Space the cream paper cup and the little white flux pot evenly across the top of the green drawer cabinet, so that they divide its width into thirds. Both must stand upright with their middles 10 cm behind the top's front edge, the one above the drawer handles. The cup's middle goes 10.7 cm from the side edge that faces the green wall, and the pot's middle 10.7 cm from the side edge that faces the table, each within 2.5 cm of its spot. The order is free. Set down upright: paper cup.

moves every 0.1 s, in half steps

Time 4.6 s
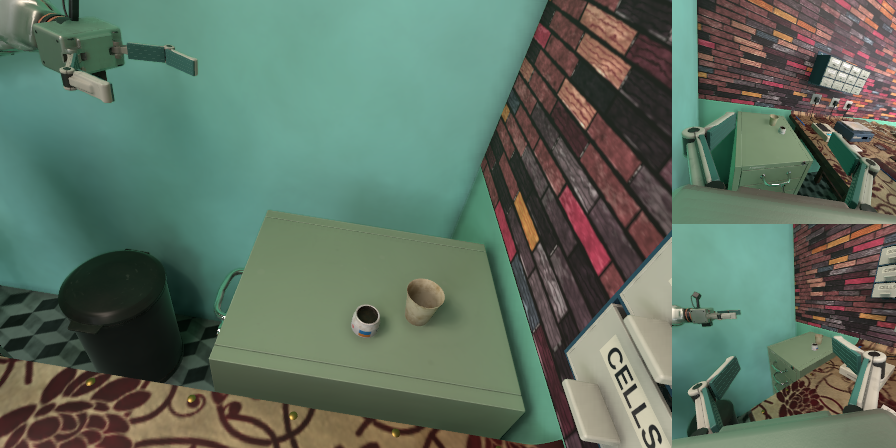C541 R417560281566507575575485435144e331563159 L441561391589507454455494411144e304580441

hold
R500508500e505500496 L500508500e500512493
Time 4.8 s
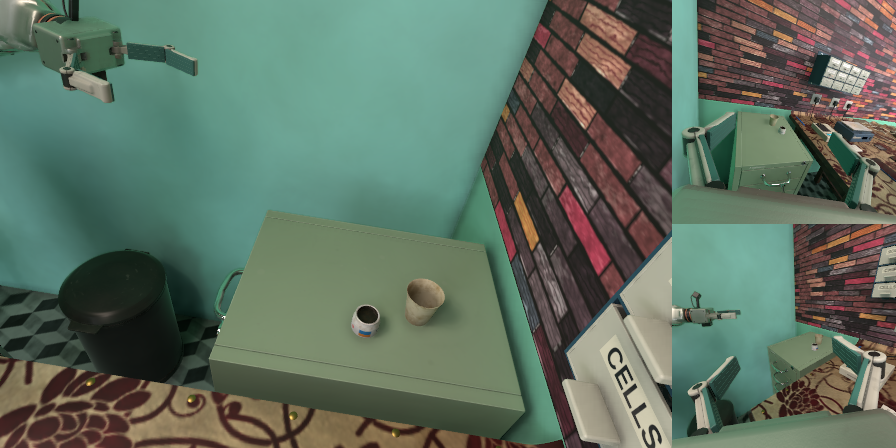C541 R417560281566507575575485435144e331563159 L441561391589507454455494411144e304580441

R500524500500500503500e513506492 L500526500500500503500e499534480
R500548500e518518488 L500548500e498556472
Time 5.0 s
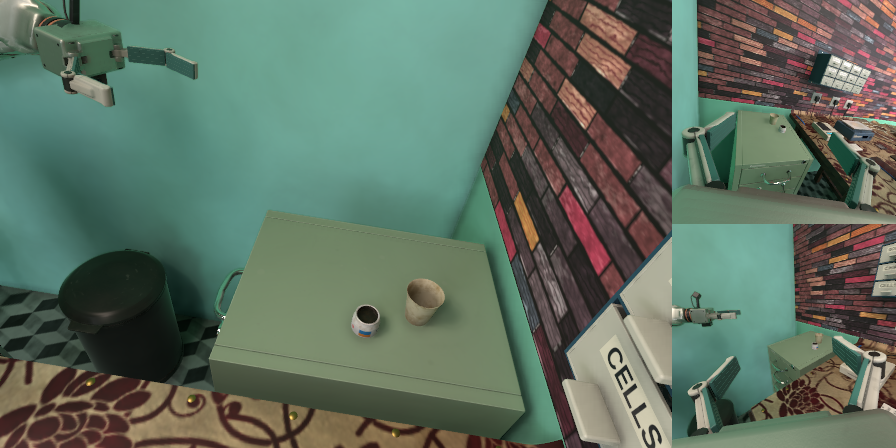C541 R416562281566507575575486435144e331563159 L441563391589508454455494411144e304581440

R503566500500500503500e521534488 L502566501500500503500e496568468
R503578500e524542487 L503576500e493570468
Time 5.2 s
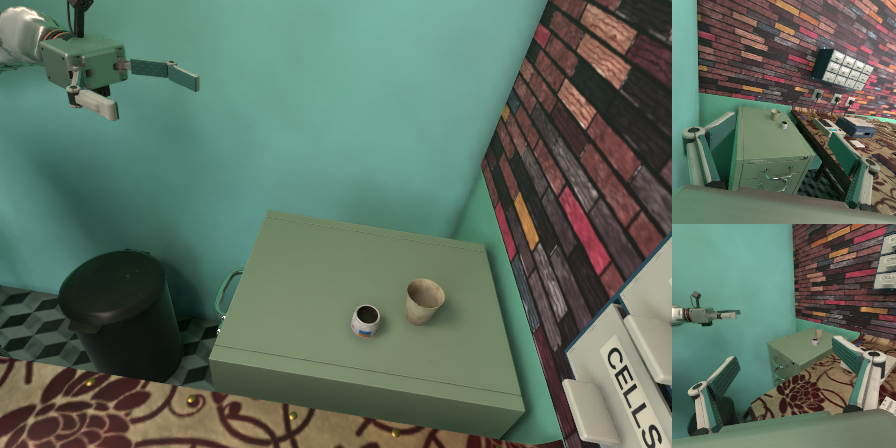C541 R417568281566508575575487435144e333565158 L441569391589509455455493411144e304586438

R503580500500500503500e525544488 L501572498e494564474
R503588500501500508500e522550489 L500562500e496558478
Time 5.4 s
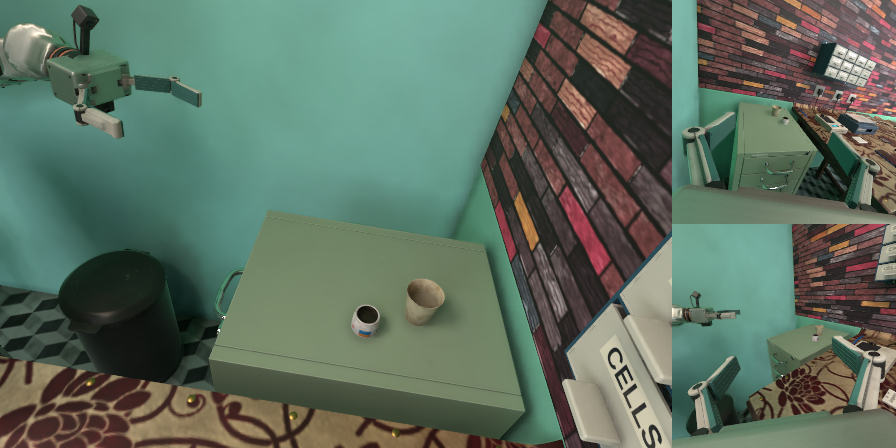C541 R417575281566508575575487435144e335569157 L441575391589509454455493411144e303592435

R500598500502500514500e517560493 L500548500e497556480
R500592500502500514500e515562493 L500534500500500497500e501554484
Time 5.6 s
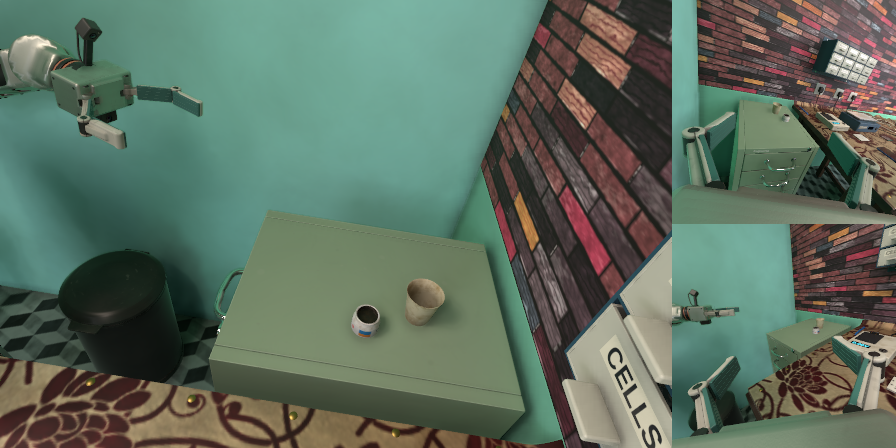C541 R417583281566511575576491435144e336573156 L441579391589509454455493411144e303596434

R499564502e512546494 L500514500e503542485
R500530500501500506500e508524496 L500500500
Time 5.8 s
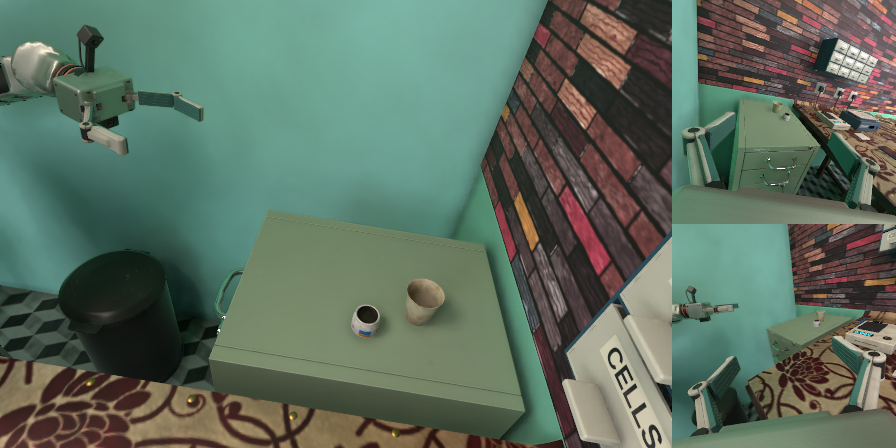C541 R417588281565512575576493435144e338578156 L441580391589508454455494411144e303600432

Re504508498 L498494499500500497500
L498498499
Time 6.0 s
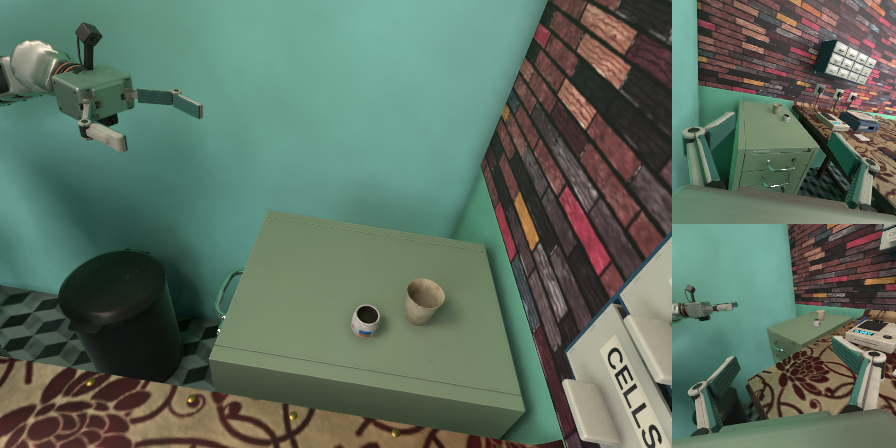C541 R417588281565512575576493435144e338579156 L441579391589507454455494411144e304601432

hold
hold
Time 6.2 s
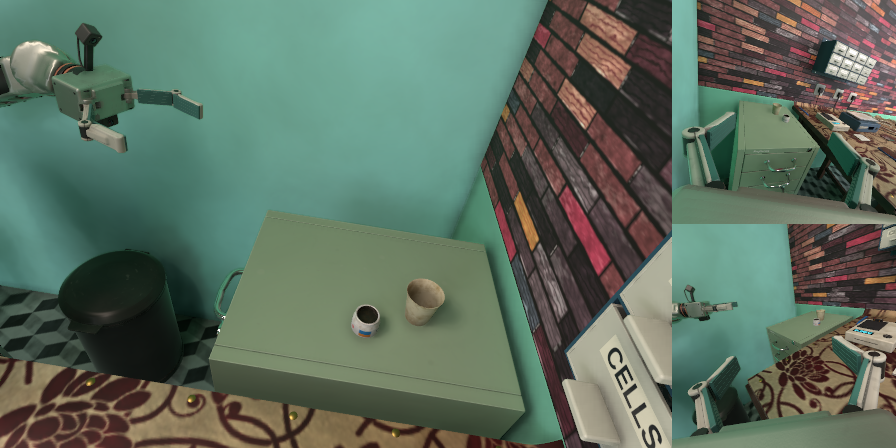C541 R417588281565512575576494435144e338579156 L441579391589507454455494411144e304602432

hold
L511502491
L525502481
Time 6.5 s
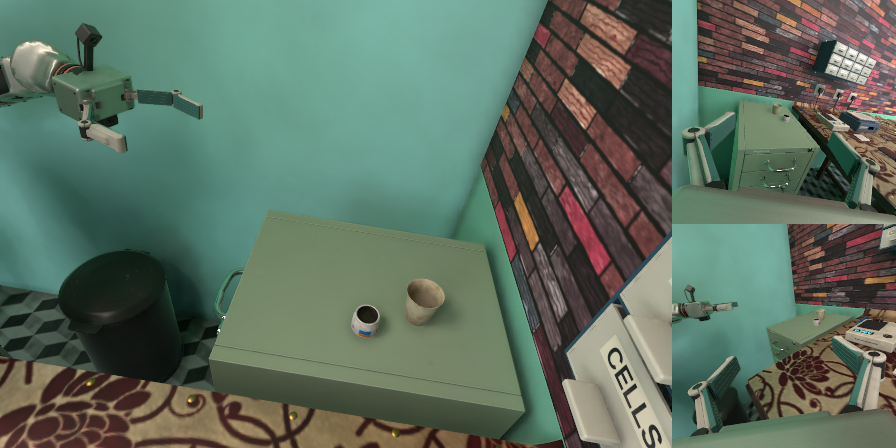C541 R417589281565512575576494435144e338579156 L441579391589507454455494411144e304602432

L545502468502500504500
L561502455505500511494
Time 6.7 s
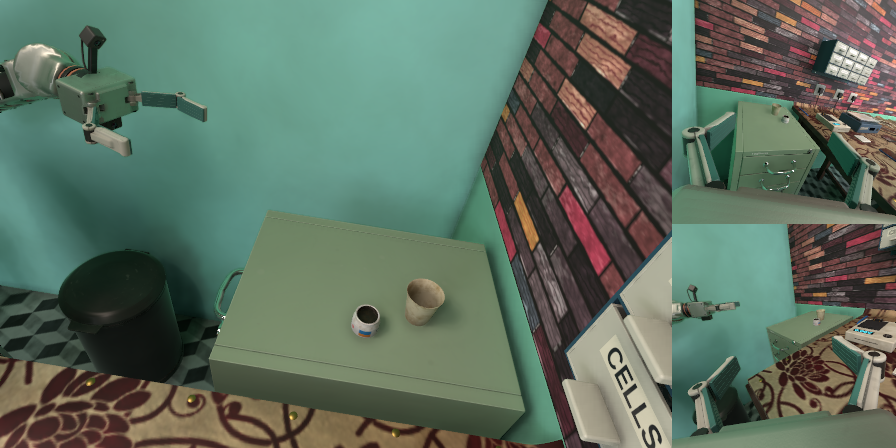C541 R417589281565512575576494435144e338579156 L444580389589507454455494411144e308604432

L579504440509500521500
L593506431515500530482
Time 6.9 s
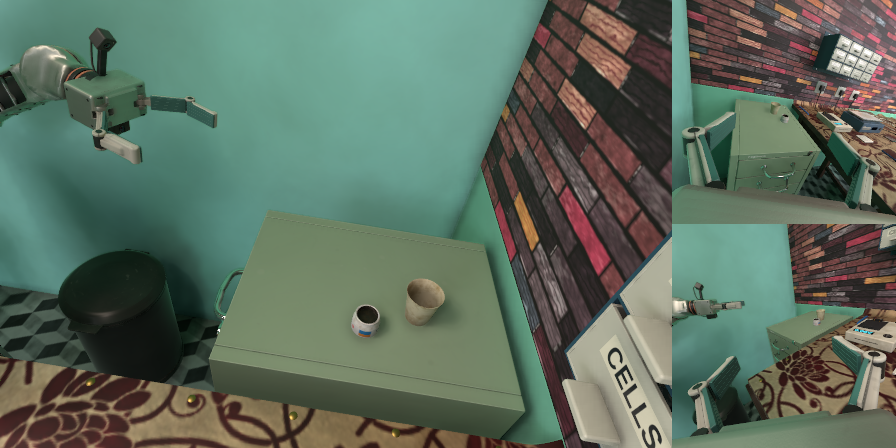C541 R417589281565512575576494435144e338579156 L450580384588512454455494411143e318607432

L601508429521498537500
L603508430521498539485e716450554
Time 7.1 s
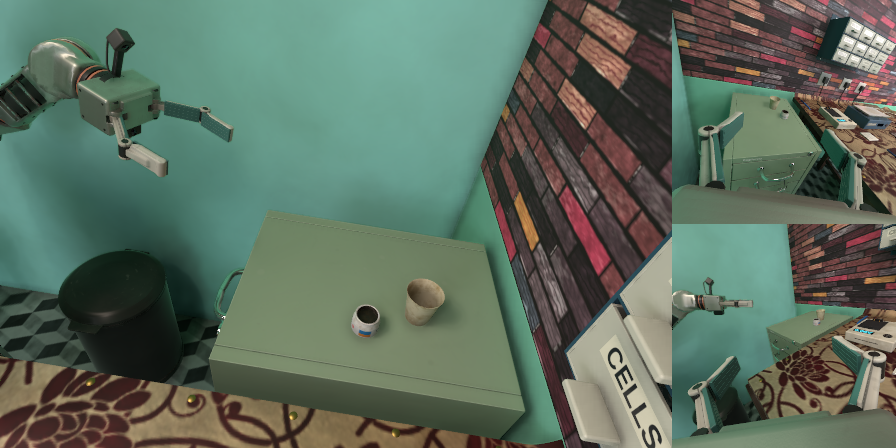C541 R417589281565512575576494435144e338579156 L458581378586522455455494411126e333608434

L599510432521496539500e712426549
L595512437521496539500e702422525
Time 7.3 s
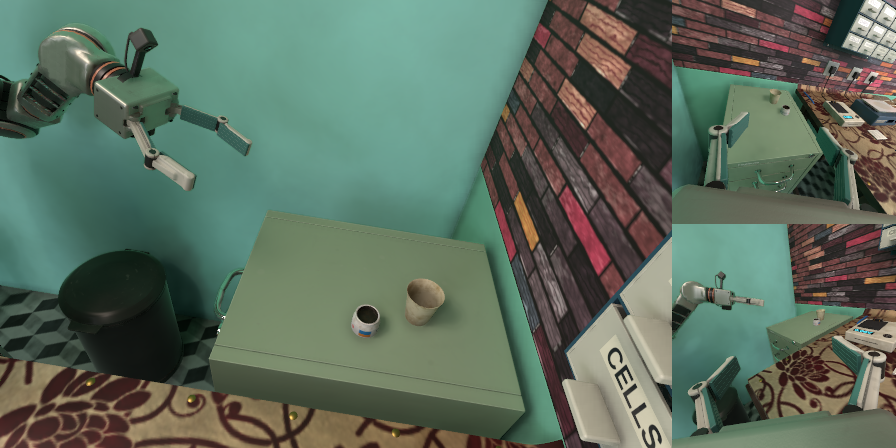C541 R417589281565512575576494435144e338579156 L466581372584534457456494410112e351603439

L593516441522496538484e692442481
L592516438521498539500
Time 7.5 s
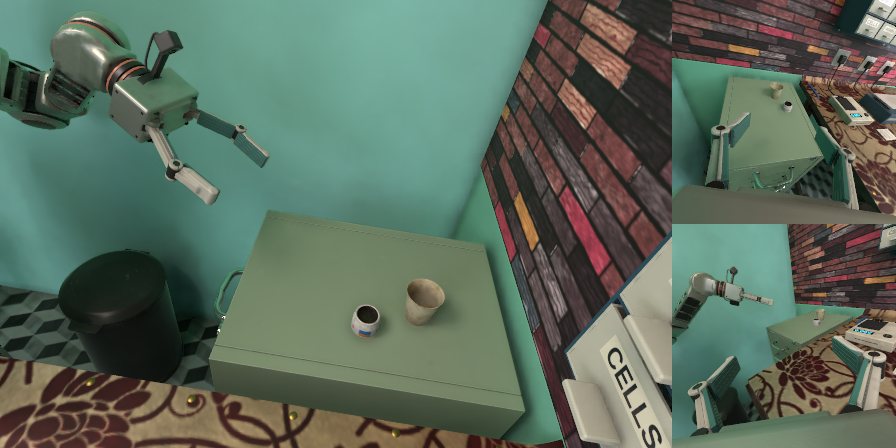C541 R417589281565512575576494435144e338579156 L474582367580545460458495409099e366598439

L593518431521500539483e676430448
L598520427520500541500e671410441
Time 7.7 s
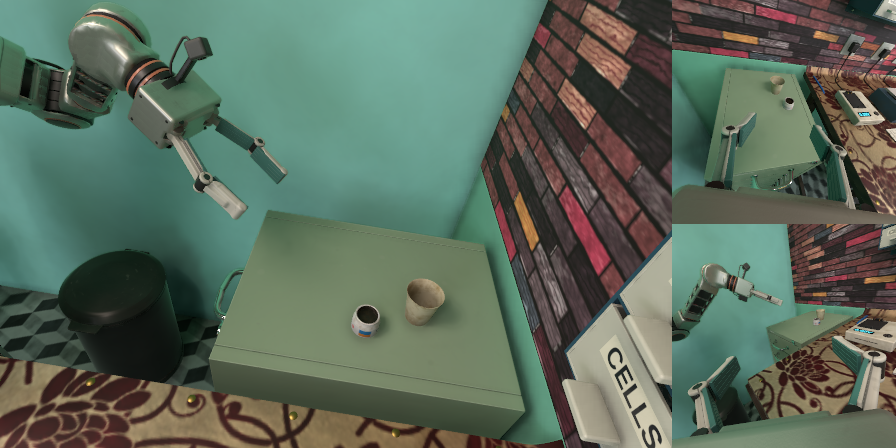C541 R417589281565512575576494435144e338579156 L482584362575555463459495409083e381593434

L602526425522500542487e661400430
L603534423523500543500e653388421
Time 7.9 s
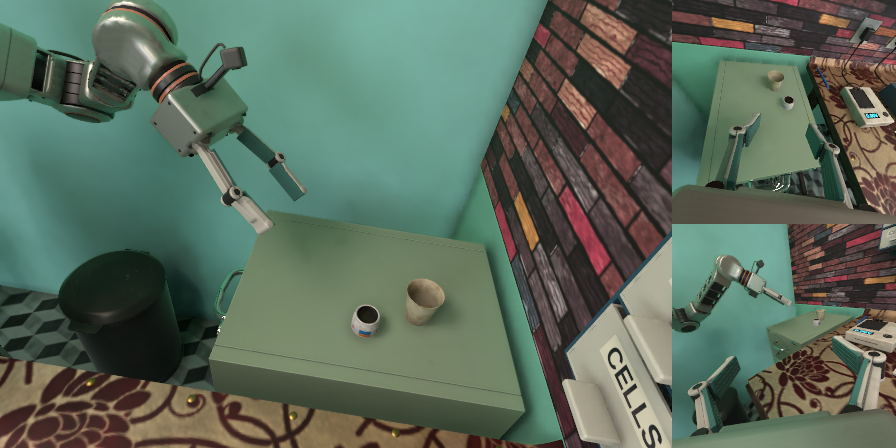C541 R417589281565512575576494435144e338579156 L490586356568565467460496409069e394586429

L602542425523500543500e640378412
L598548430523500543500e624374406
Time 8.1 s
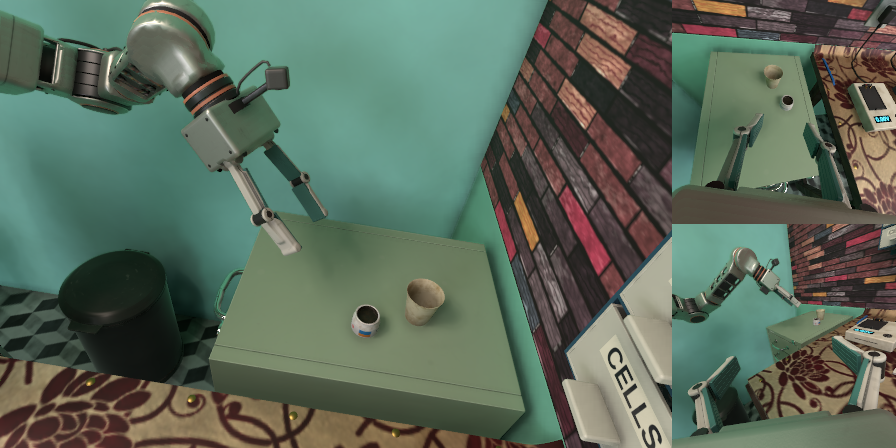C541 R417589281565512575576494435144e338579156 L498589350559575472460497408070e406577422

L590554438521500539500e604378397
L576560451519500535500e583396399
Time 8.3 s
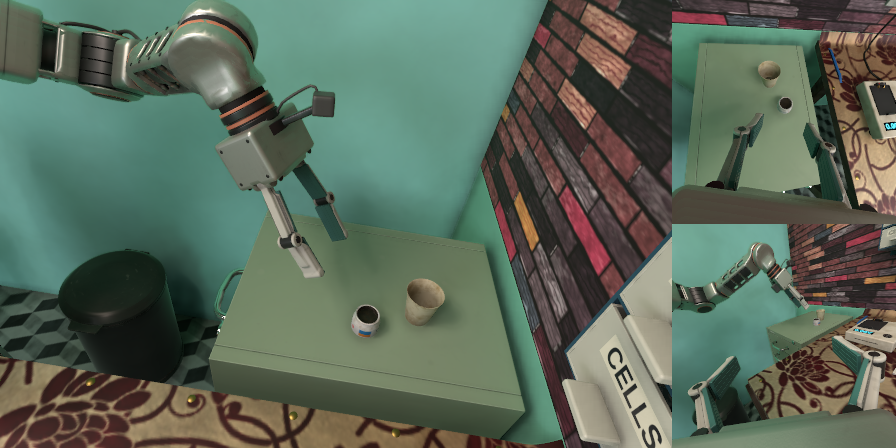C541 R417589281565512575576494435144e338579156 L506593344550584477461498408070e416566414

L560558464517500529500e560416408
L540550477511500522500e540442425
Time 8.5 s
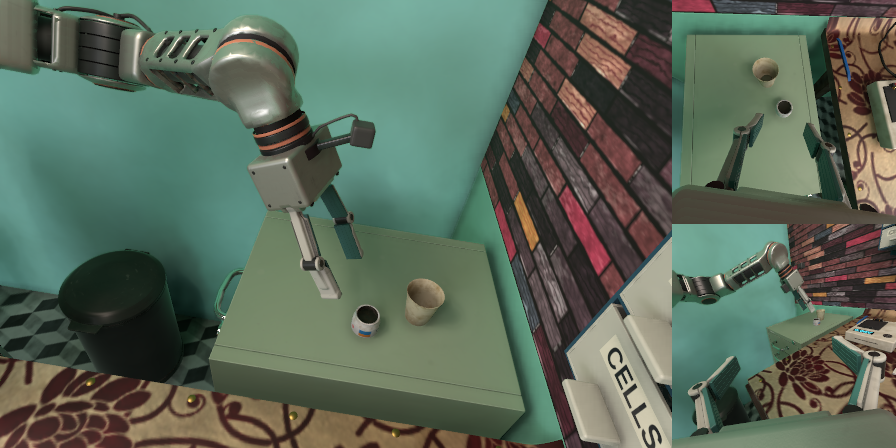C541 R417589281565512575576494435144e338579156 L511598341542589482461499408070e421559406

L526540484507500515500e525464444
L514526490504500508500e513482468
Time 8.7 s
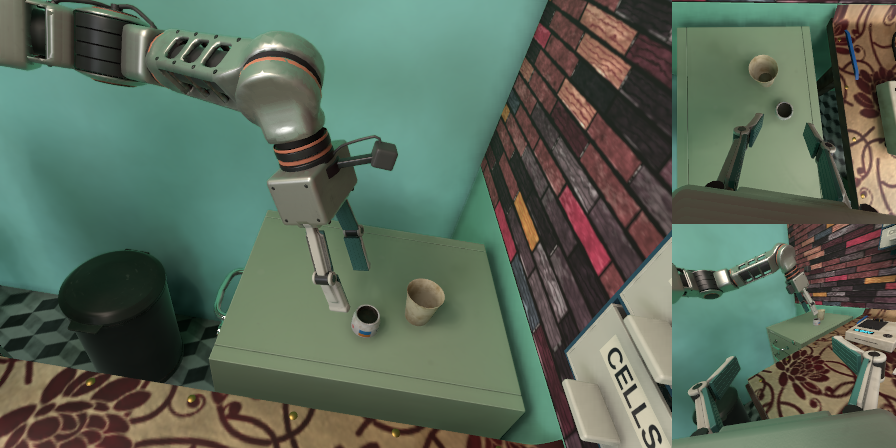C541 R417589281565512575576494435144e338579156 L514602340537591484461500408070e424555401

hold
hold
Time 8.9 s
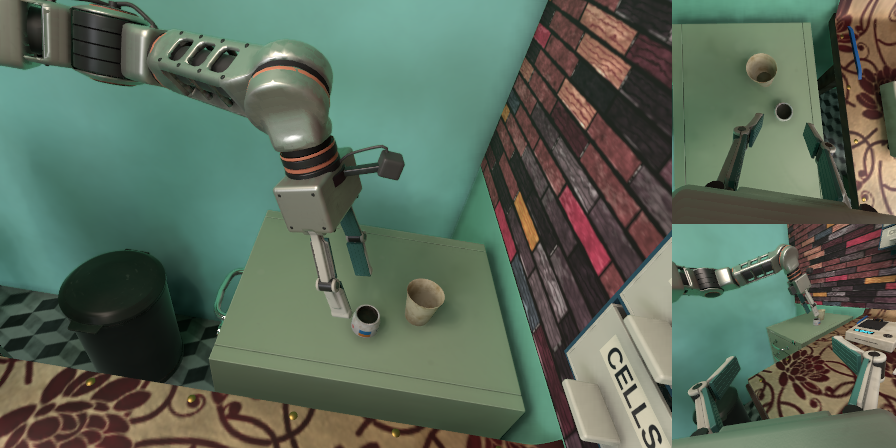C541 R417589281565512575576494435144e338579156 L515603339536592485461500408070e424554399

hold
hold
L500502500
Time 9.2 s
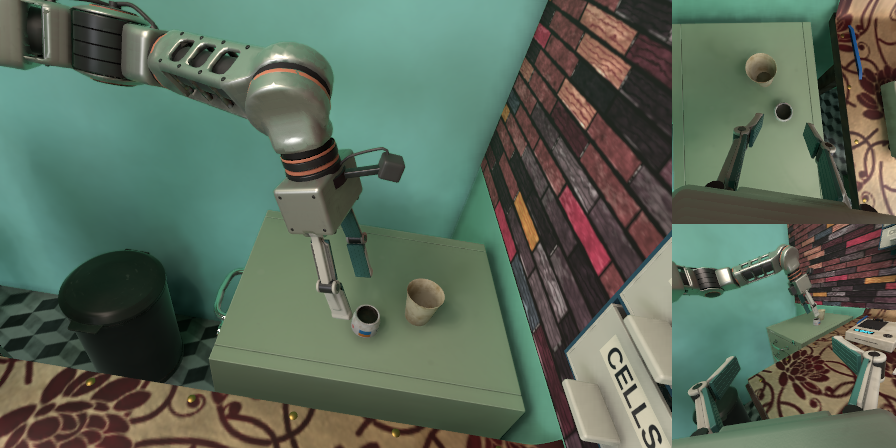C541 R417589281565512575576494435144e338579156 L515603339536592485461500408070e424554399

L504510498500494500500
L508518496500488500500
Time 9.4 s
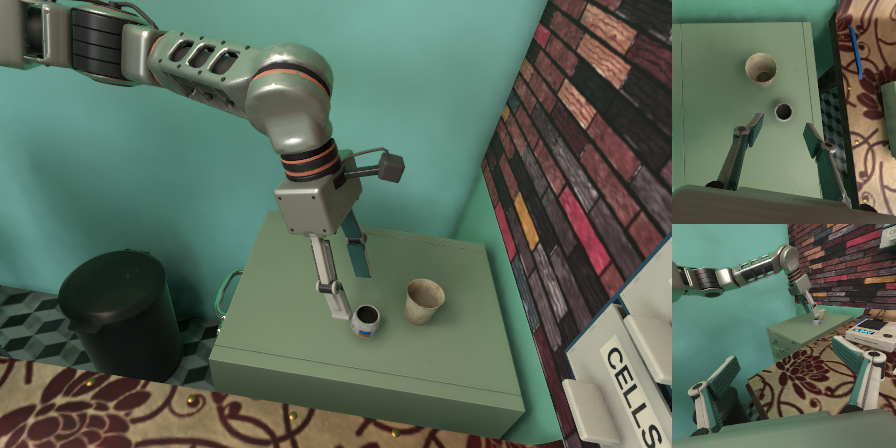C541 R417589281565512575576494435144e338579156 L515603339536592485462500408070e424554399

L513528492499480502500e505498479
L516536491500476500500e507498473
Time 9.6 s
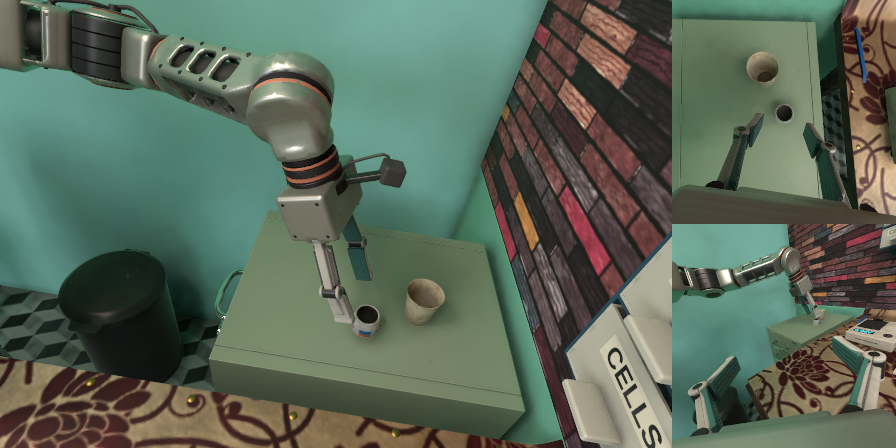C541 R417589281565512575576494435144e338579156 L516606338537592487466500406070e425554397

L519542491500476500500e507498469
L520546492500480500500e506500467
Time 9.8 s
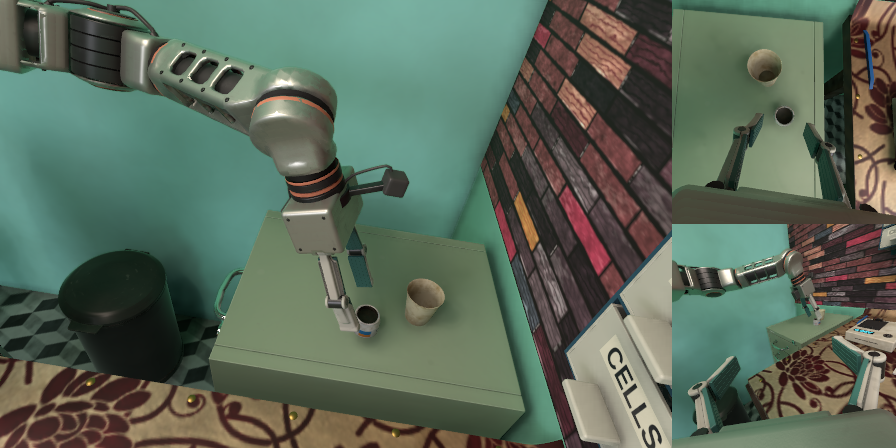C541 R417589281565512575576494435144e338579156 L517609338537592489473500404070e425554395

L519544494
L516538494
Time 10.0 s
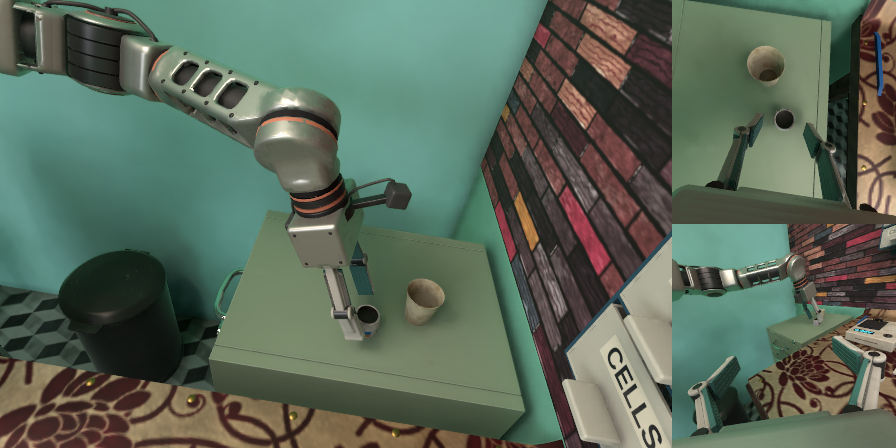C541 R417589281565512575576494435144e338579156 L519613337537592491477500403070e426554392

L512526496
L507518497
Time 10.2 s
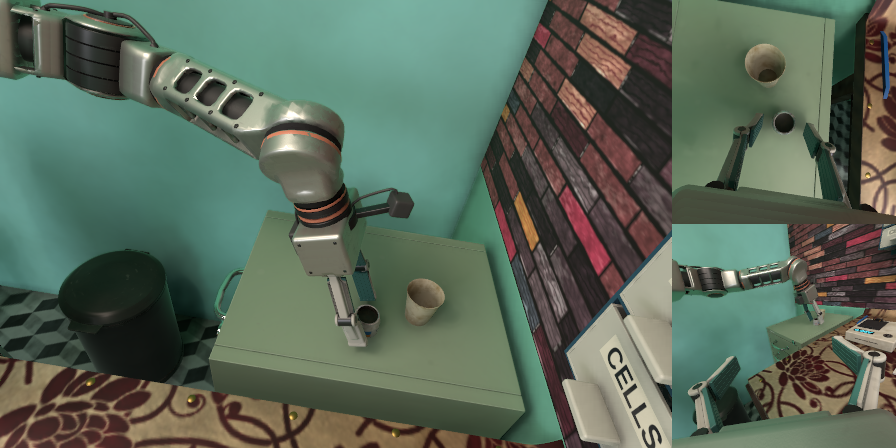C541 R417589281565512575576494435144e338579156 L520615337537592491478500402070e426555390

hold
L502506501
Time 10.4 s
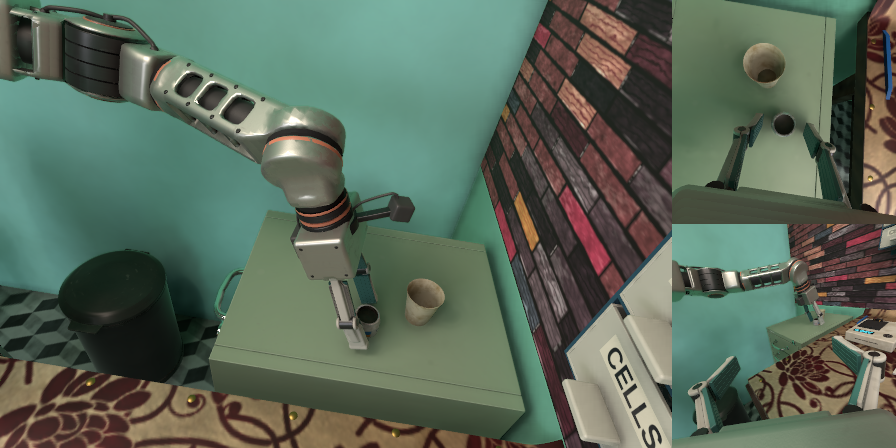C541 R417589281565512575576494435144e338579156 L520616337538592491478500402070e426555390

hold
L500502500500500500467
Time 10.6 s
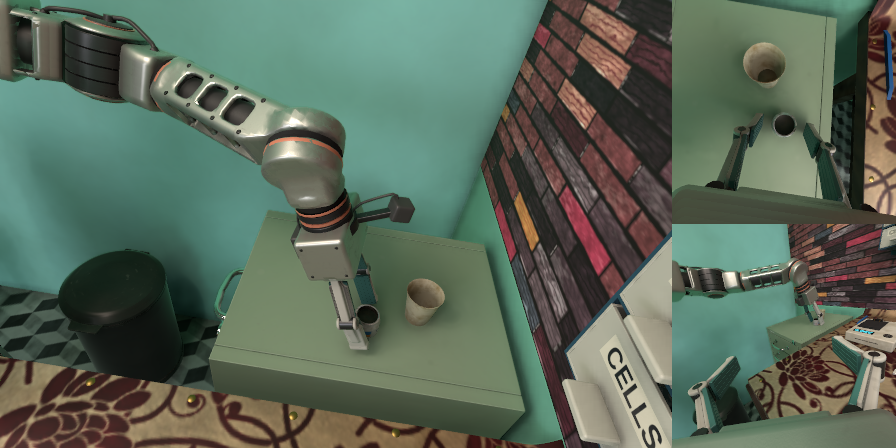C541 R417589281565512575576494435144e338579156 L521616337538592491478500402070e426556390

hold
hold
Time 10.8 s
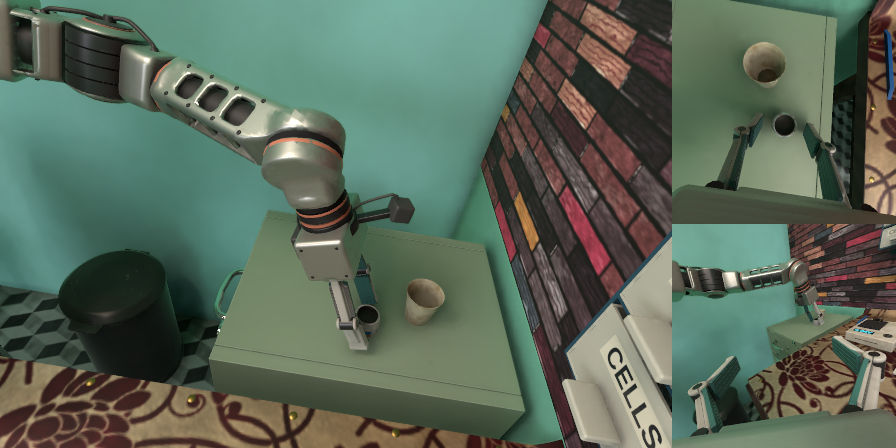C541 R417589281565512575576494435144e338579156 L521616337538592491478500402068e426556390

hold
hold
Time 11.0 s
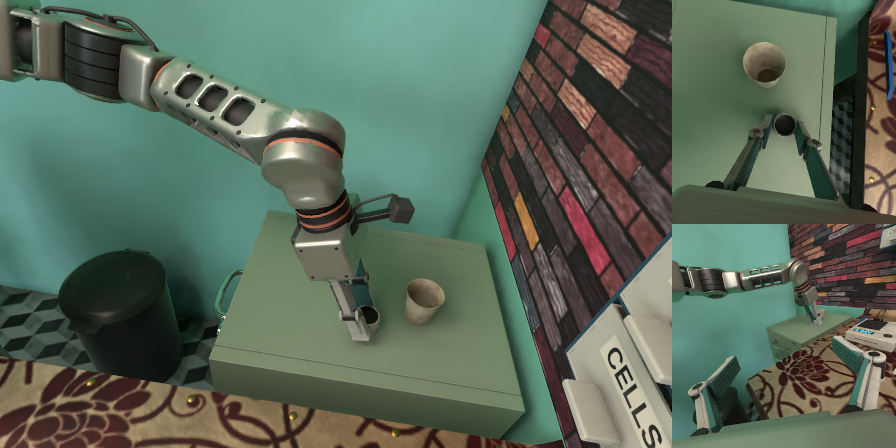C541 R417589281565512575576494435144e338579156 L520616337538592491478500402038e426556390

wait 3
L497490500
L493480503
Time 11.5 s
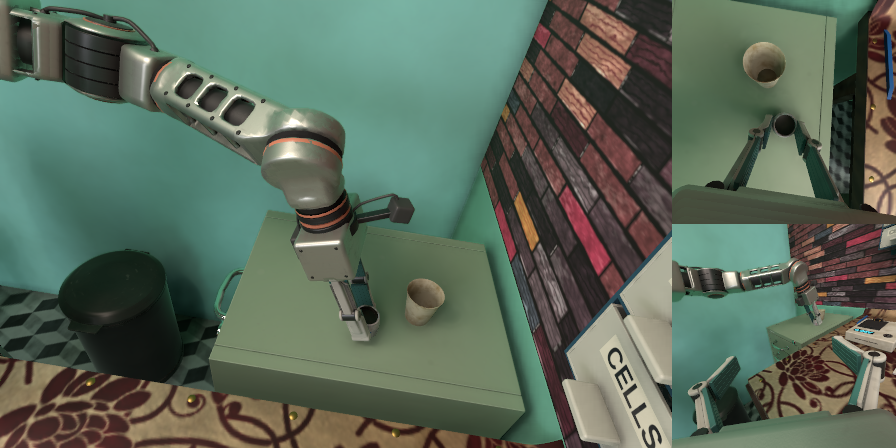C541 R417589281565512575576494435144e338579156 L520616337538592491478500402038e426556390

L481470506
L463466511
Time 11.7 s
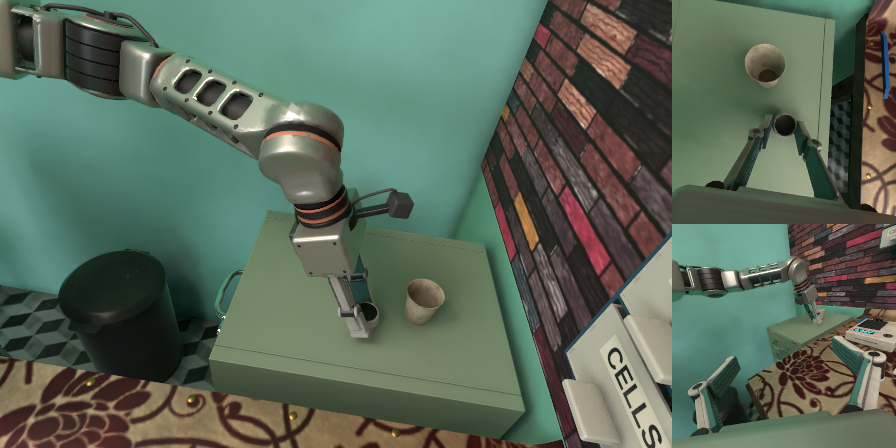C541 R417589281565512575576494435144e338579156 L519614337538592491478500402038e426555392

L441468517500498500500
L422474524
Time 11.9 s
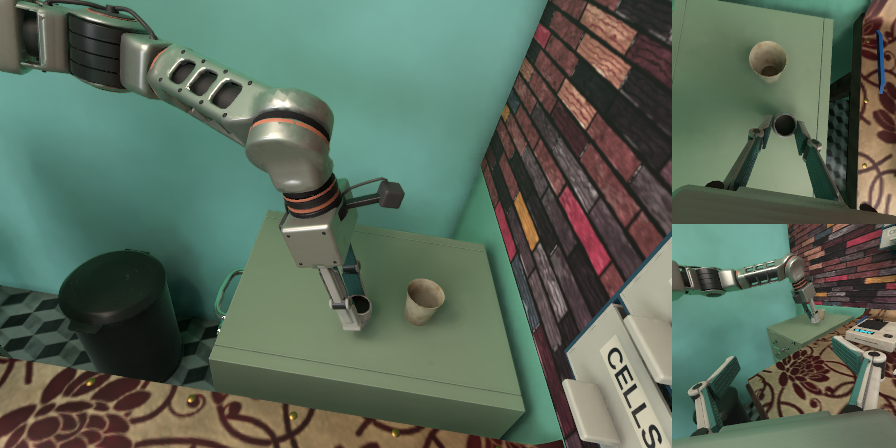C541 R417589281565512575576494435144e338579156 L516611338538592491478500402038e425554397

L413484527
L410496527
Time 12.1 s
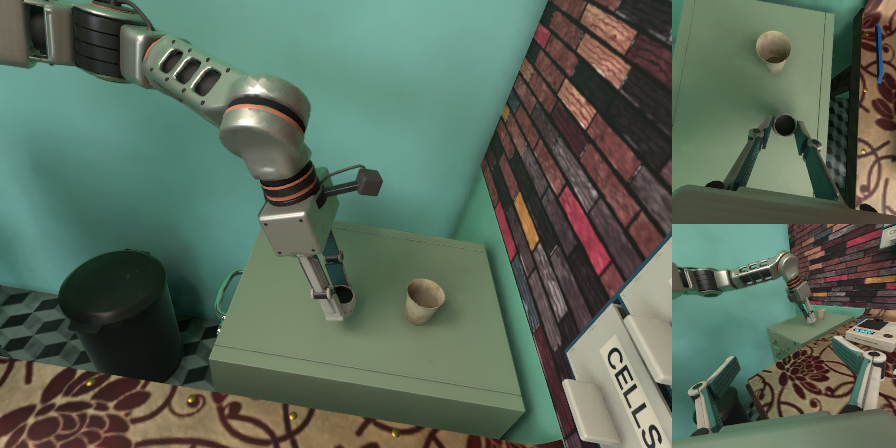C541 R417589281565512575576494435144e338579156 L509609340538592492479500402038e423554404

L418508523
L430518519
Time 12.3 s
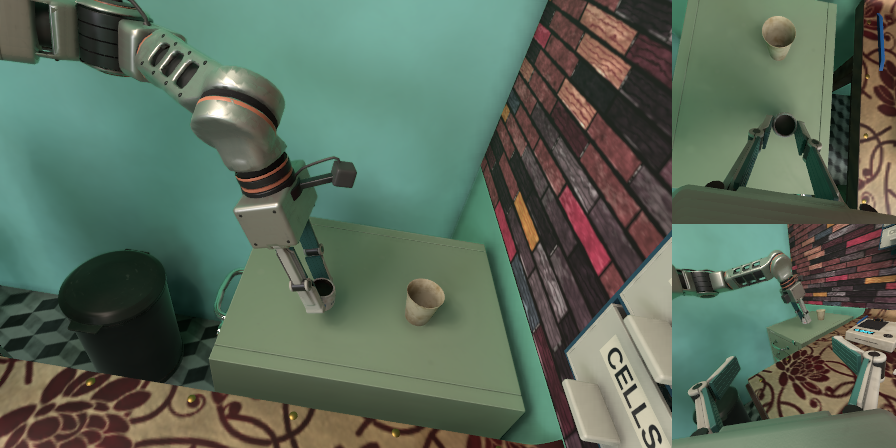C541 R417589281565512575576494435144e338579156 L502609342539592492479500402038e421554411

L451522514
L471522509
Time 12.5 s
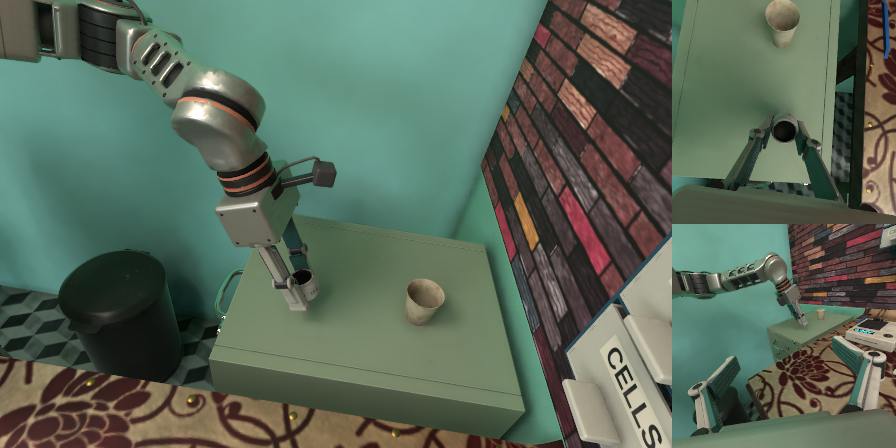C541 R417589281565512575576494435144e338579156 L497611344538592492479500402037e419556415

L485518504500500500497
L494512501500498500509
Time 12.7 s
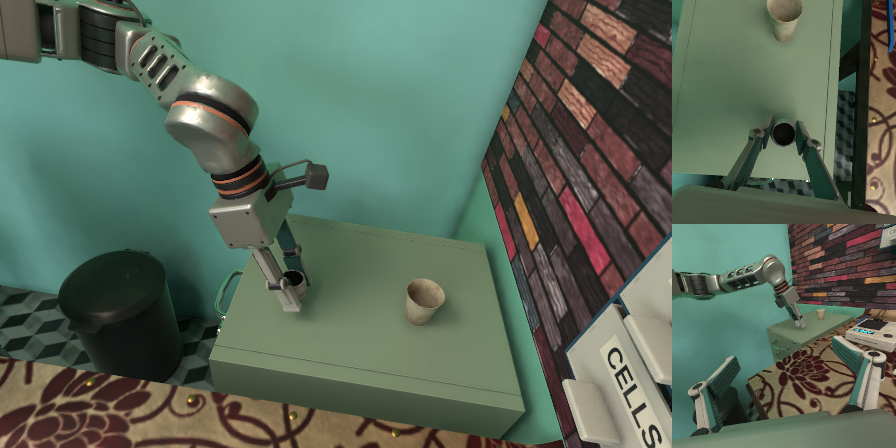C541 R417589281565512575576494435144e338579156 L496613344538592492479500402037e418556416

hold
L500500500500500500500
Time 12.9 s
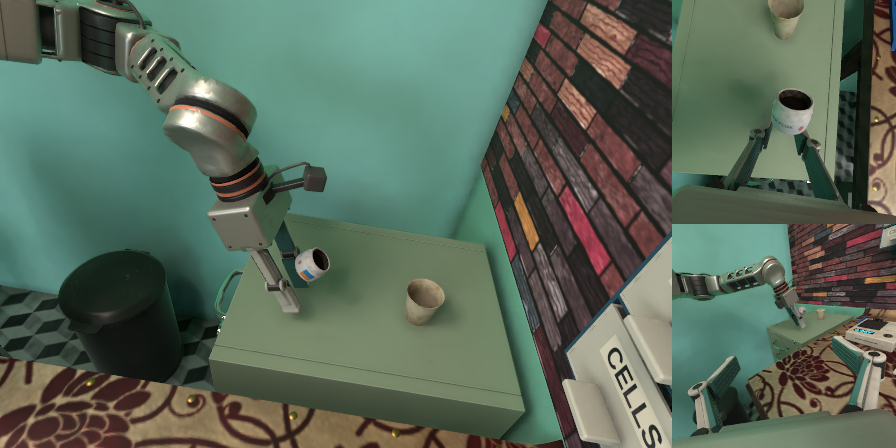C541 R417589281565512575576494435144e338579156 L495613344538592492479500402036e418557416

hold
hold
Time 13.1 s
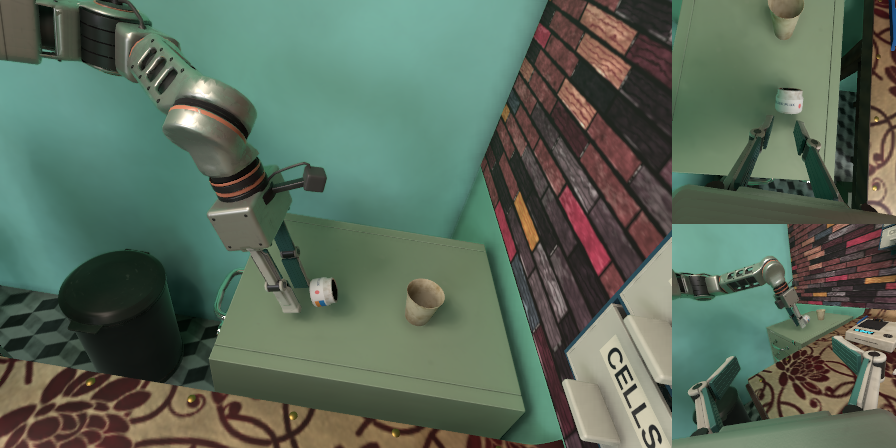C541 R417589281565512575576494435144e338579156 L495614344538592492479500402036e418557416

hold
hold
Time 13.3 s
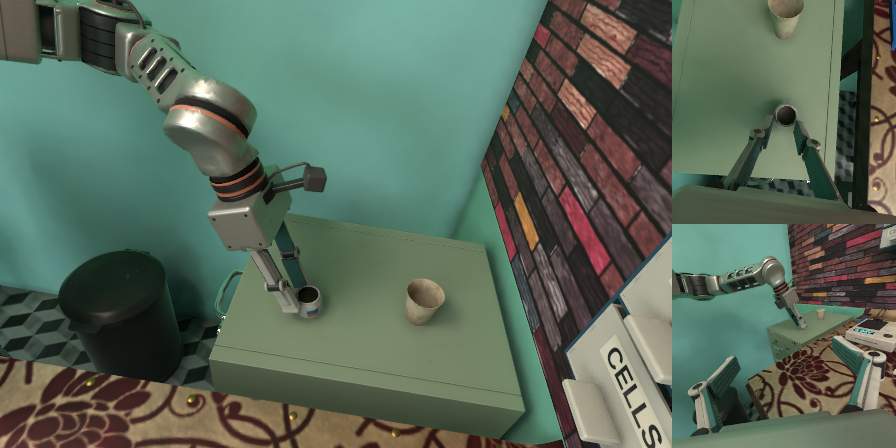C541 R417589281565512575576494435144e338579156 L495614344538592492479500402036e418557416

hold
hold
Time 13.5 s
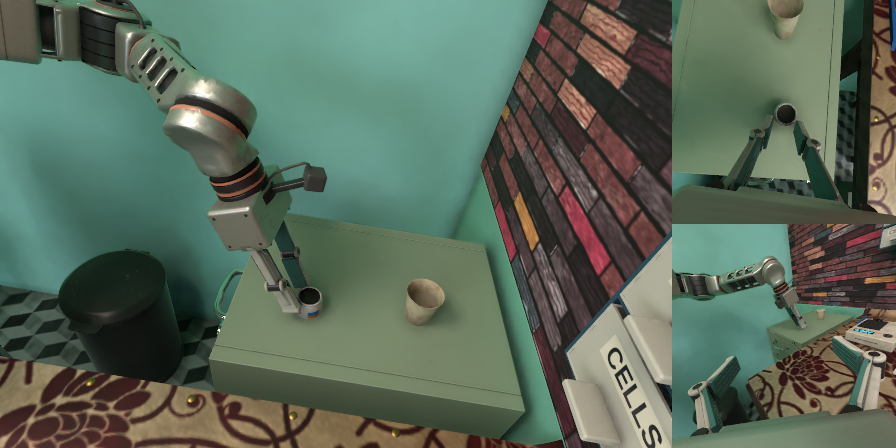C541 R417589281565512575576494435144e338579156 L495613344538592492479500402036e418557416

L500488500
L500474500500500500529
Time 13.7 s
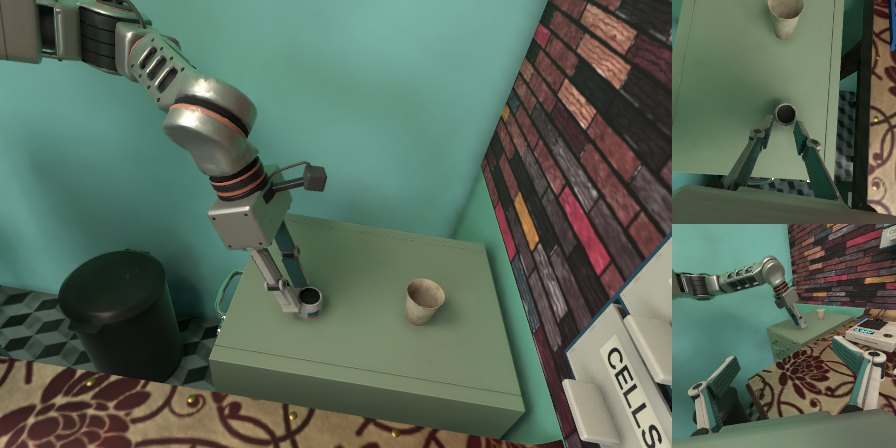C541 R417589281565512575576494435144e338579156 L495613344538592492479500402036e418557416

L501456498502500501500
L500448497500500503535
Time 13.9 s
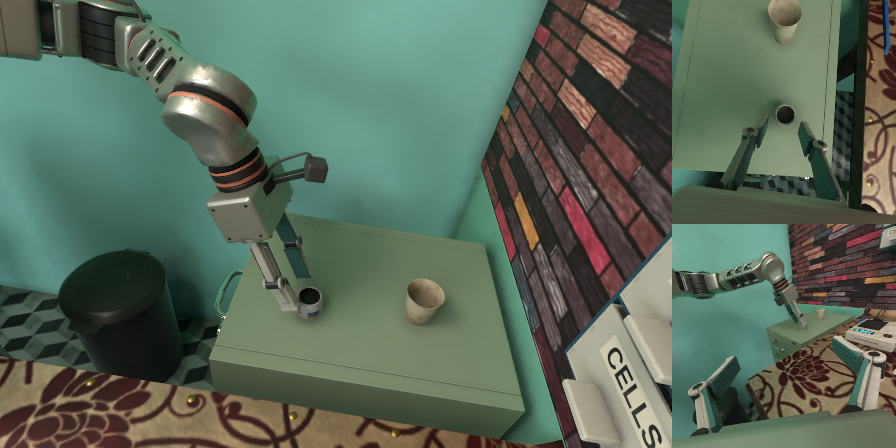C541 R417589281565512575576494435144e338579156 L495609344538592492479500402065e418555416

L500450497
L501460498500500503500
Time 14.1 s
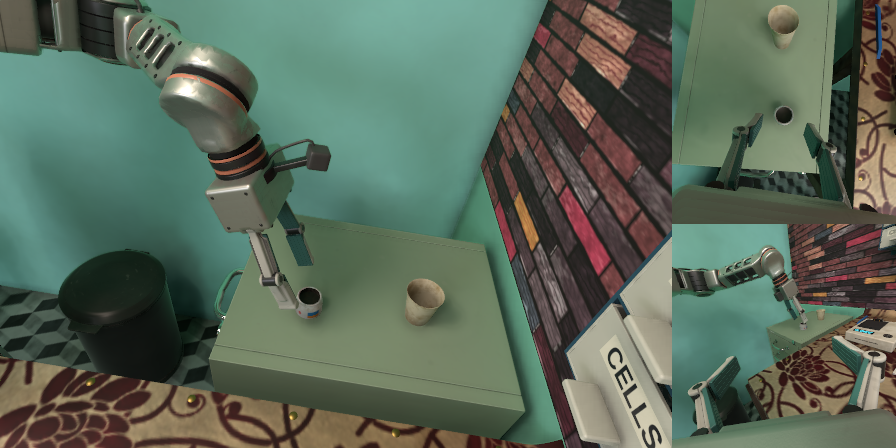C541 R417589281565512575576494435144e338579156 L495605344537592492479500402071e419552416

L501476498
hold
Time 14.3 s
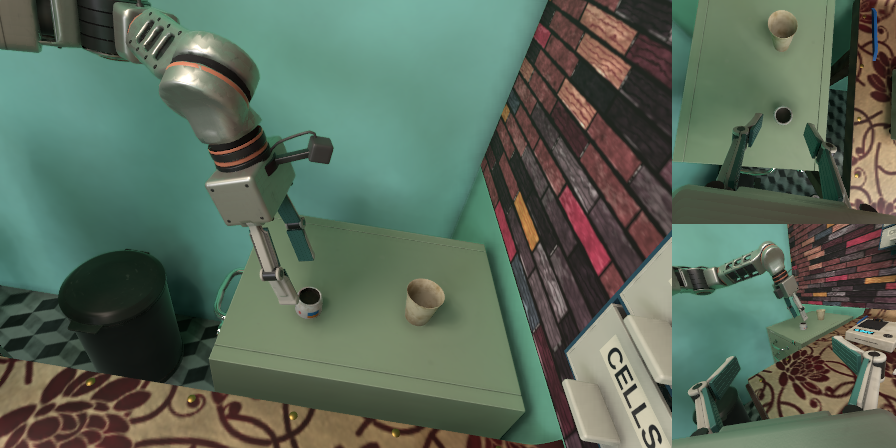C541 R417589281565512575576494435144e338579156 L495603344537593492479500402071e420551415

L500496500
hold
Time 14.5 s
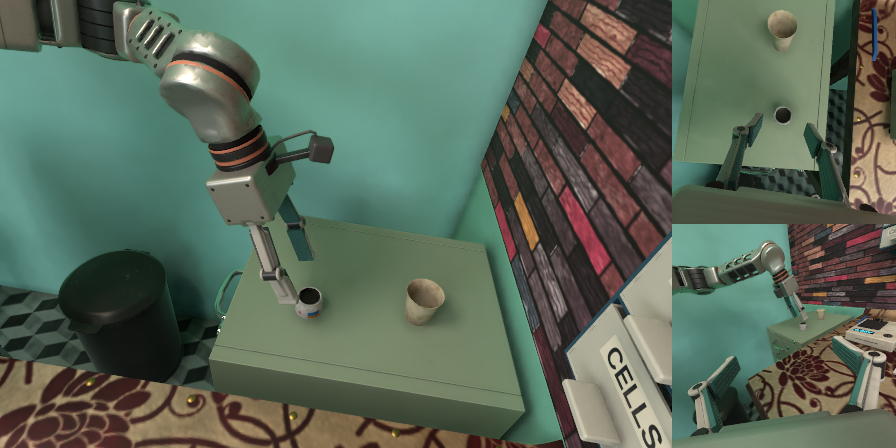C541 R417589281565512575576494435144e338579156 L495603344537593492479500402071e420550415

hold
hold
L504516501
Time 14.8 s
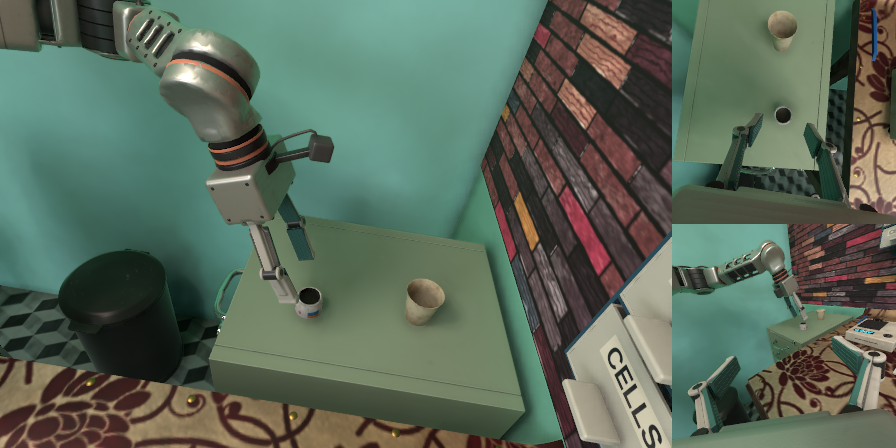C541 R417589281565512575576494435144e338579156 L495603344537593492479500402071e420550415

L510534500
L516554499
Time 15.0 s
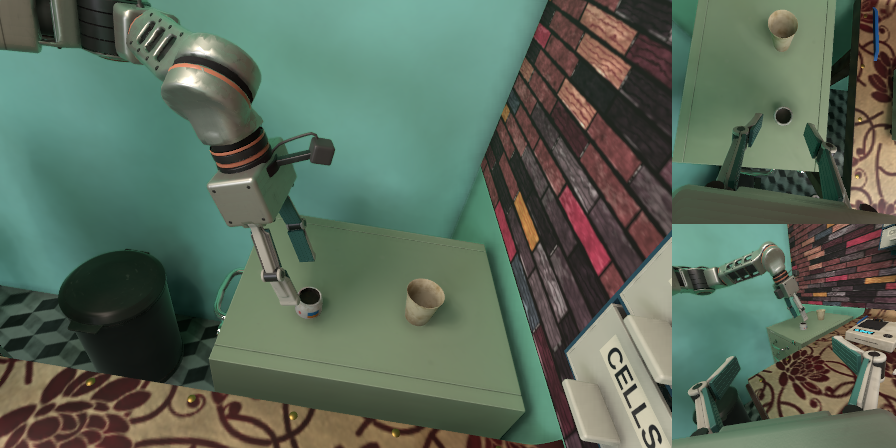C541 R417589281565512575576494435144e338579156 L496604344537593492479500402071e420551415

L521564498
L519558497
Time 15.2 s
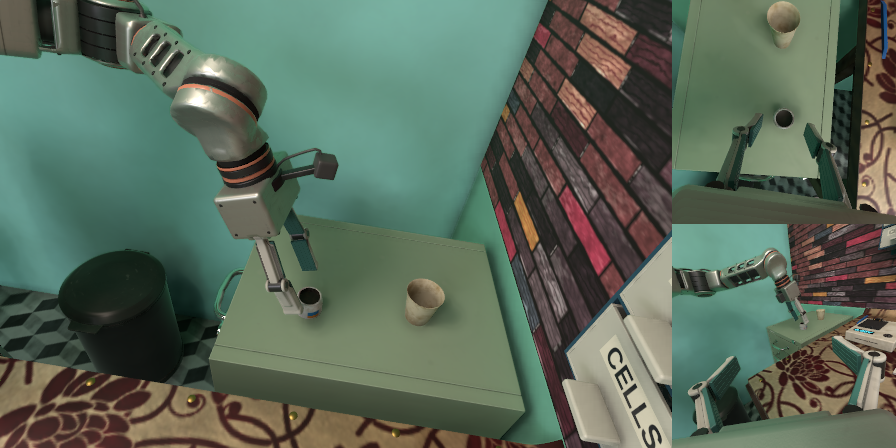C541 R417589281565512575576494435144e338579156 L498609344536593492479500402071e420554413

L517546497500500500500
L511532498
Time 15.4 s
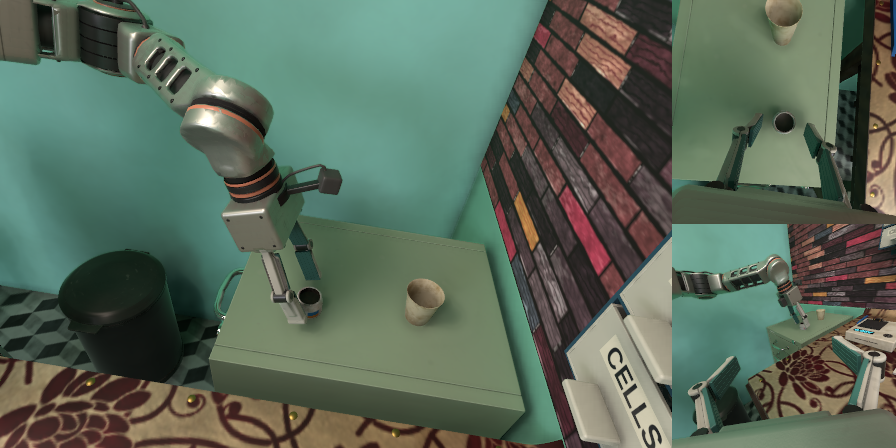C541 R417589281565512575576494435144e338579156 L499614343536593492479500402071e420556412

L507520500
L503512500
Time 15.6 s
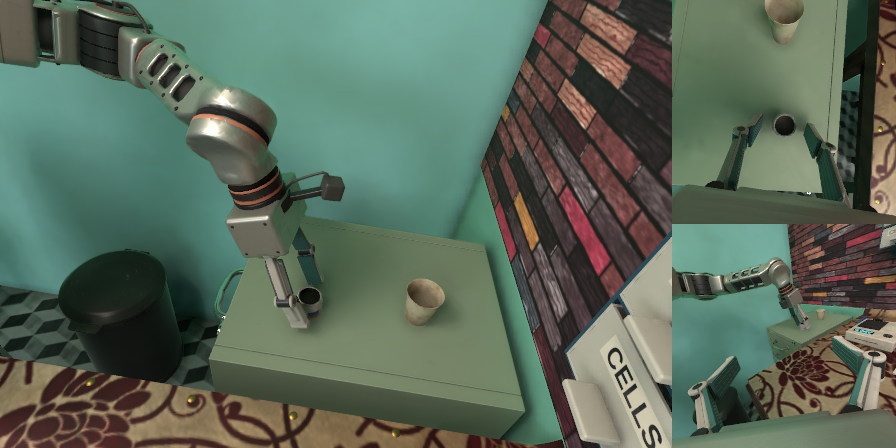C541 R417589281565512575576494435144e338579156 L500616343536593492479500402071e420557411

hold
hold
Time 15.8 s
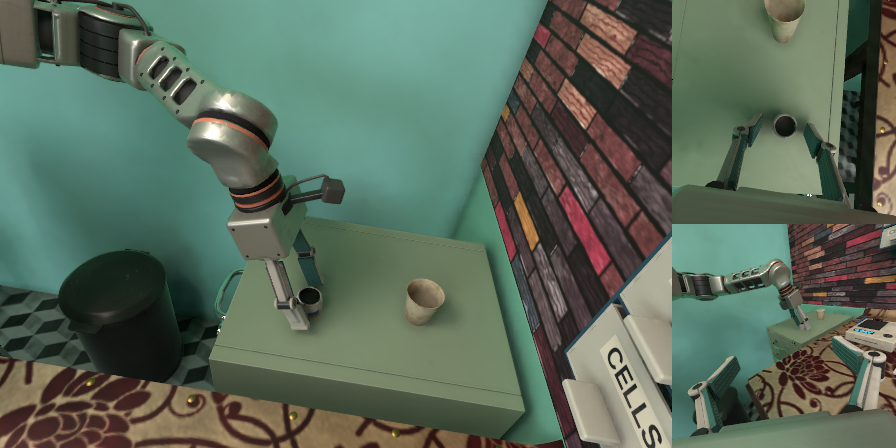C541 R417589281565512575576494435144e338579156 L500616343536593492479500402071e420557411

L500500500500500500465
hold
hold
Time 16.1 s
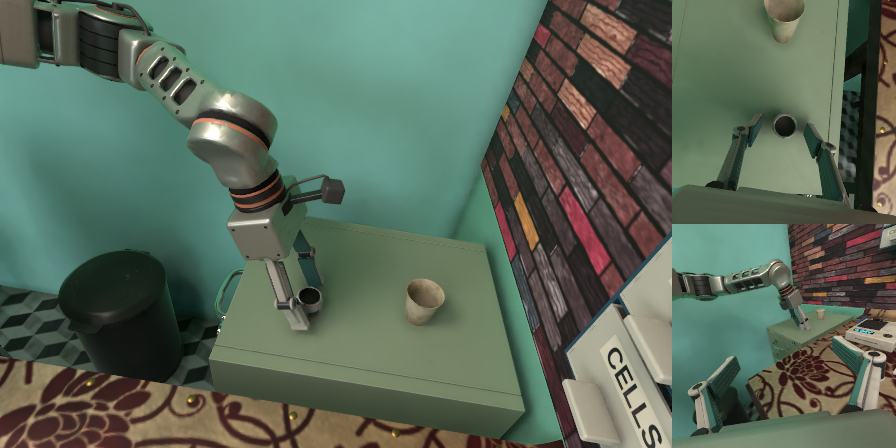C541 R417589281565512575576494435144e338579156 L500616343536593492479500402067e420557411

hold
hold
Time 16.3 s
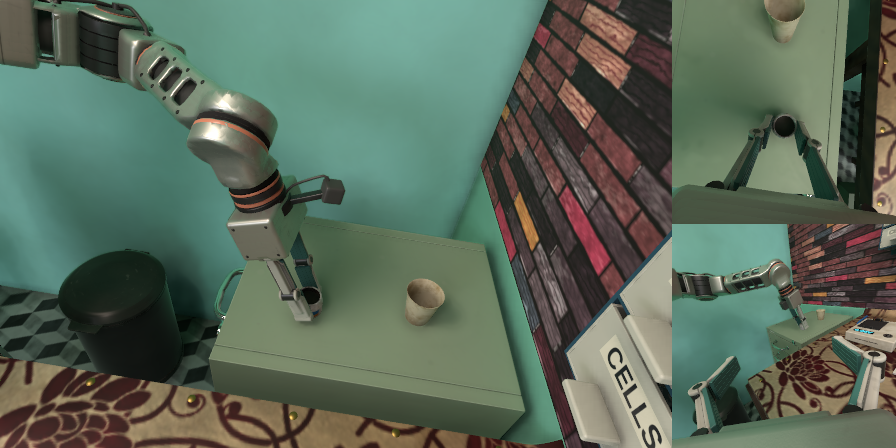C541 R417589281565512575576494435144e338579156 L500616343536593492479500402038e420557411

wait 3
L498492499
L497484500
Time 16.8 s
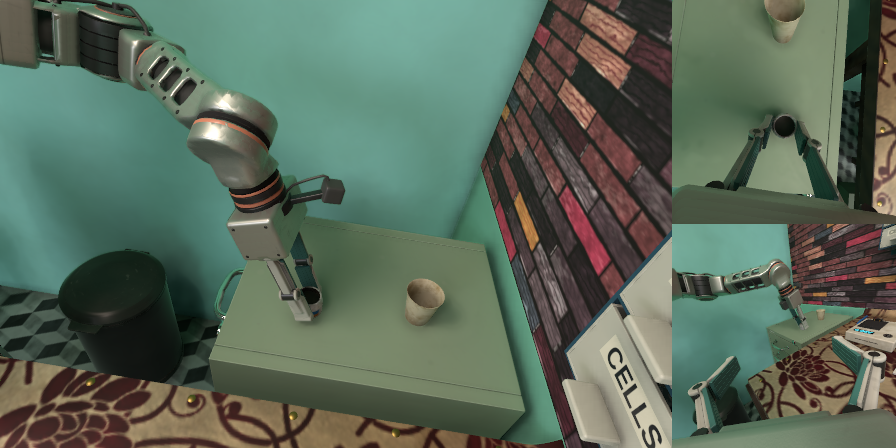C541 R417589281565512575576494435144e338579156 L500616343536593492479500402038e420557411

L489478502
L480478503
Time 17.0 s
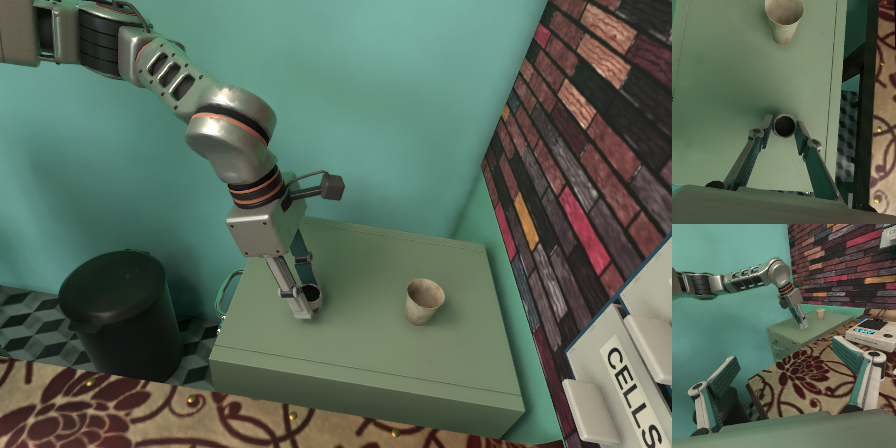C541 R417589281565512575576494435144e338579156 L500614343536593492479500402038e420556412

L478488504
L482498505
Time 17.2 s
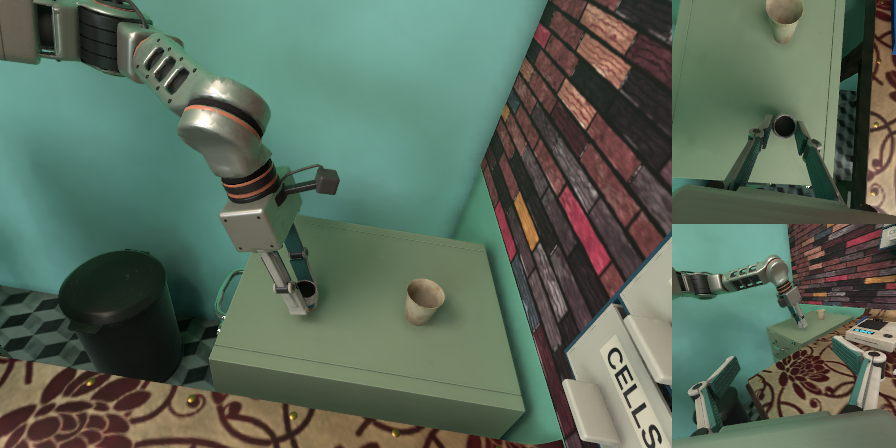C541 R417589281565512575576494435144e338579156 L498613344536593492479500402038e419556413

hold
hold
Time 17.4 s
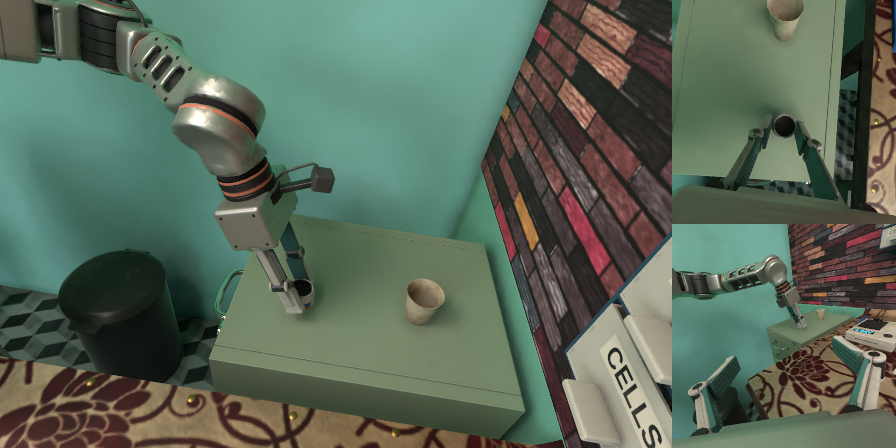C541 R417589281565512575576494435144e338579156 L496613344536593492479500402038e419556414

hold
hold
L497508500
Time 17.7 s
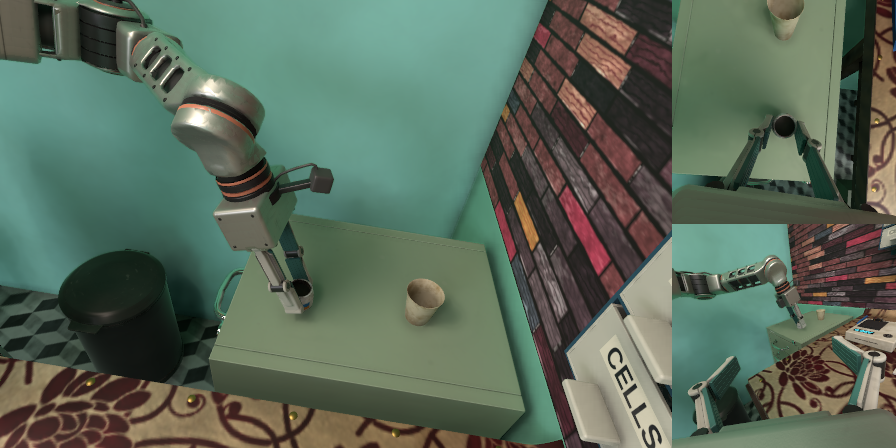C541 R417589281565512575576494435144e338579156 L496613344536593492479500402038e419556414

L497514500
L497518500
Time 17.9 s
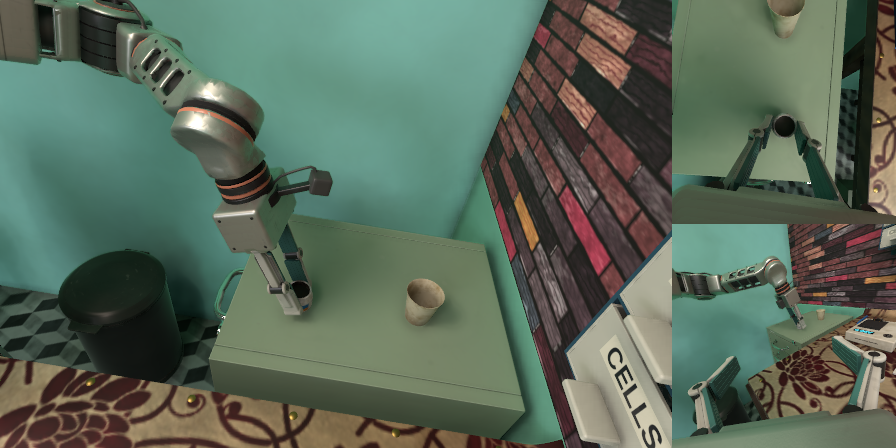C541 R417589281565512575576494435144e338579156 L496615344536593492479500402038e419556414

L499518502
hold
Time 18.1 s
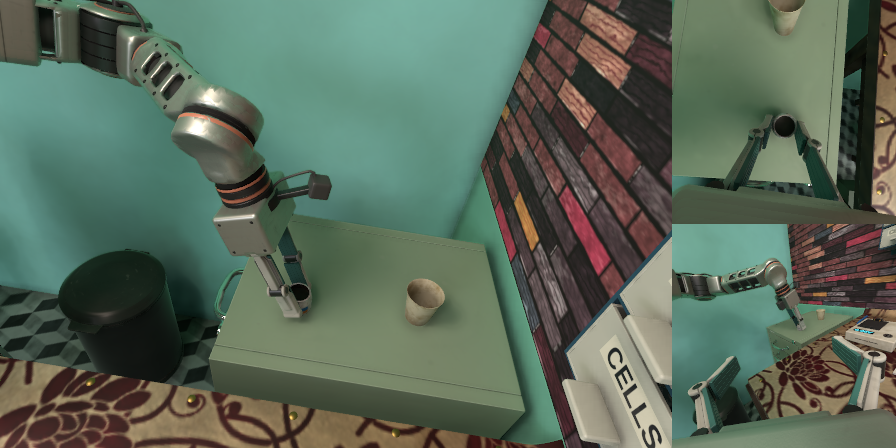C541 R417589281565512575576494435144e338579156 L496616344536593492479500402038e419557414

L500508500500500500522
L500504500
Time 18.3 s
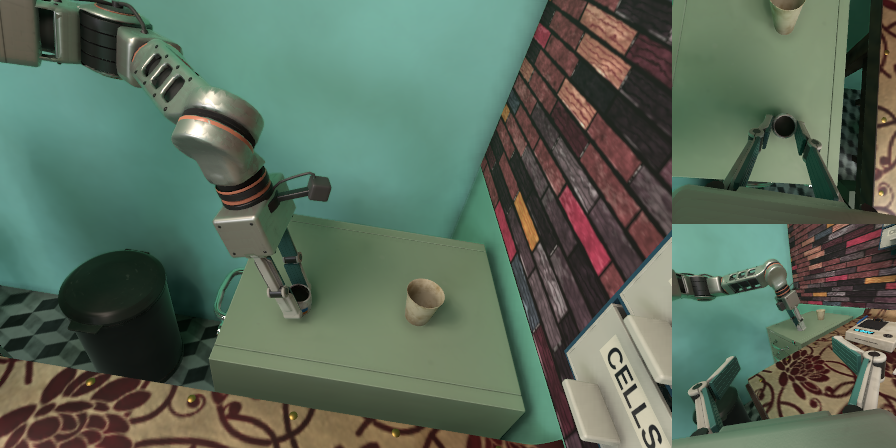C541 R417589281565512575576494435144e338579156 L496617344536593492479500402041e419557414

hold
hold
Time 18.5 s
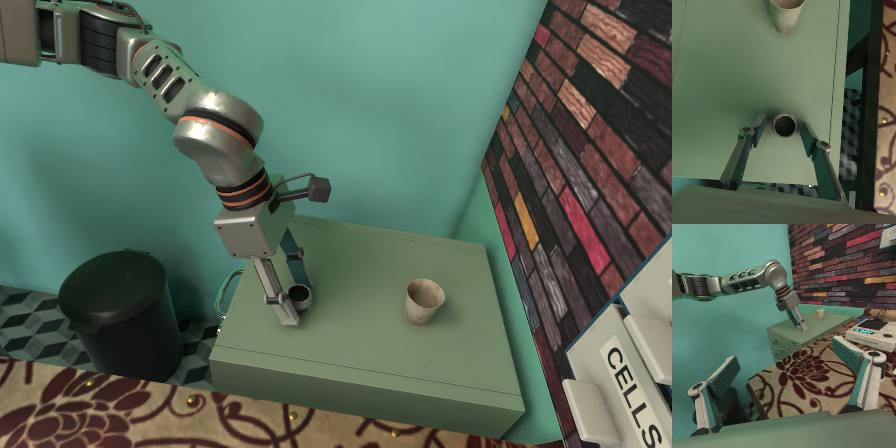C541 R417589281565512575576494435144e338579156 L496617344536593492479500402060e418558414

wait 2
L500488500
L502474501
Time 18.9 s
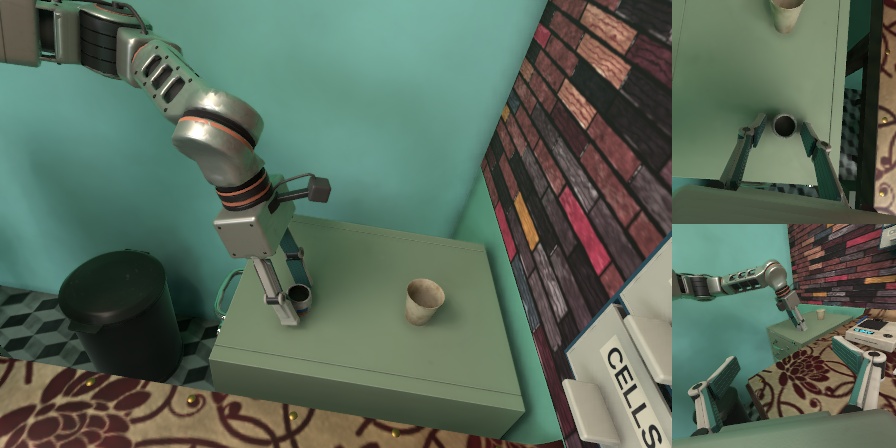C541 R417589281565512575576494435144e338579156 L496617344536593492479500402060e419558414

L513454502500500497500
L530442502499500494508
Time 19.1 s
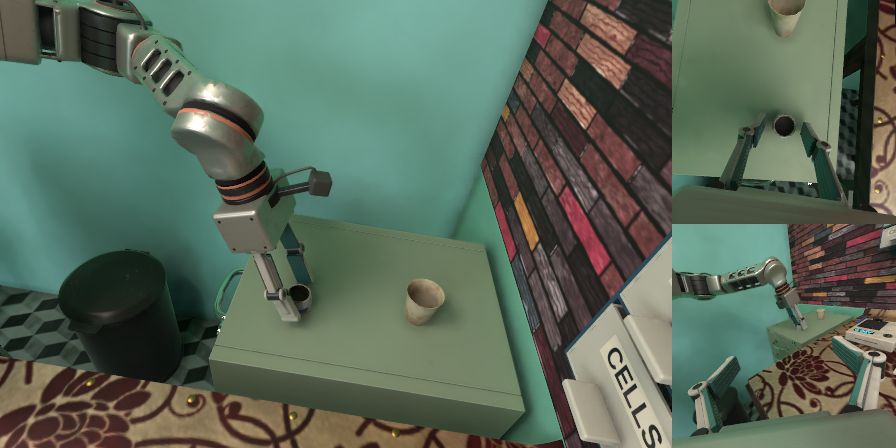C541 R417589281565512575576494435144e338579156 L496614344537593492479500402060e419556414

L558440501498498489500
L584444498496498485518
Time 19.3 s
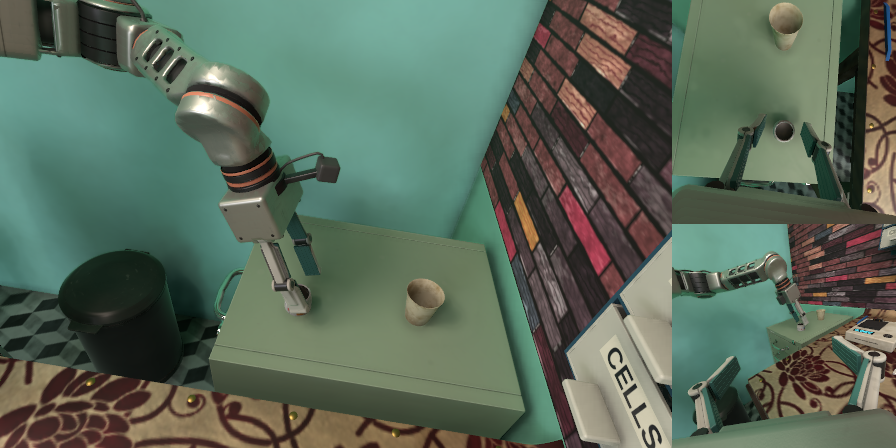C541 R417589281565512575576494435144e338579156 L500609344539592492479500402067e420554414

L607454497497498481500
L620466499497496481507
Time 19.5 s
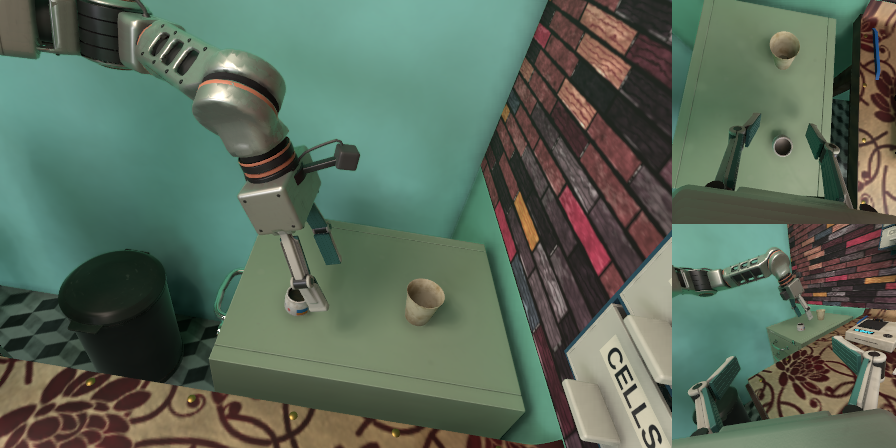C541 R417589281565512575576494435144e338579156 L508605344543590491480500402078e421552410

L624476497496496478500
L622484497496496478500
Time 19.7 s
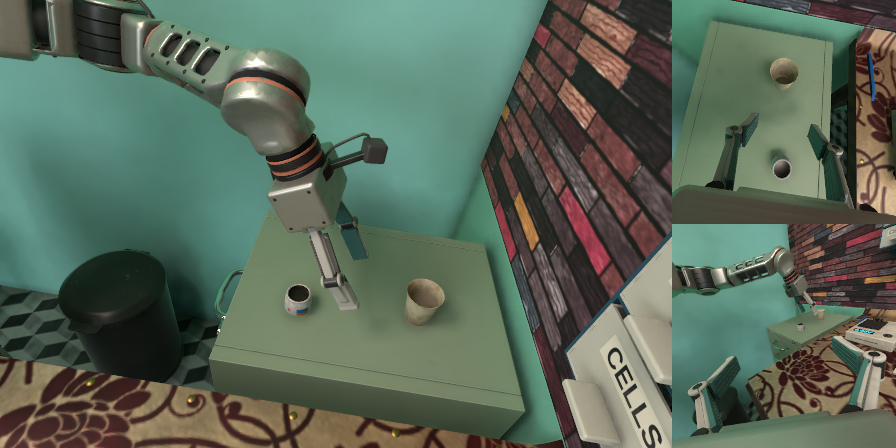C541 R417589281565512575576494435144e338579156 L518602344548587491481500402085e423552405

L609492498497496480500
L593496499497498483500
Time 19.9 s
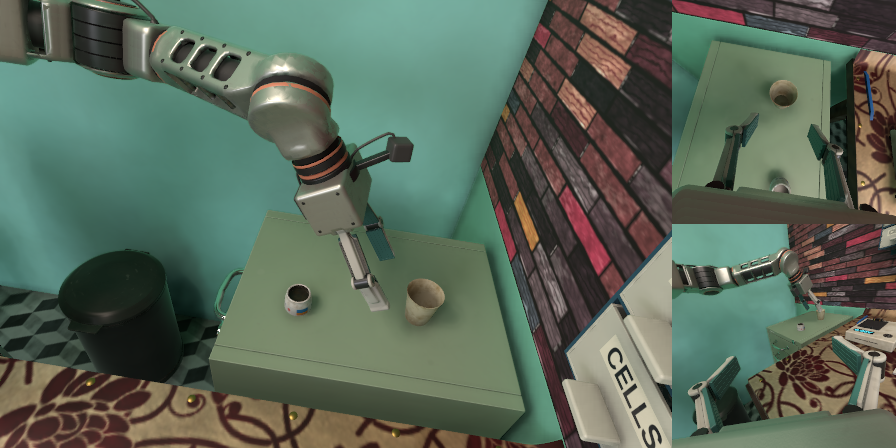C541 R417589281565512575576494435144e338579156 L527601344552585490482500402085e425552399

L569498499499498487500
L550500498500498490500
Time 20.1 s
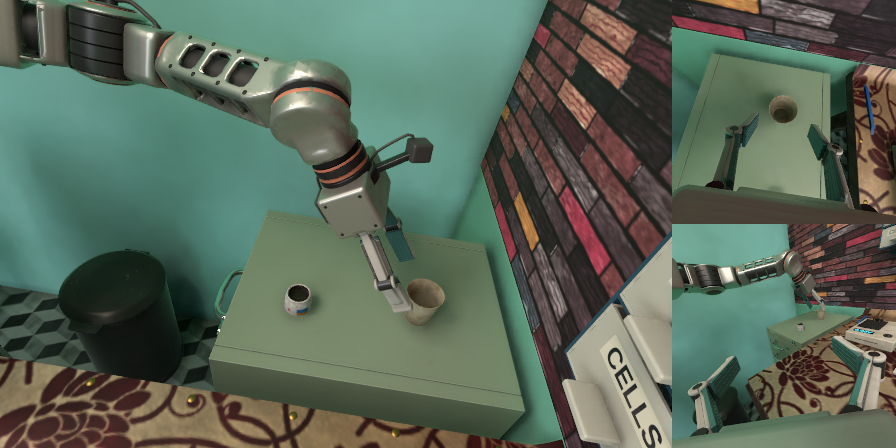C541 R417589281565512575576494435144e338579156 L534601344555583490482500402085e426552395

L530500499
hold
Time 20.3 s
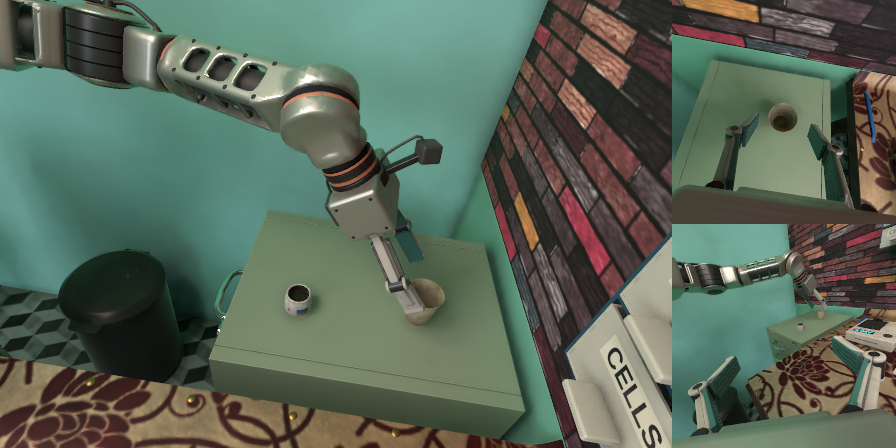C541 R417589281565512575576494435144e338579156 L537601344557582490483500401085e426552392

L507500500500500497500
L502500501
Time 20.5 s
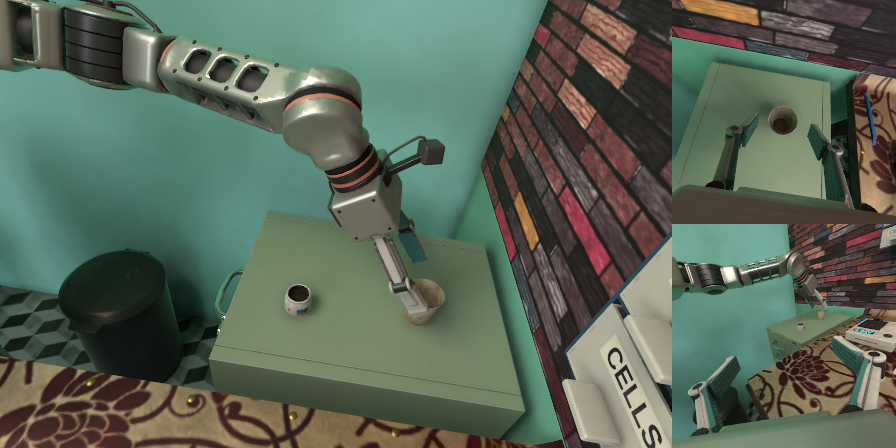C541 R417589281565512575576494435144e338579156 L537601343557581490483500401085e427552391

hold
hold
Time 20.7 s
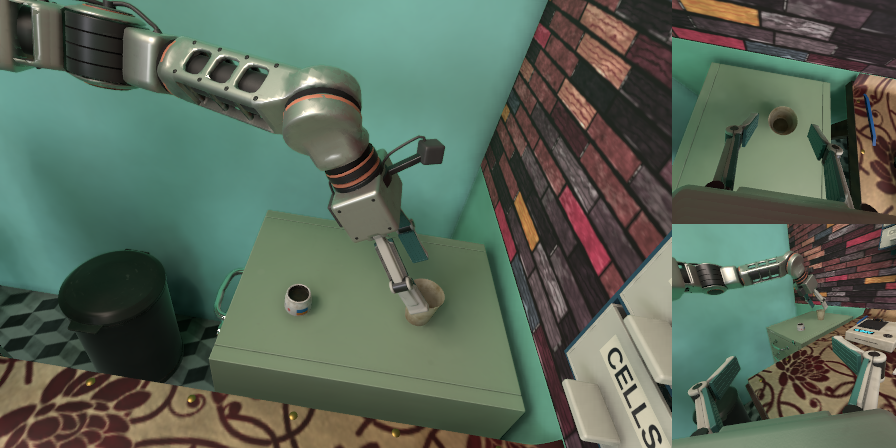C541 R417589281565512575576494435144e338579156 L537601344557581490483500401085e426552392

L508512499
L517524497
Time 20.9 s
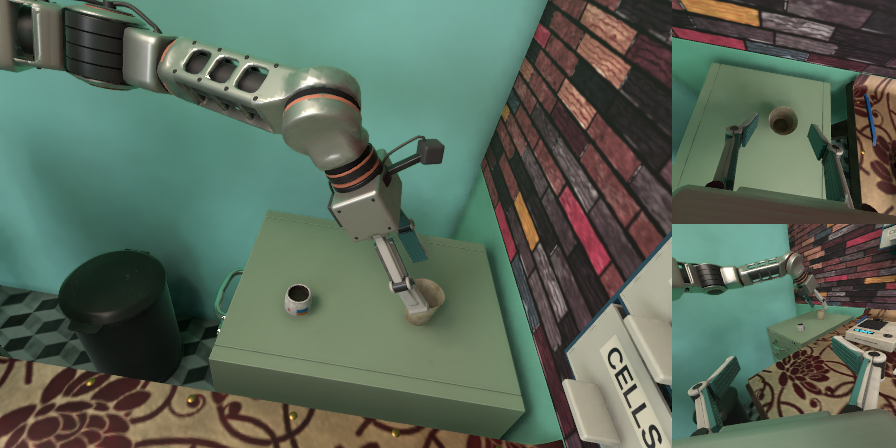C541 R417589281565512575576494435144e338579156 L538601344558581490483500401085e426552391

L523538494
L528542495501500498500
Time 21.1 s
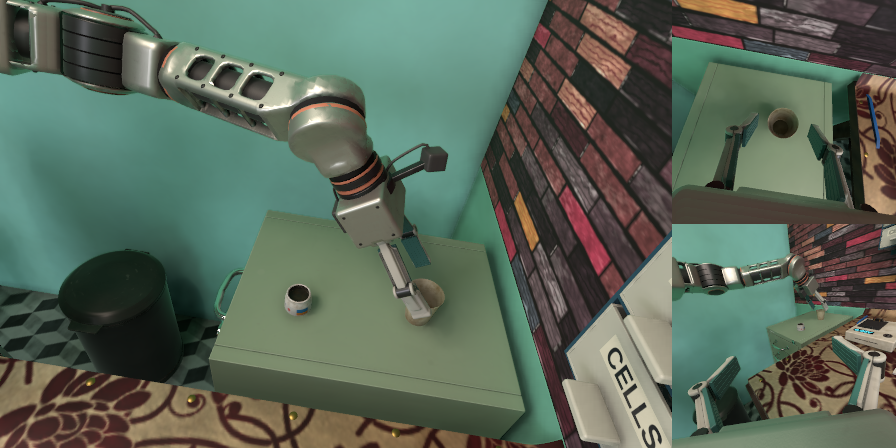C541 R417589281565512575576494435144e338579156 L539604343557581490483500401085e427553388

L525538496
L522530496
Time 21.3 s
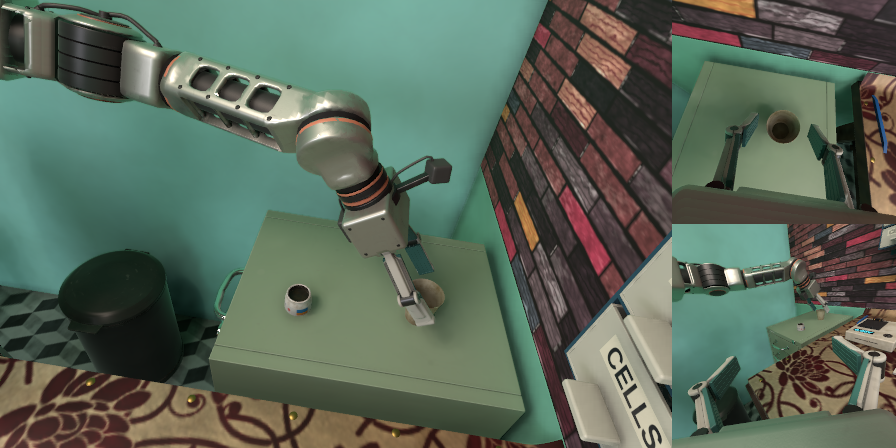C541 R417589281565512575576494435144e338579156 L542607343558581490483500402085e427553384

L516522499
L511514498
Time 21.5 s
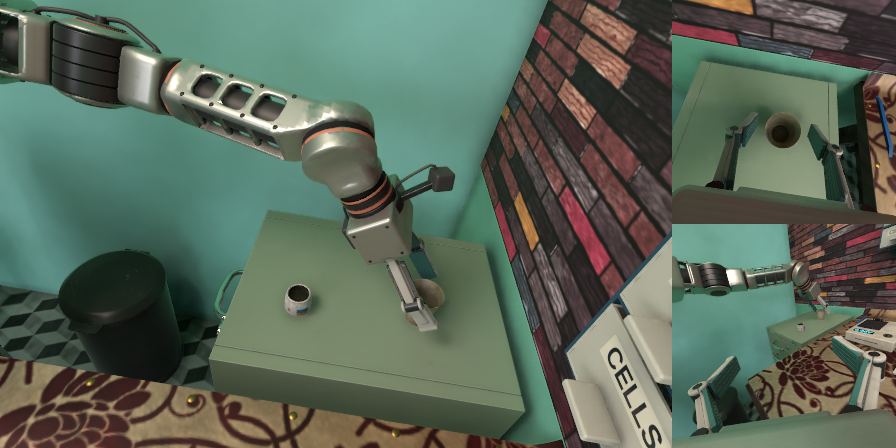C541 R417589281565512575576494435144e338579156 L543610343558581490483500402085e427554381

L506508499
hold
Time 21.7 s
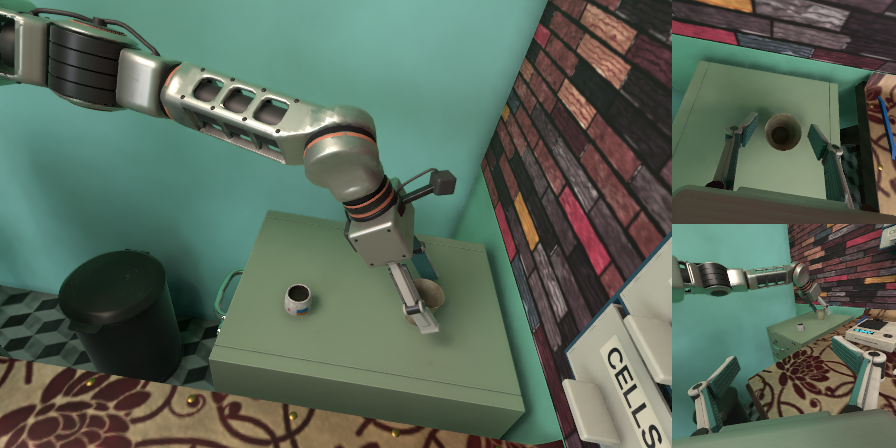C541 R417589281565512575576494435144e338579156 L544610342558581490483500402085e427554379

hold
L500502500500500500465
hold
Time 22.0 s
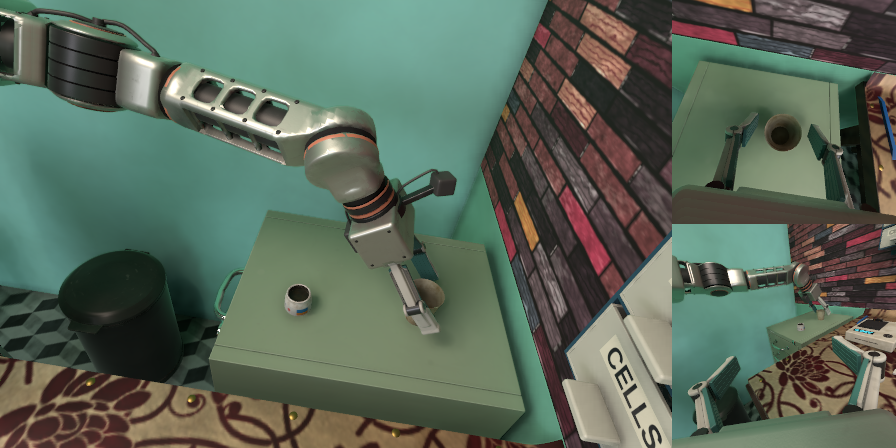C541 R417589281565512575576494435144e338579156 L544611343558581490483500401085e427554379

L500500500
hold
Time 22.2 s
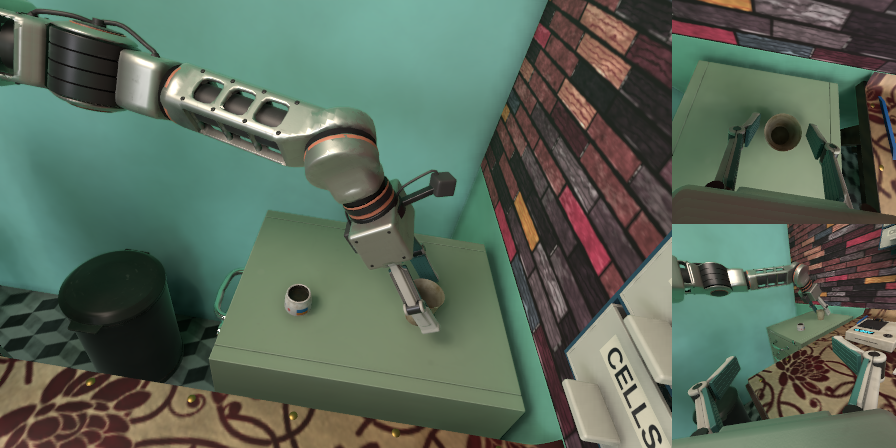C541 R417589281565512575576494435144e338579156 L544611342558581490483500402069e427554379

hold
hold
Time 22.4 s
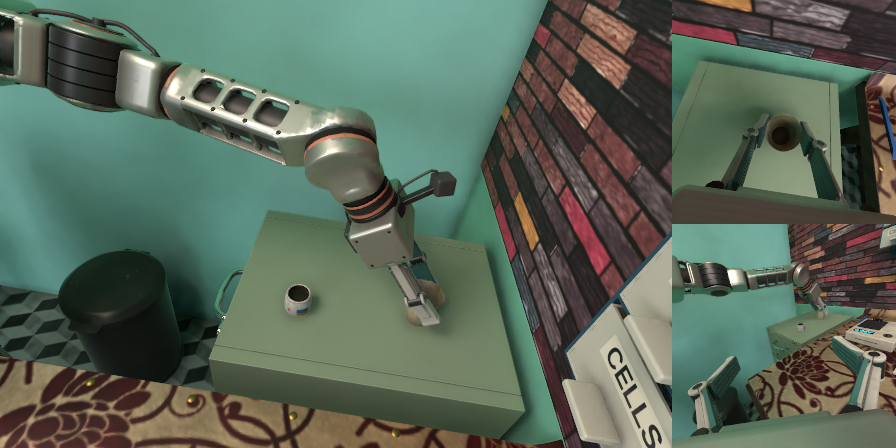C541 R417589281565512575576494435144e338579156 L544611342558581490483500402050e427554379

hold
hold
L499490502
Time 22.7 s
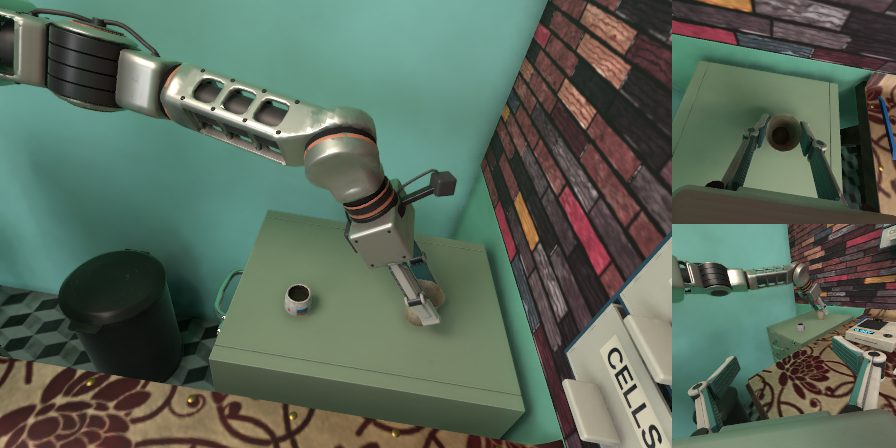C541 R417589281565512575576494435144e338579156 L544611342558581490483500402050e427554379

L494478505
L482464512500498500500
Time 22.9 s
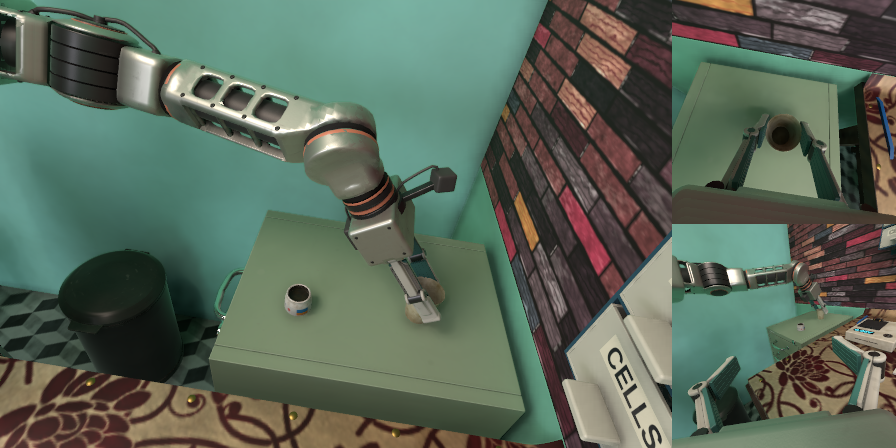C541 R417589281565512575576494435144e338579156 L543609343558581490483501401050e427553380

L467456523500496500500
L446458535500494500500e487492613
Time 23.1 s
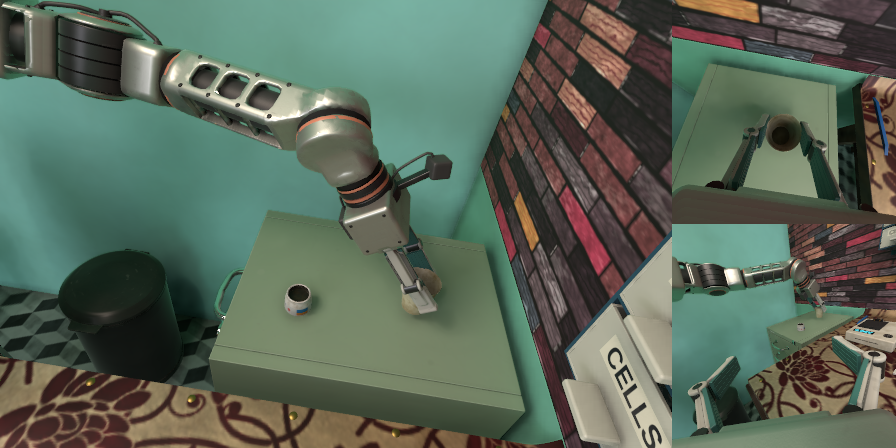C541 R417589281565512575576494435144e338579156 L541605345558581491484501401050e427553386

L426462550499494502500e477490633
L405472563499492502500
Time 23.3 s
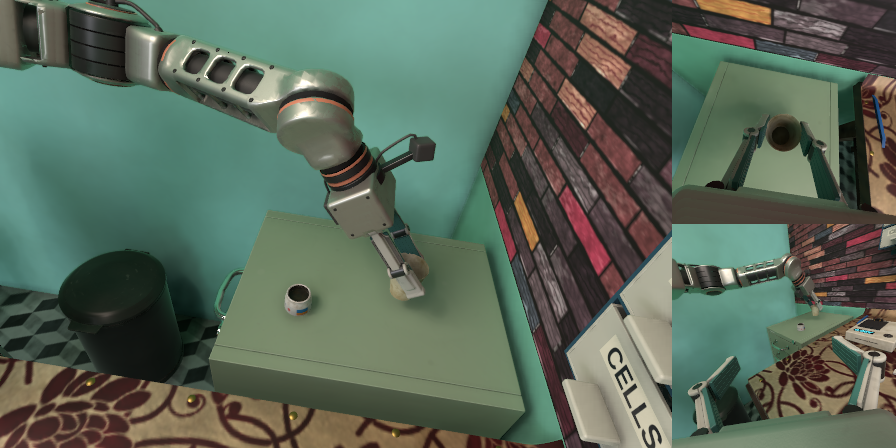C541 R417589281565512575576494435144e338579156 L535602349559580492486501401050e426552396

L390480570499492502500
L382492574499490502500
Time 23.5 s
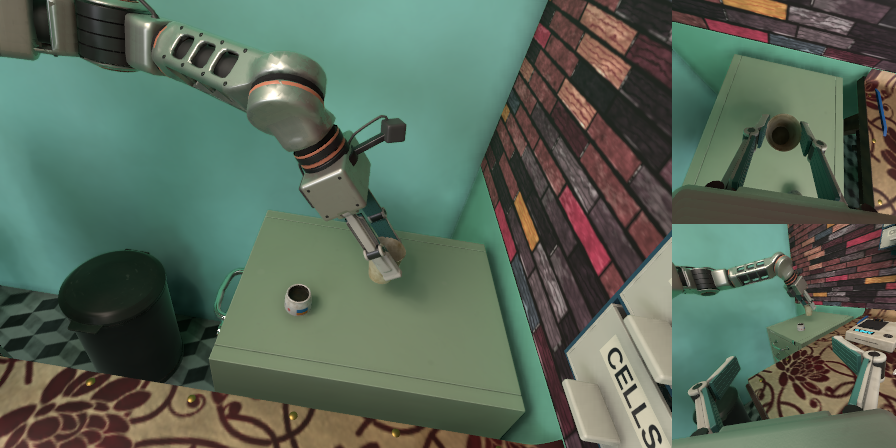C541 R417589281565512575576494435144e338579156 L526600354559580493488500401050e422552408

L382502574499490502500
L389512571498492503500
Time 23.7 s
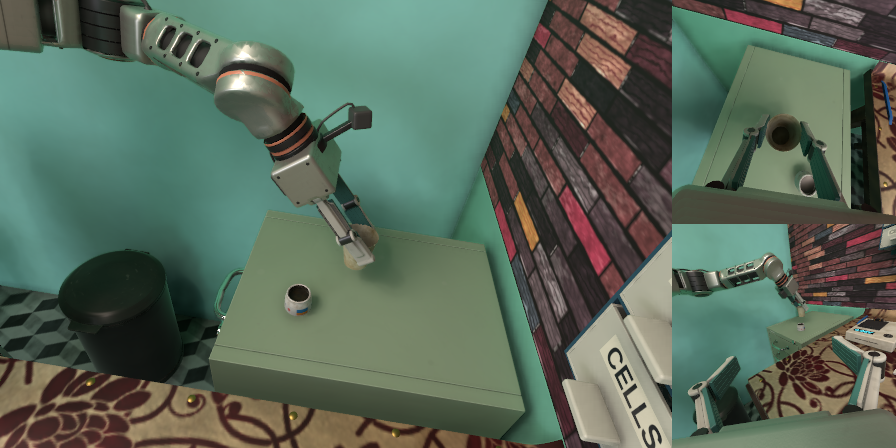C541 R417589281565512575576494435144e338579156 L517600360560580495491500400050e418552419

L401518565499492504500
L418528555499494504500
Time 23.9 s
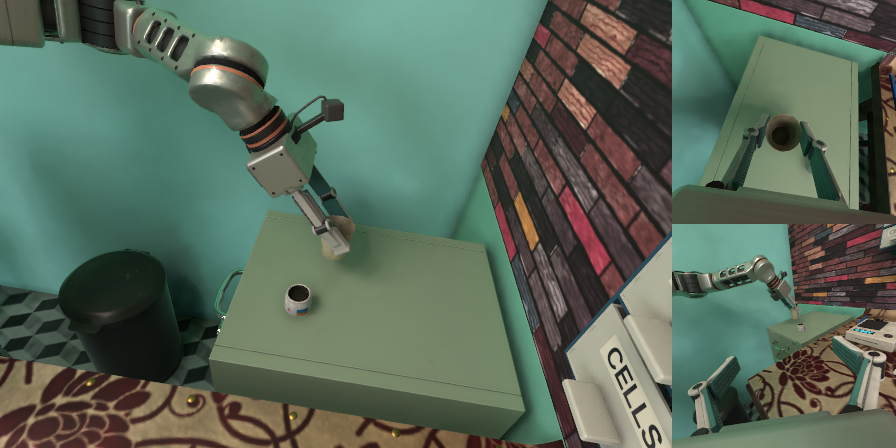C541 R417589281565512575576494435144e338579156 L509601365559581496493500400050e413553427

L437534541500494503500
L456538528
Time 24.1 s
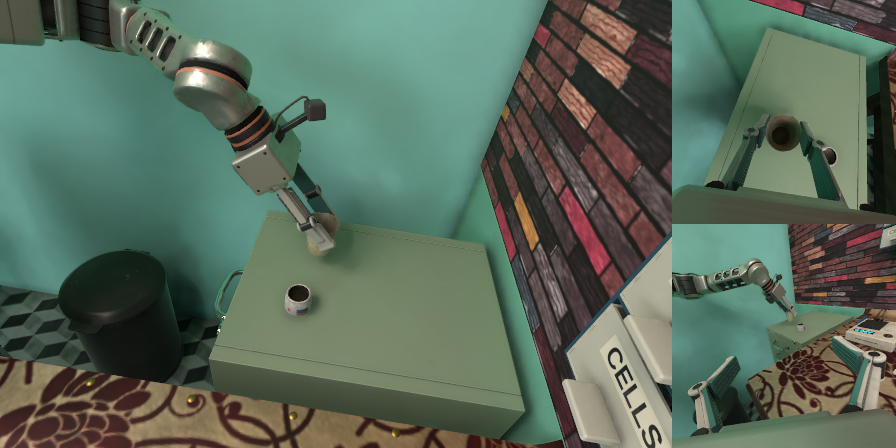C541 R417589281565512575576494435144e338579156 L504604369559581497495500400050e409553432

L474534516
L487522508
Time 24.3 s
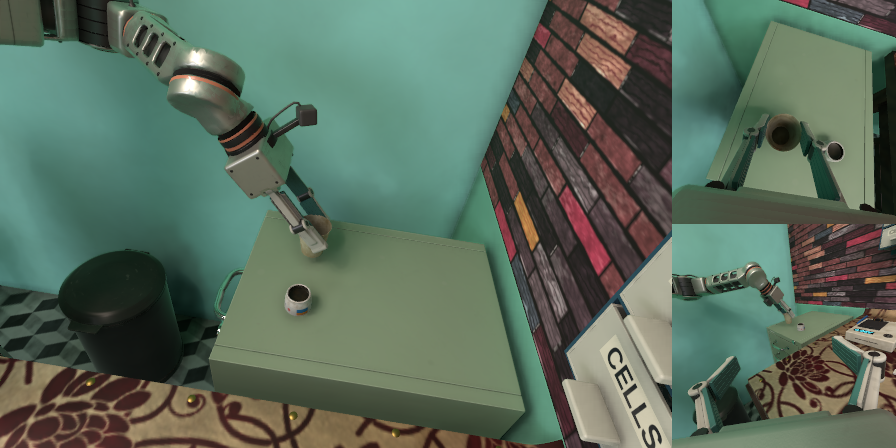C541 R417589281565512575576494435144e338579156 L502607370559581497495500400050e407555434

hold
hold
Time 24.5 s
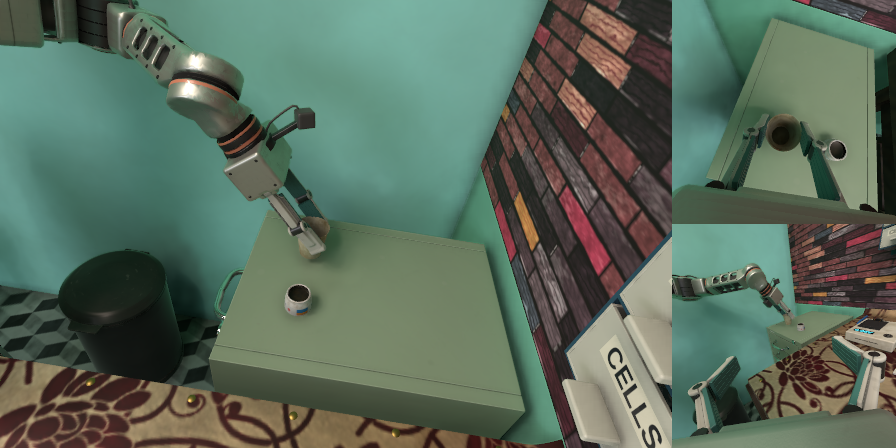C541 R417589281565512575576494435144e338579156 L501608370559581497495500400050e407555435

hold
L501508498
L501514498
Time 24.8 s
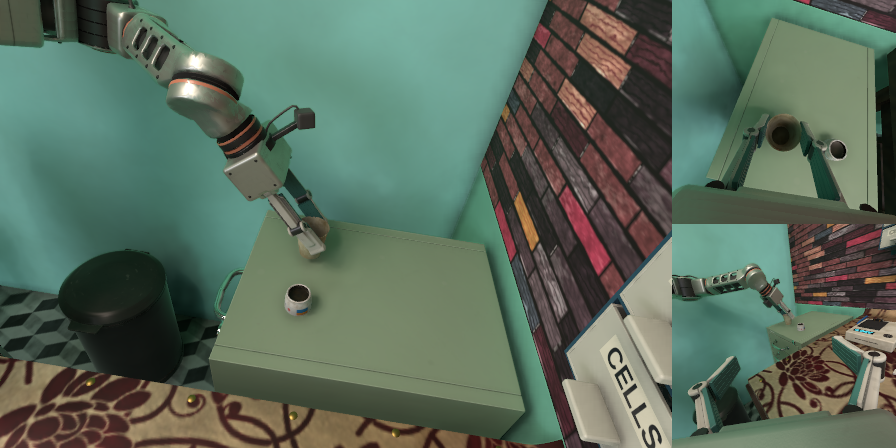C541 R417589281565512575576494435144e338579156 L502608370558581497495500400050e407555435

L501518498
L500518500
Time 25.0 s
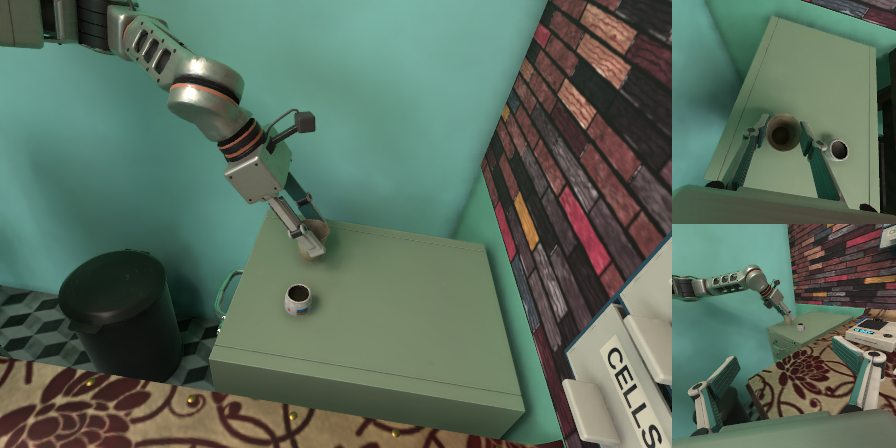C541 R417589281565512575576494435144e338579156 L502609370558581497495500400050e407556434

hold
L500508500500500500525
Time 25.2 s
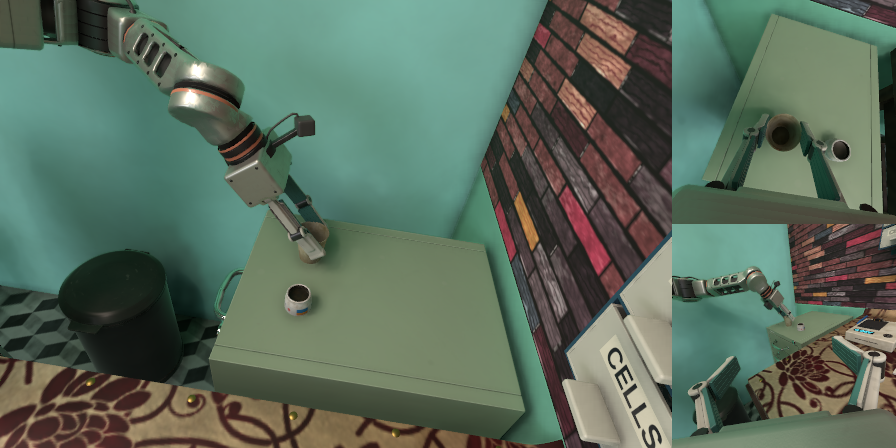C541 R417589281565512575576494435144e338579156 L502611370558581497495500400050e406557434

hold
hold
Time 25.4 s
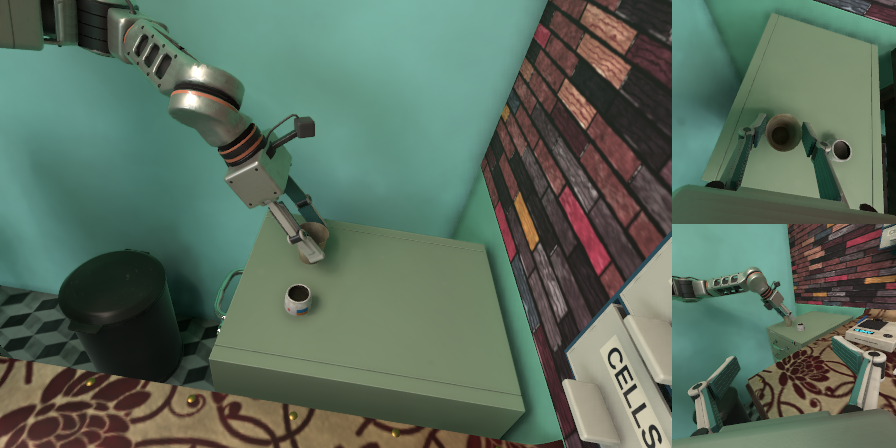C541 R417589281565512575576494435144e338579156 L502611370558581497495500400070e406557434

hold
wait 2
L497488500
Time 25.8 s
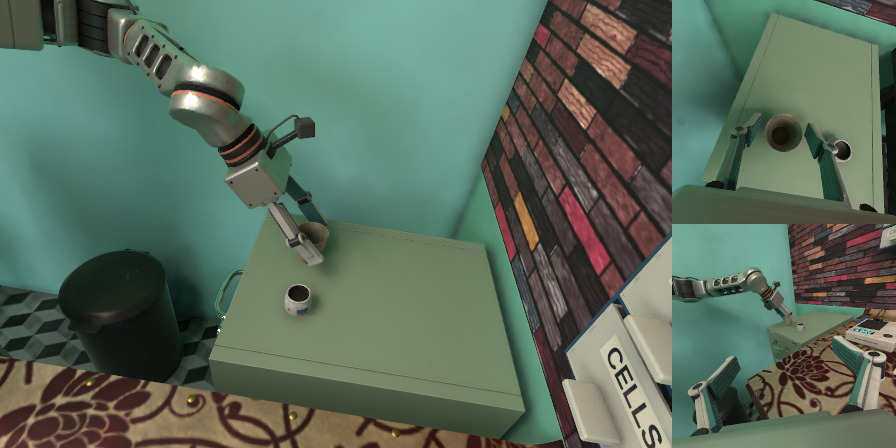C541 R417589281565512575576494435144e338579156 L502611370558581497495500400075e406557434

L490474500
L482454502
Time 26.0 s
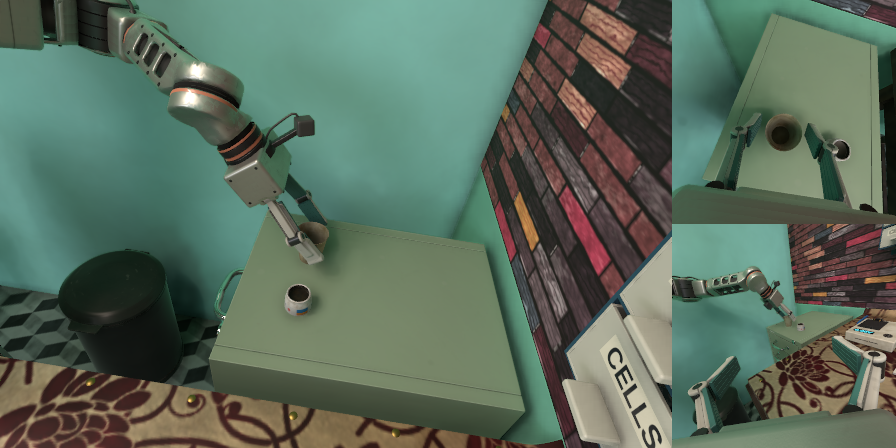C541 R417589281565512575576494435144e338579156 L501610370558581497495500400075e406556435

L473438500500500500540
L464426502500500500540
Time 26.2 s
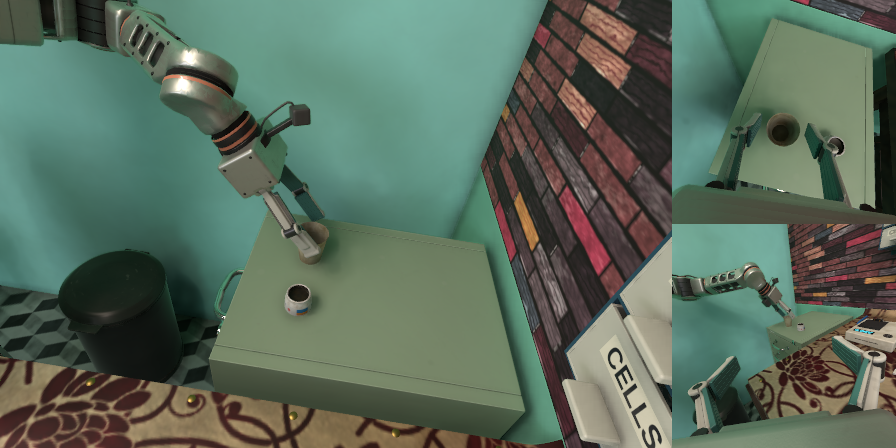C541 R417589281565512575576494435144e338579156 L499605370559581497496500400075e406554436

L457418502500500500540
L453422504500500500540
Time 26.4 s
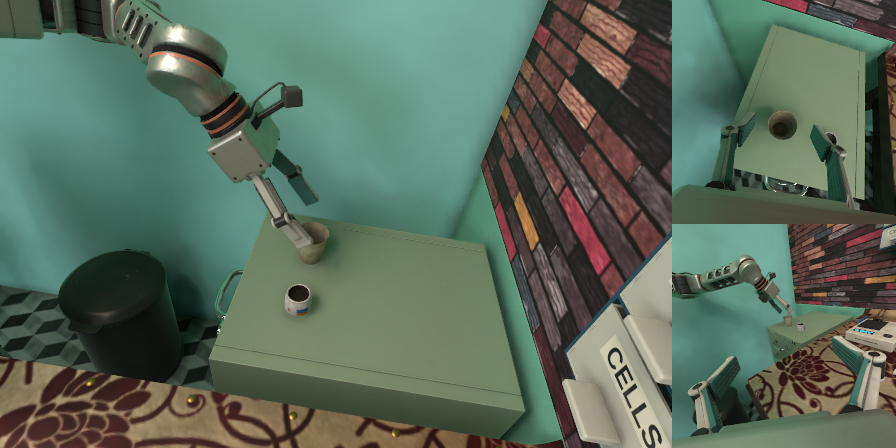C541 R417589281565512575576494435144e338579156 L496599370559581497495500400106e405551438

L454432502500500500538
L463448501
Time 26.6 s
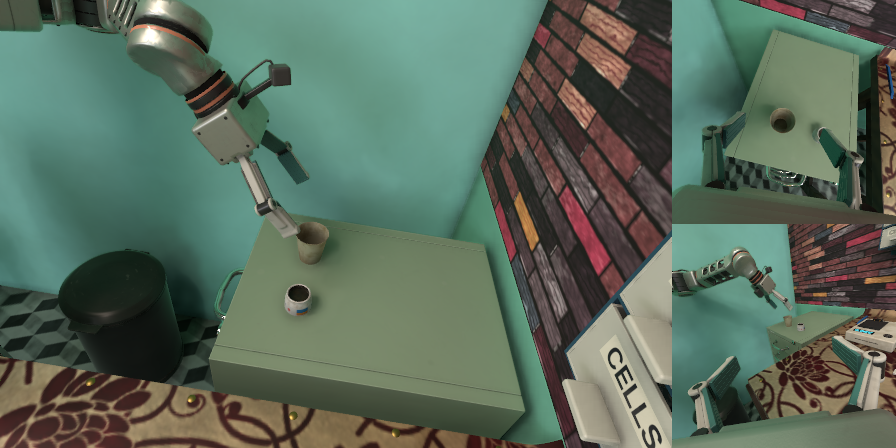C541 R417589281565512575576494435144e338579156 L492593371559581497496500400132e403548440

L473464500
L483478500
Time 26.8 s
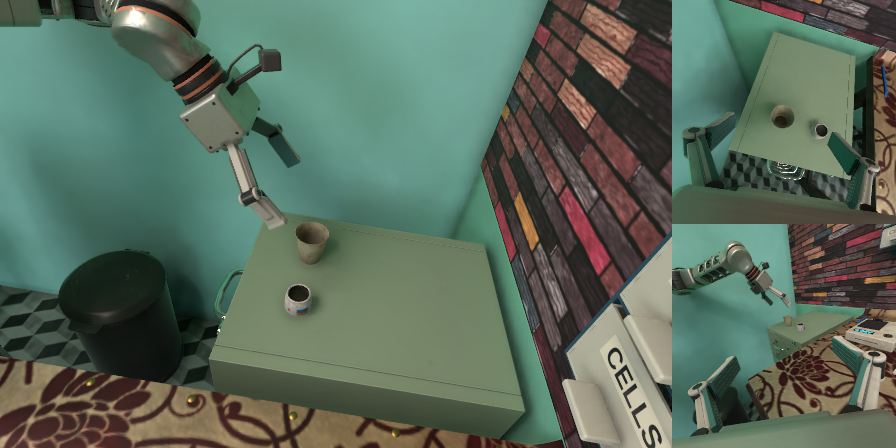C541 R417589281565512575576494435144e338579156 L490589371559581497495500400144e403547441

hold
hold
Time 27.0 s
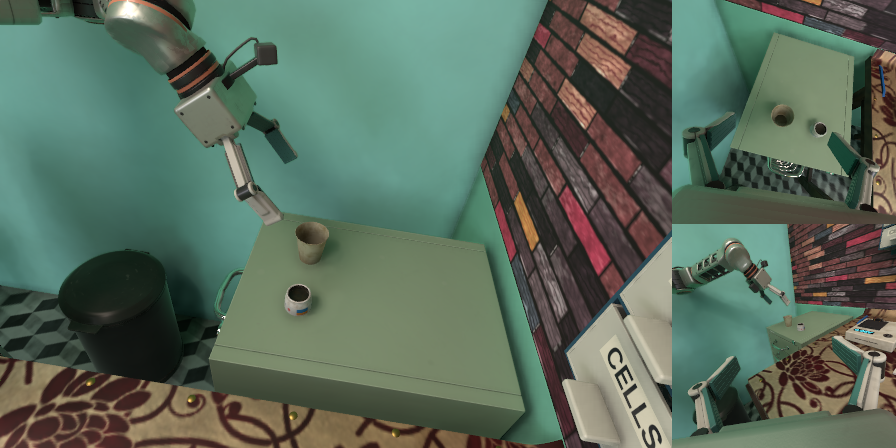C541 R417589281565512575576494435144e338579156 L489588371559581497495500400144e402546441

hold
hold
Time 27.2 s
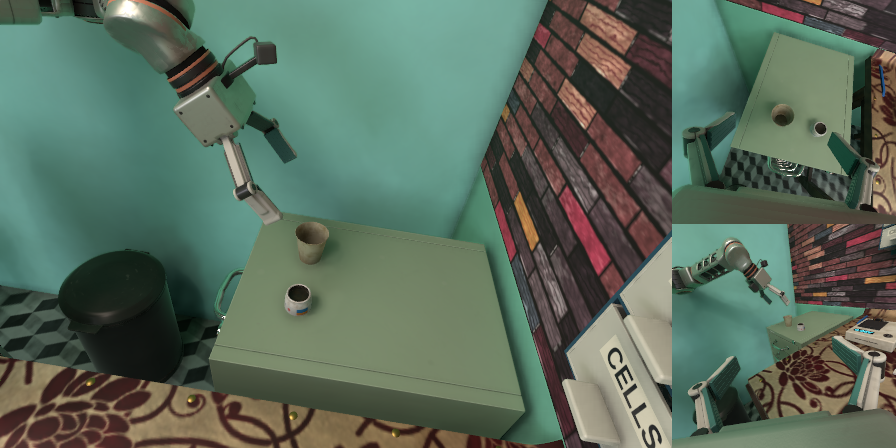C541 R417589281565512575576494435144e338579156 L489588371559581497495500400144e402546441

hold
hold
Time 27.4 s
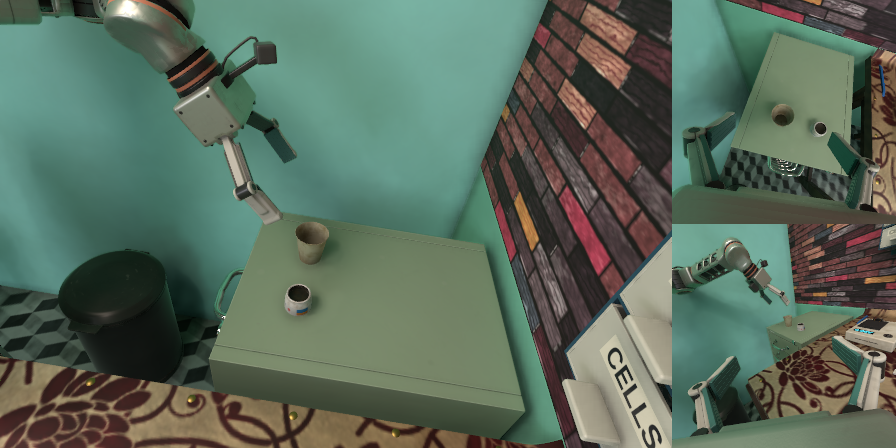C541 R417589281565512575576494435144e338579156 L489588371559581497495500400144e402546441

hold
hold
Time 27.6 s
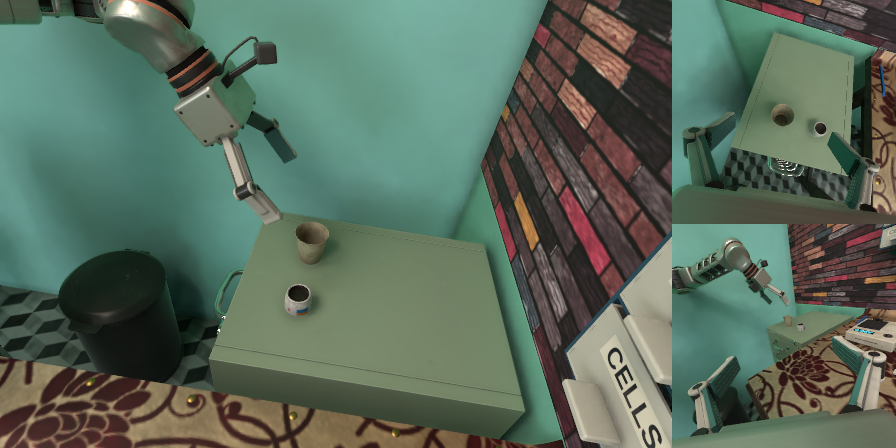C541 R417589281565512575576494435144e338579156 L489588371559581497495500400144e402546441

hold
hold
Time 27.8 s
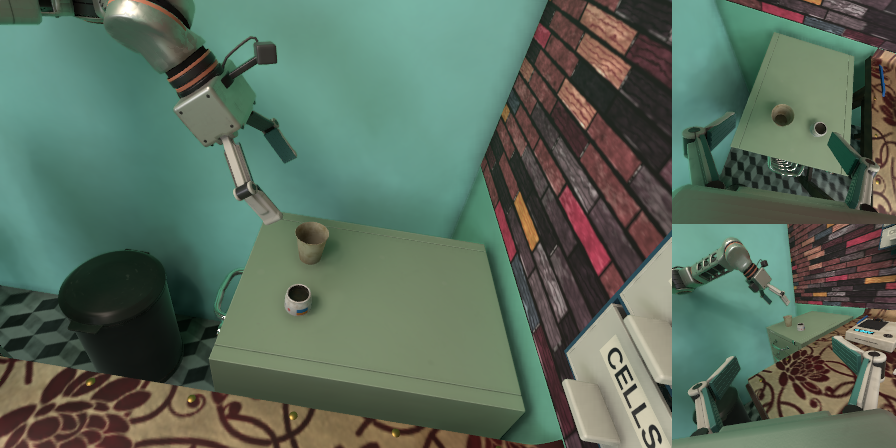C541 R417589281565512575576494435144e338579156 L489588371559581497495500400144e402546441

done
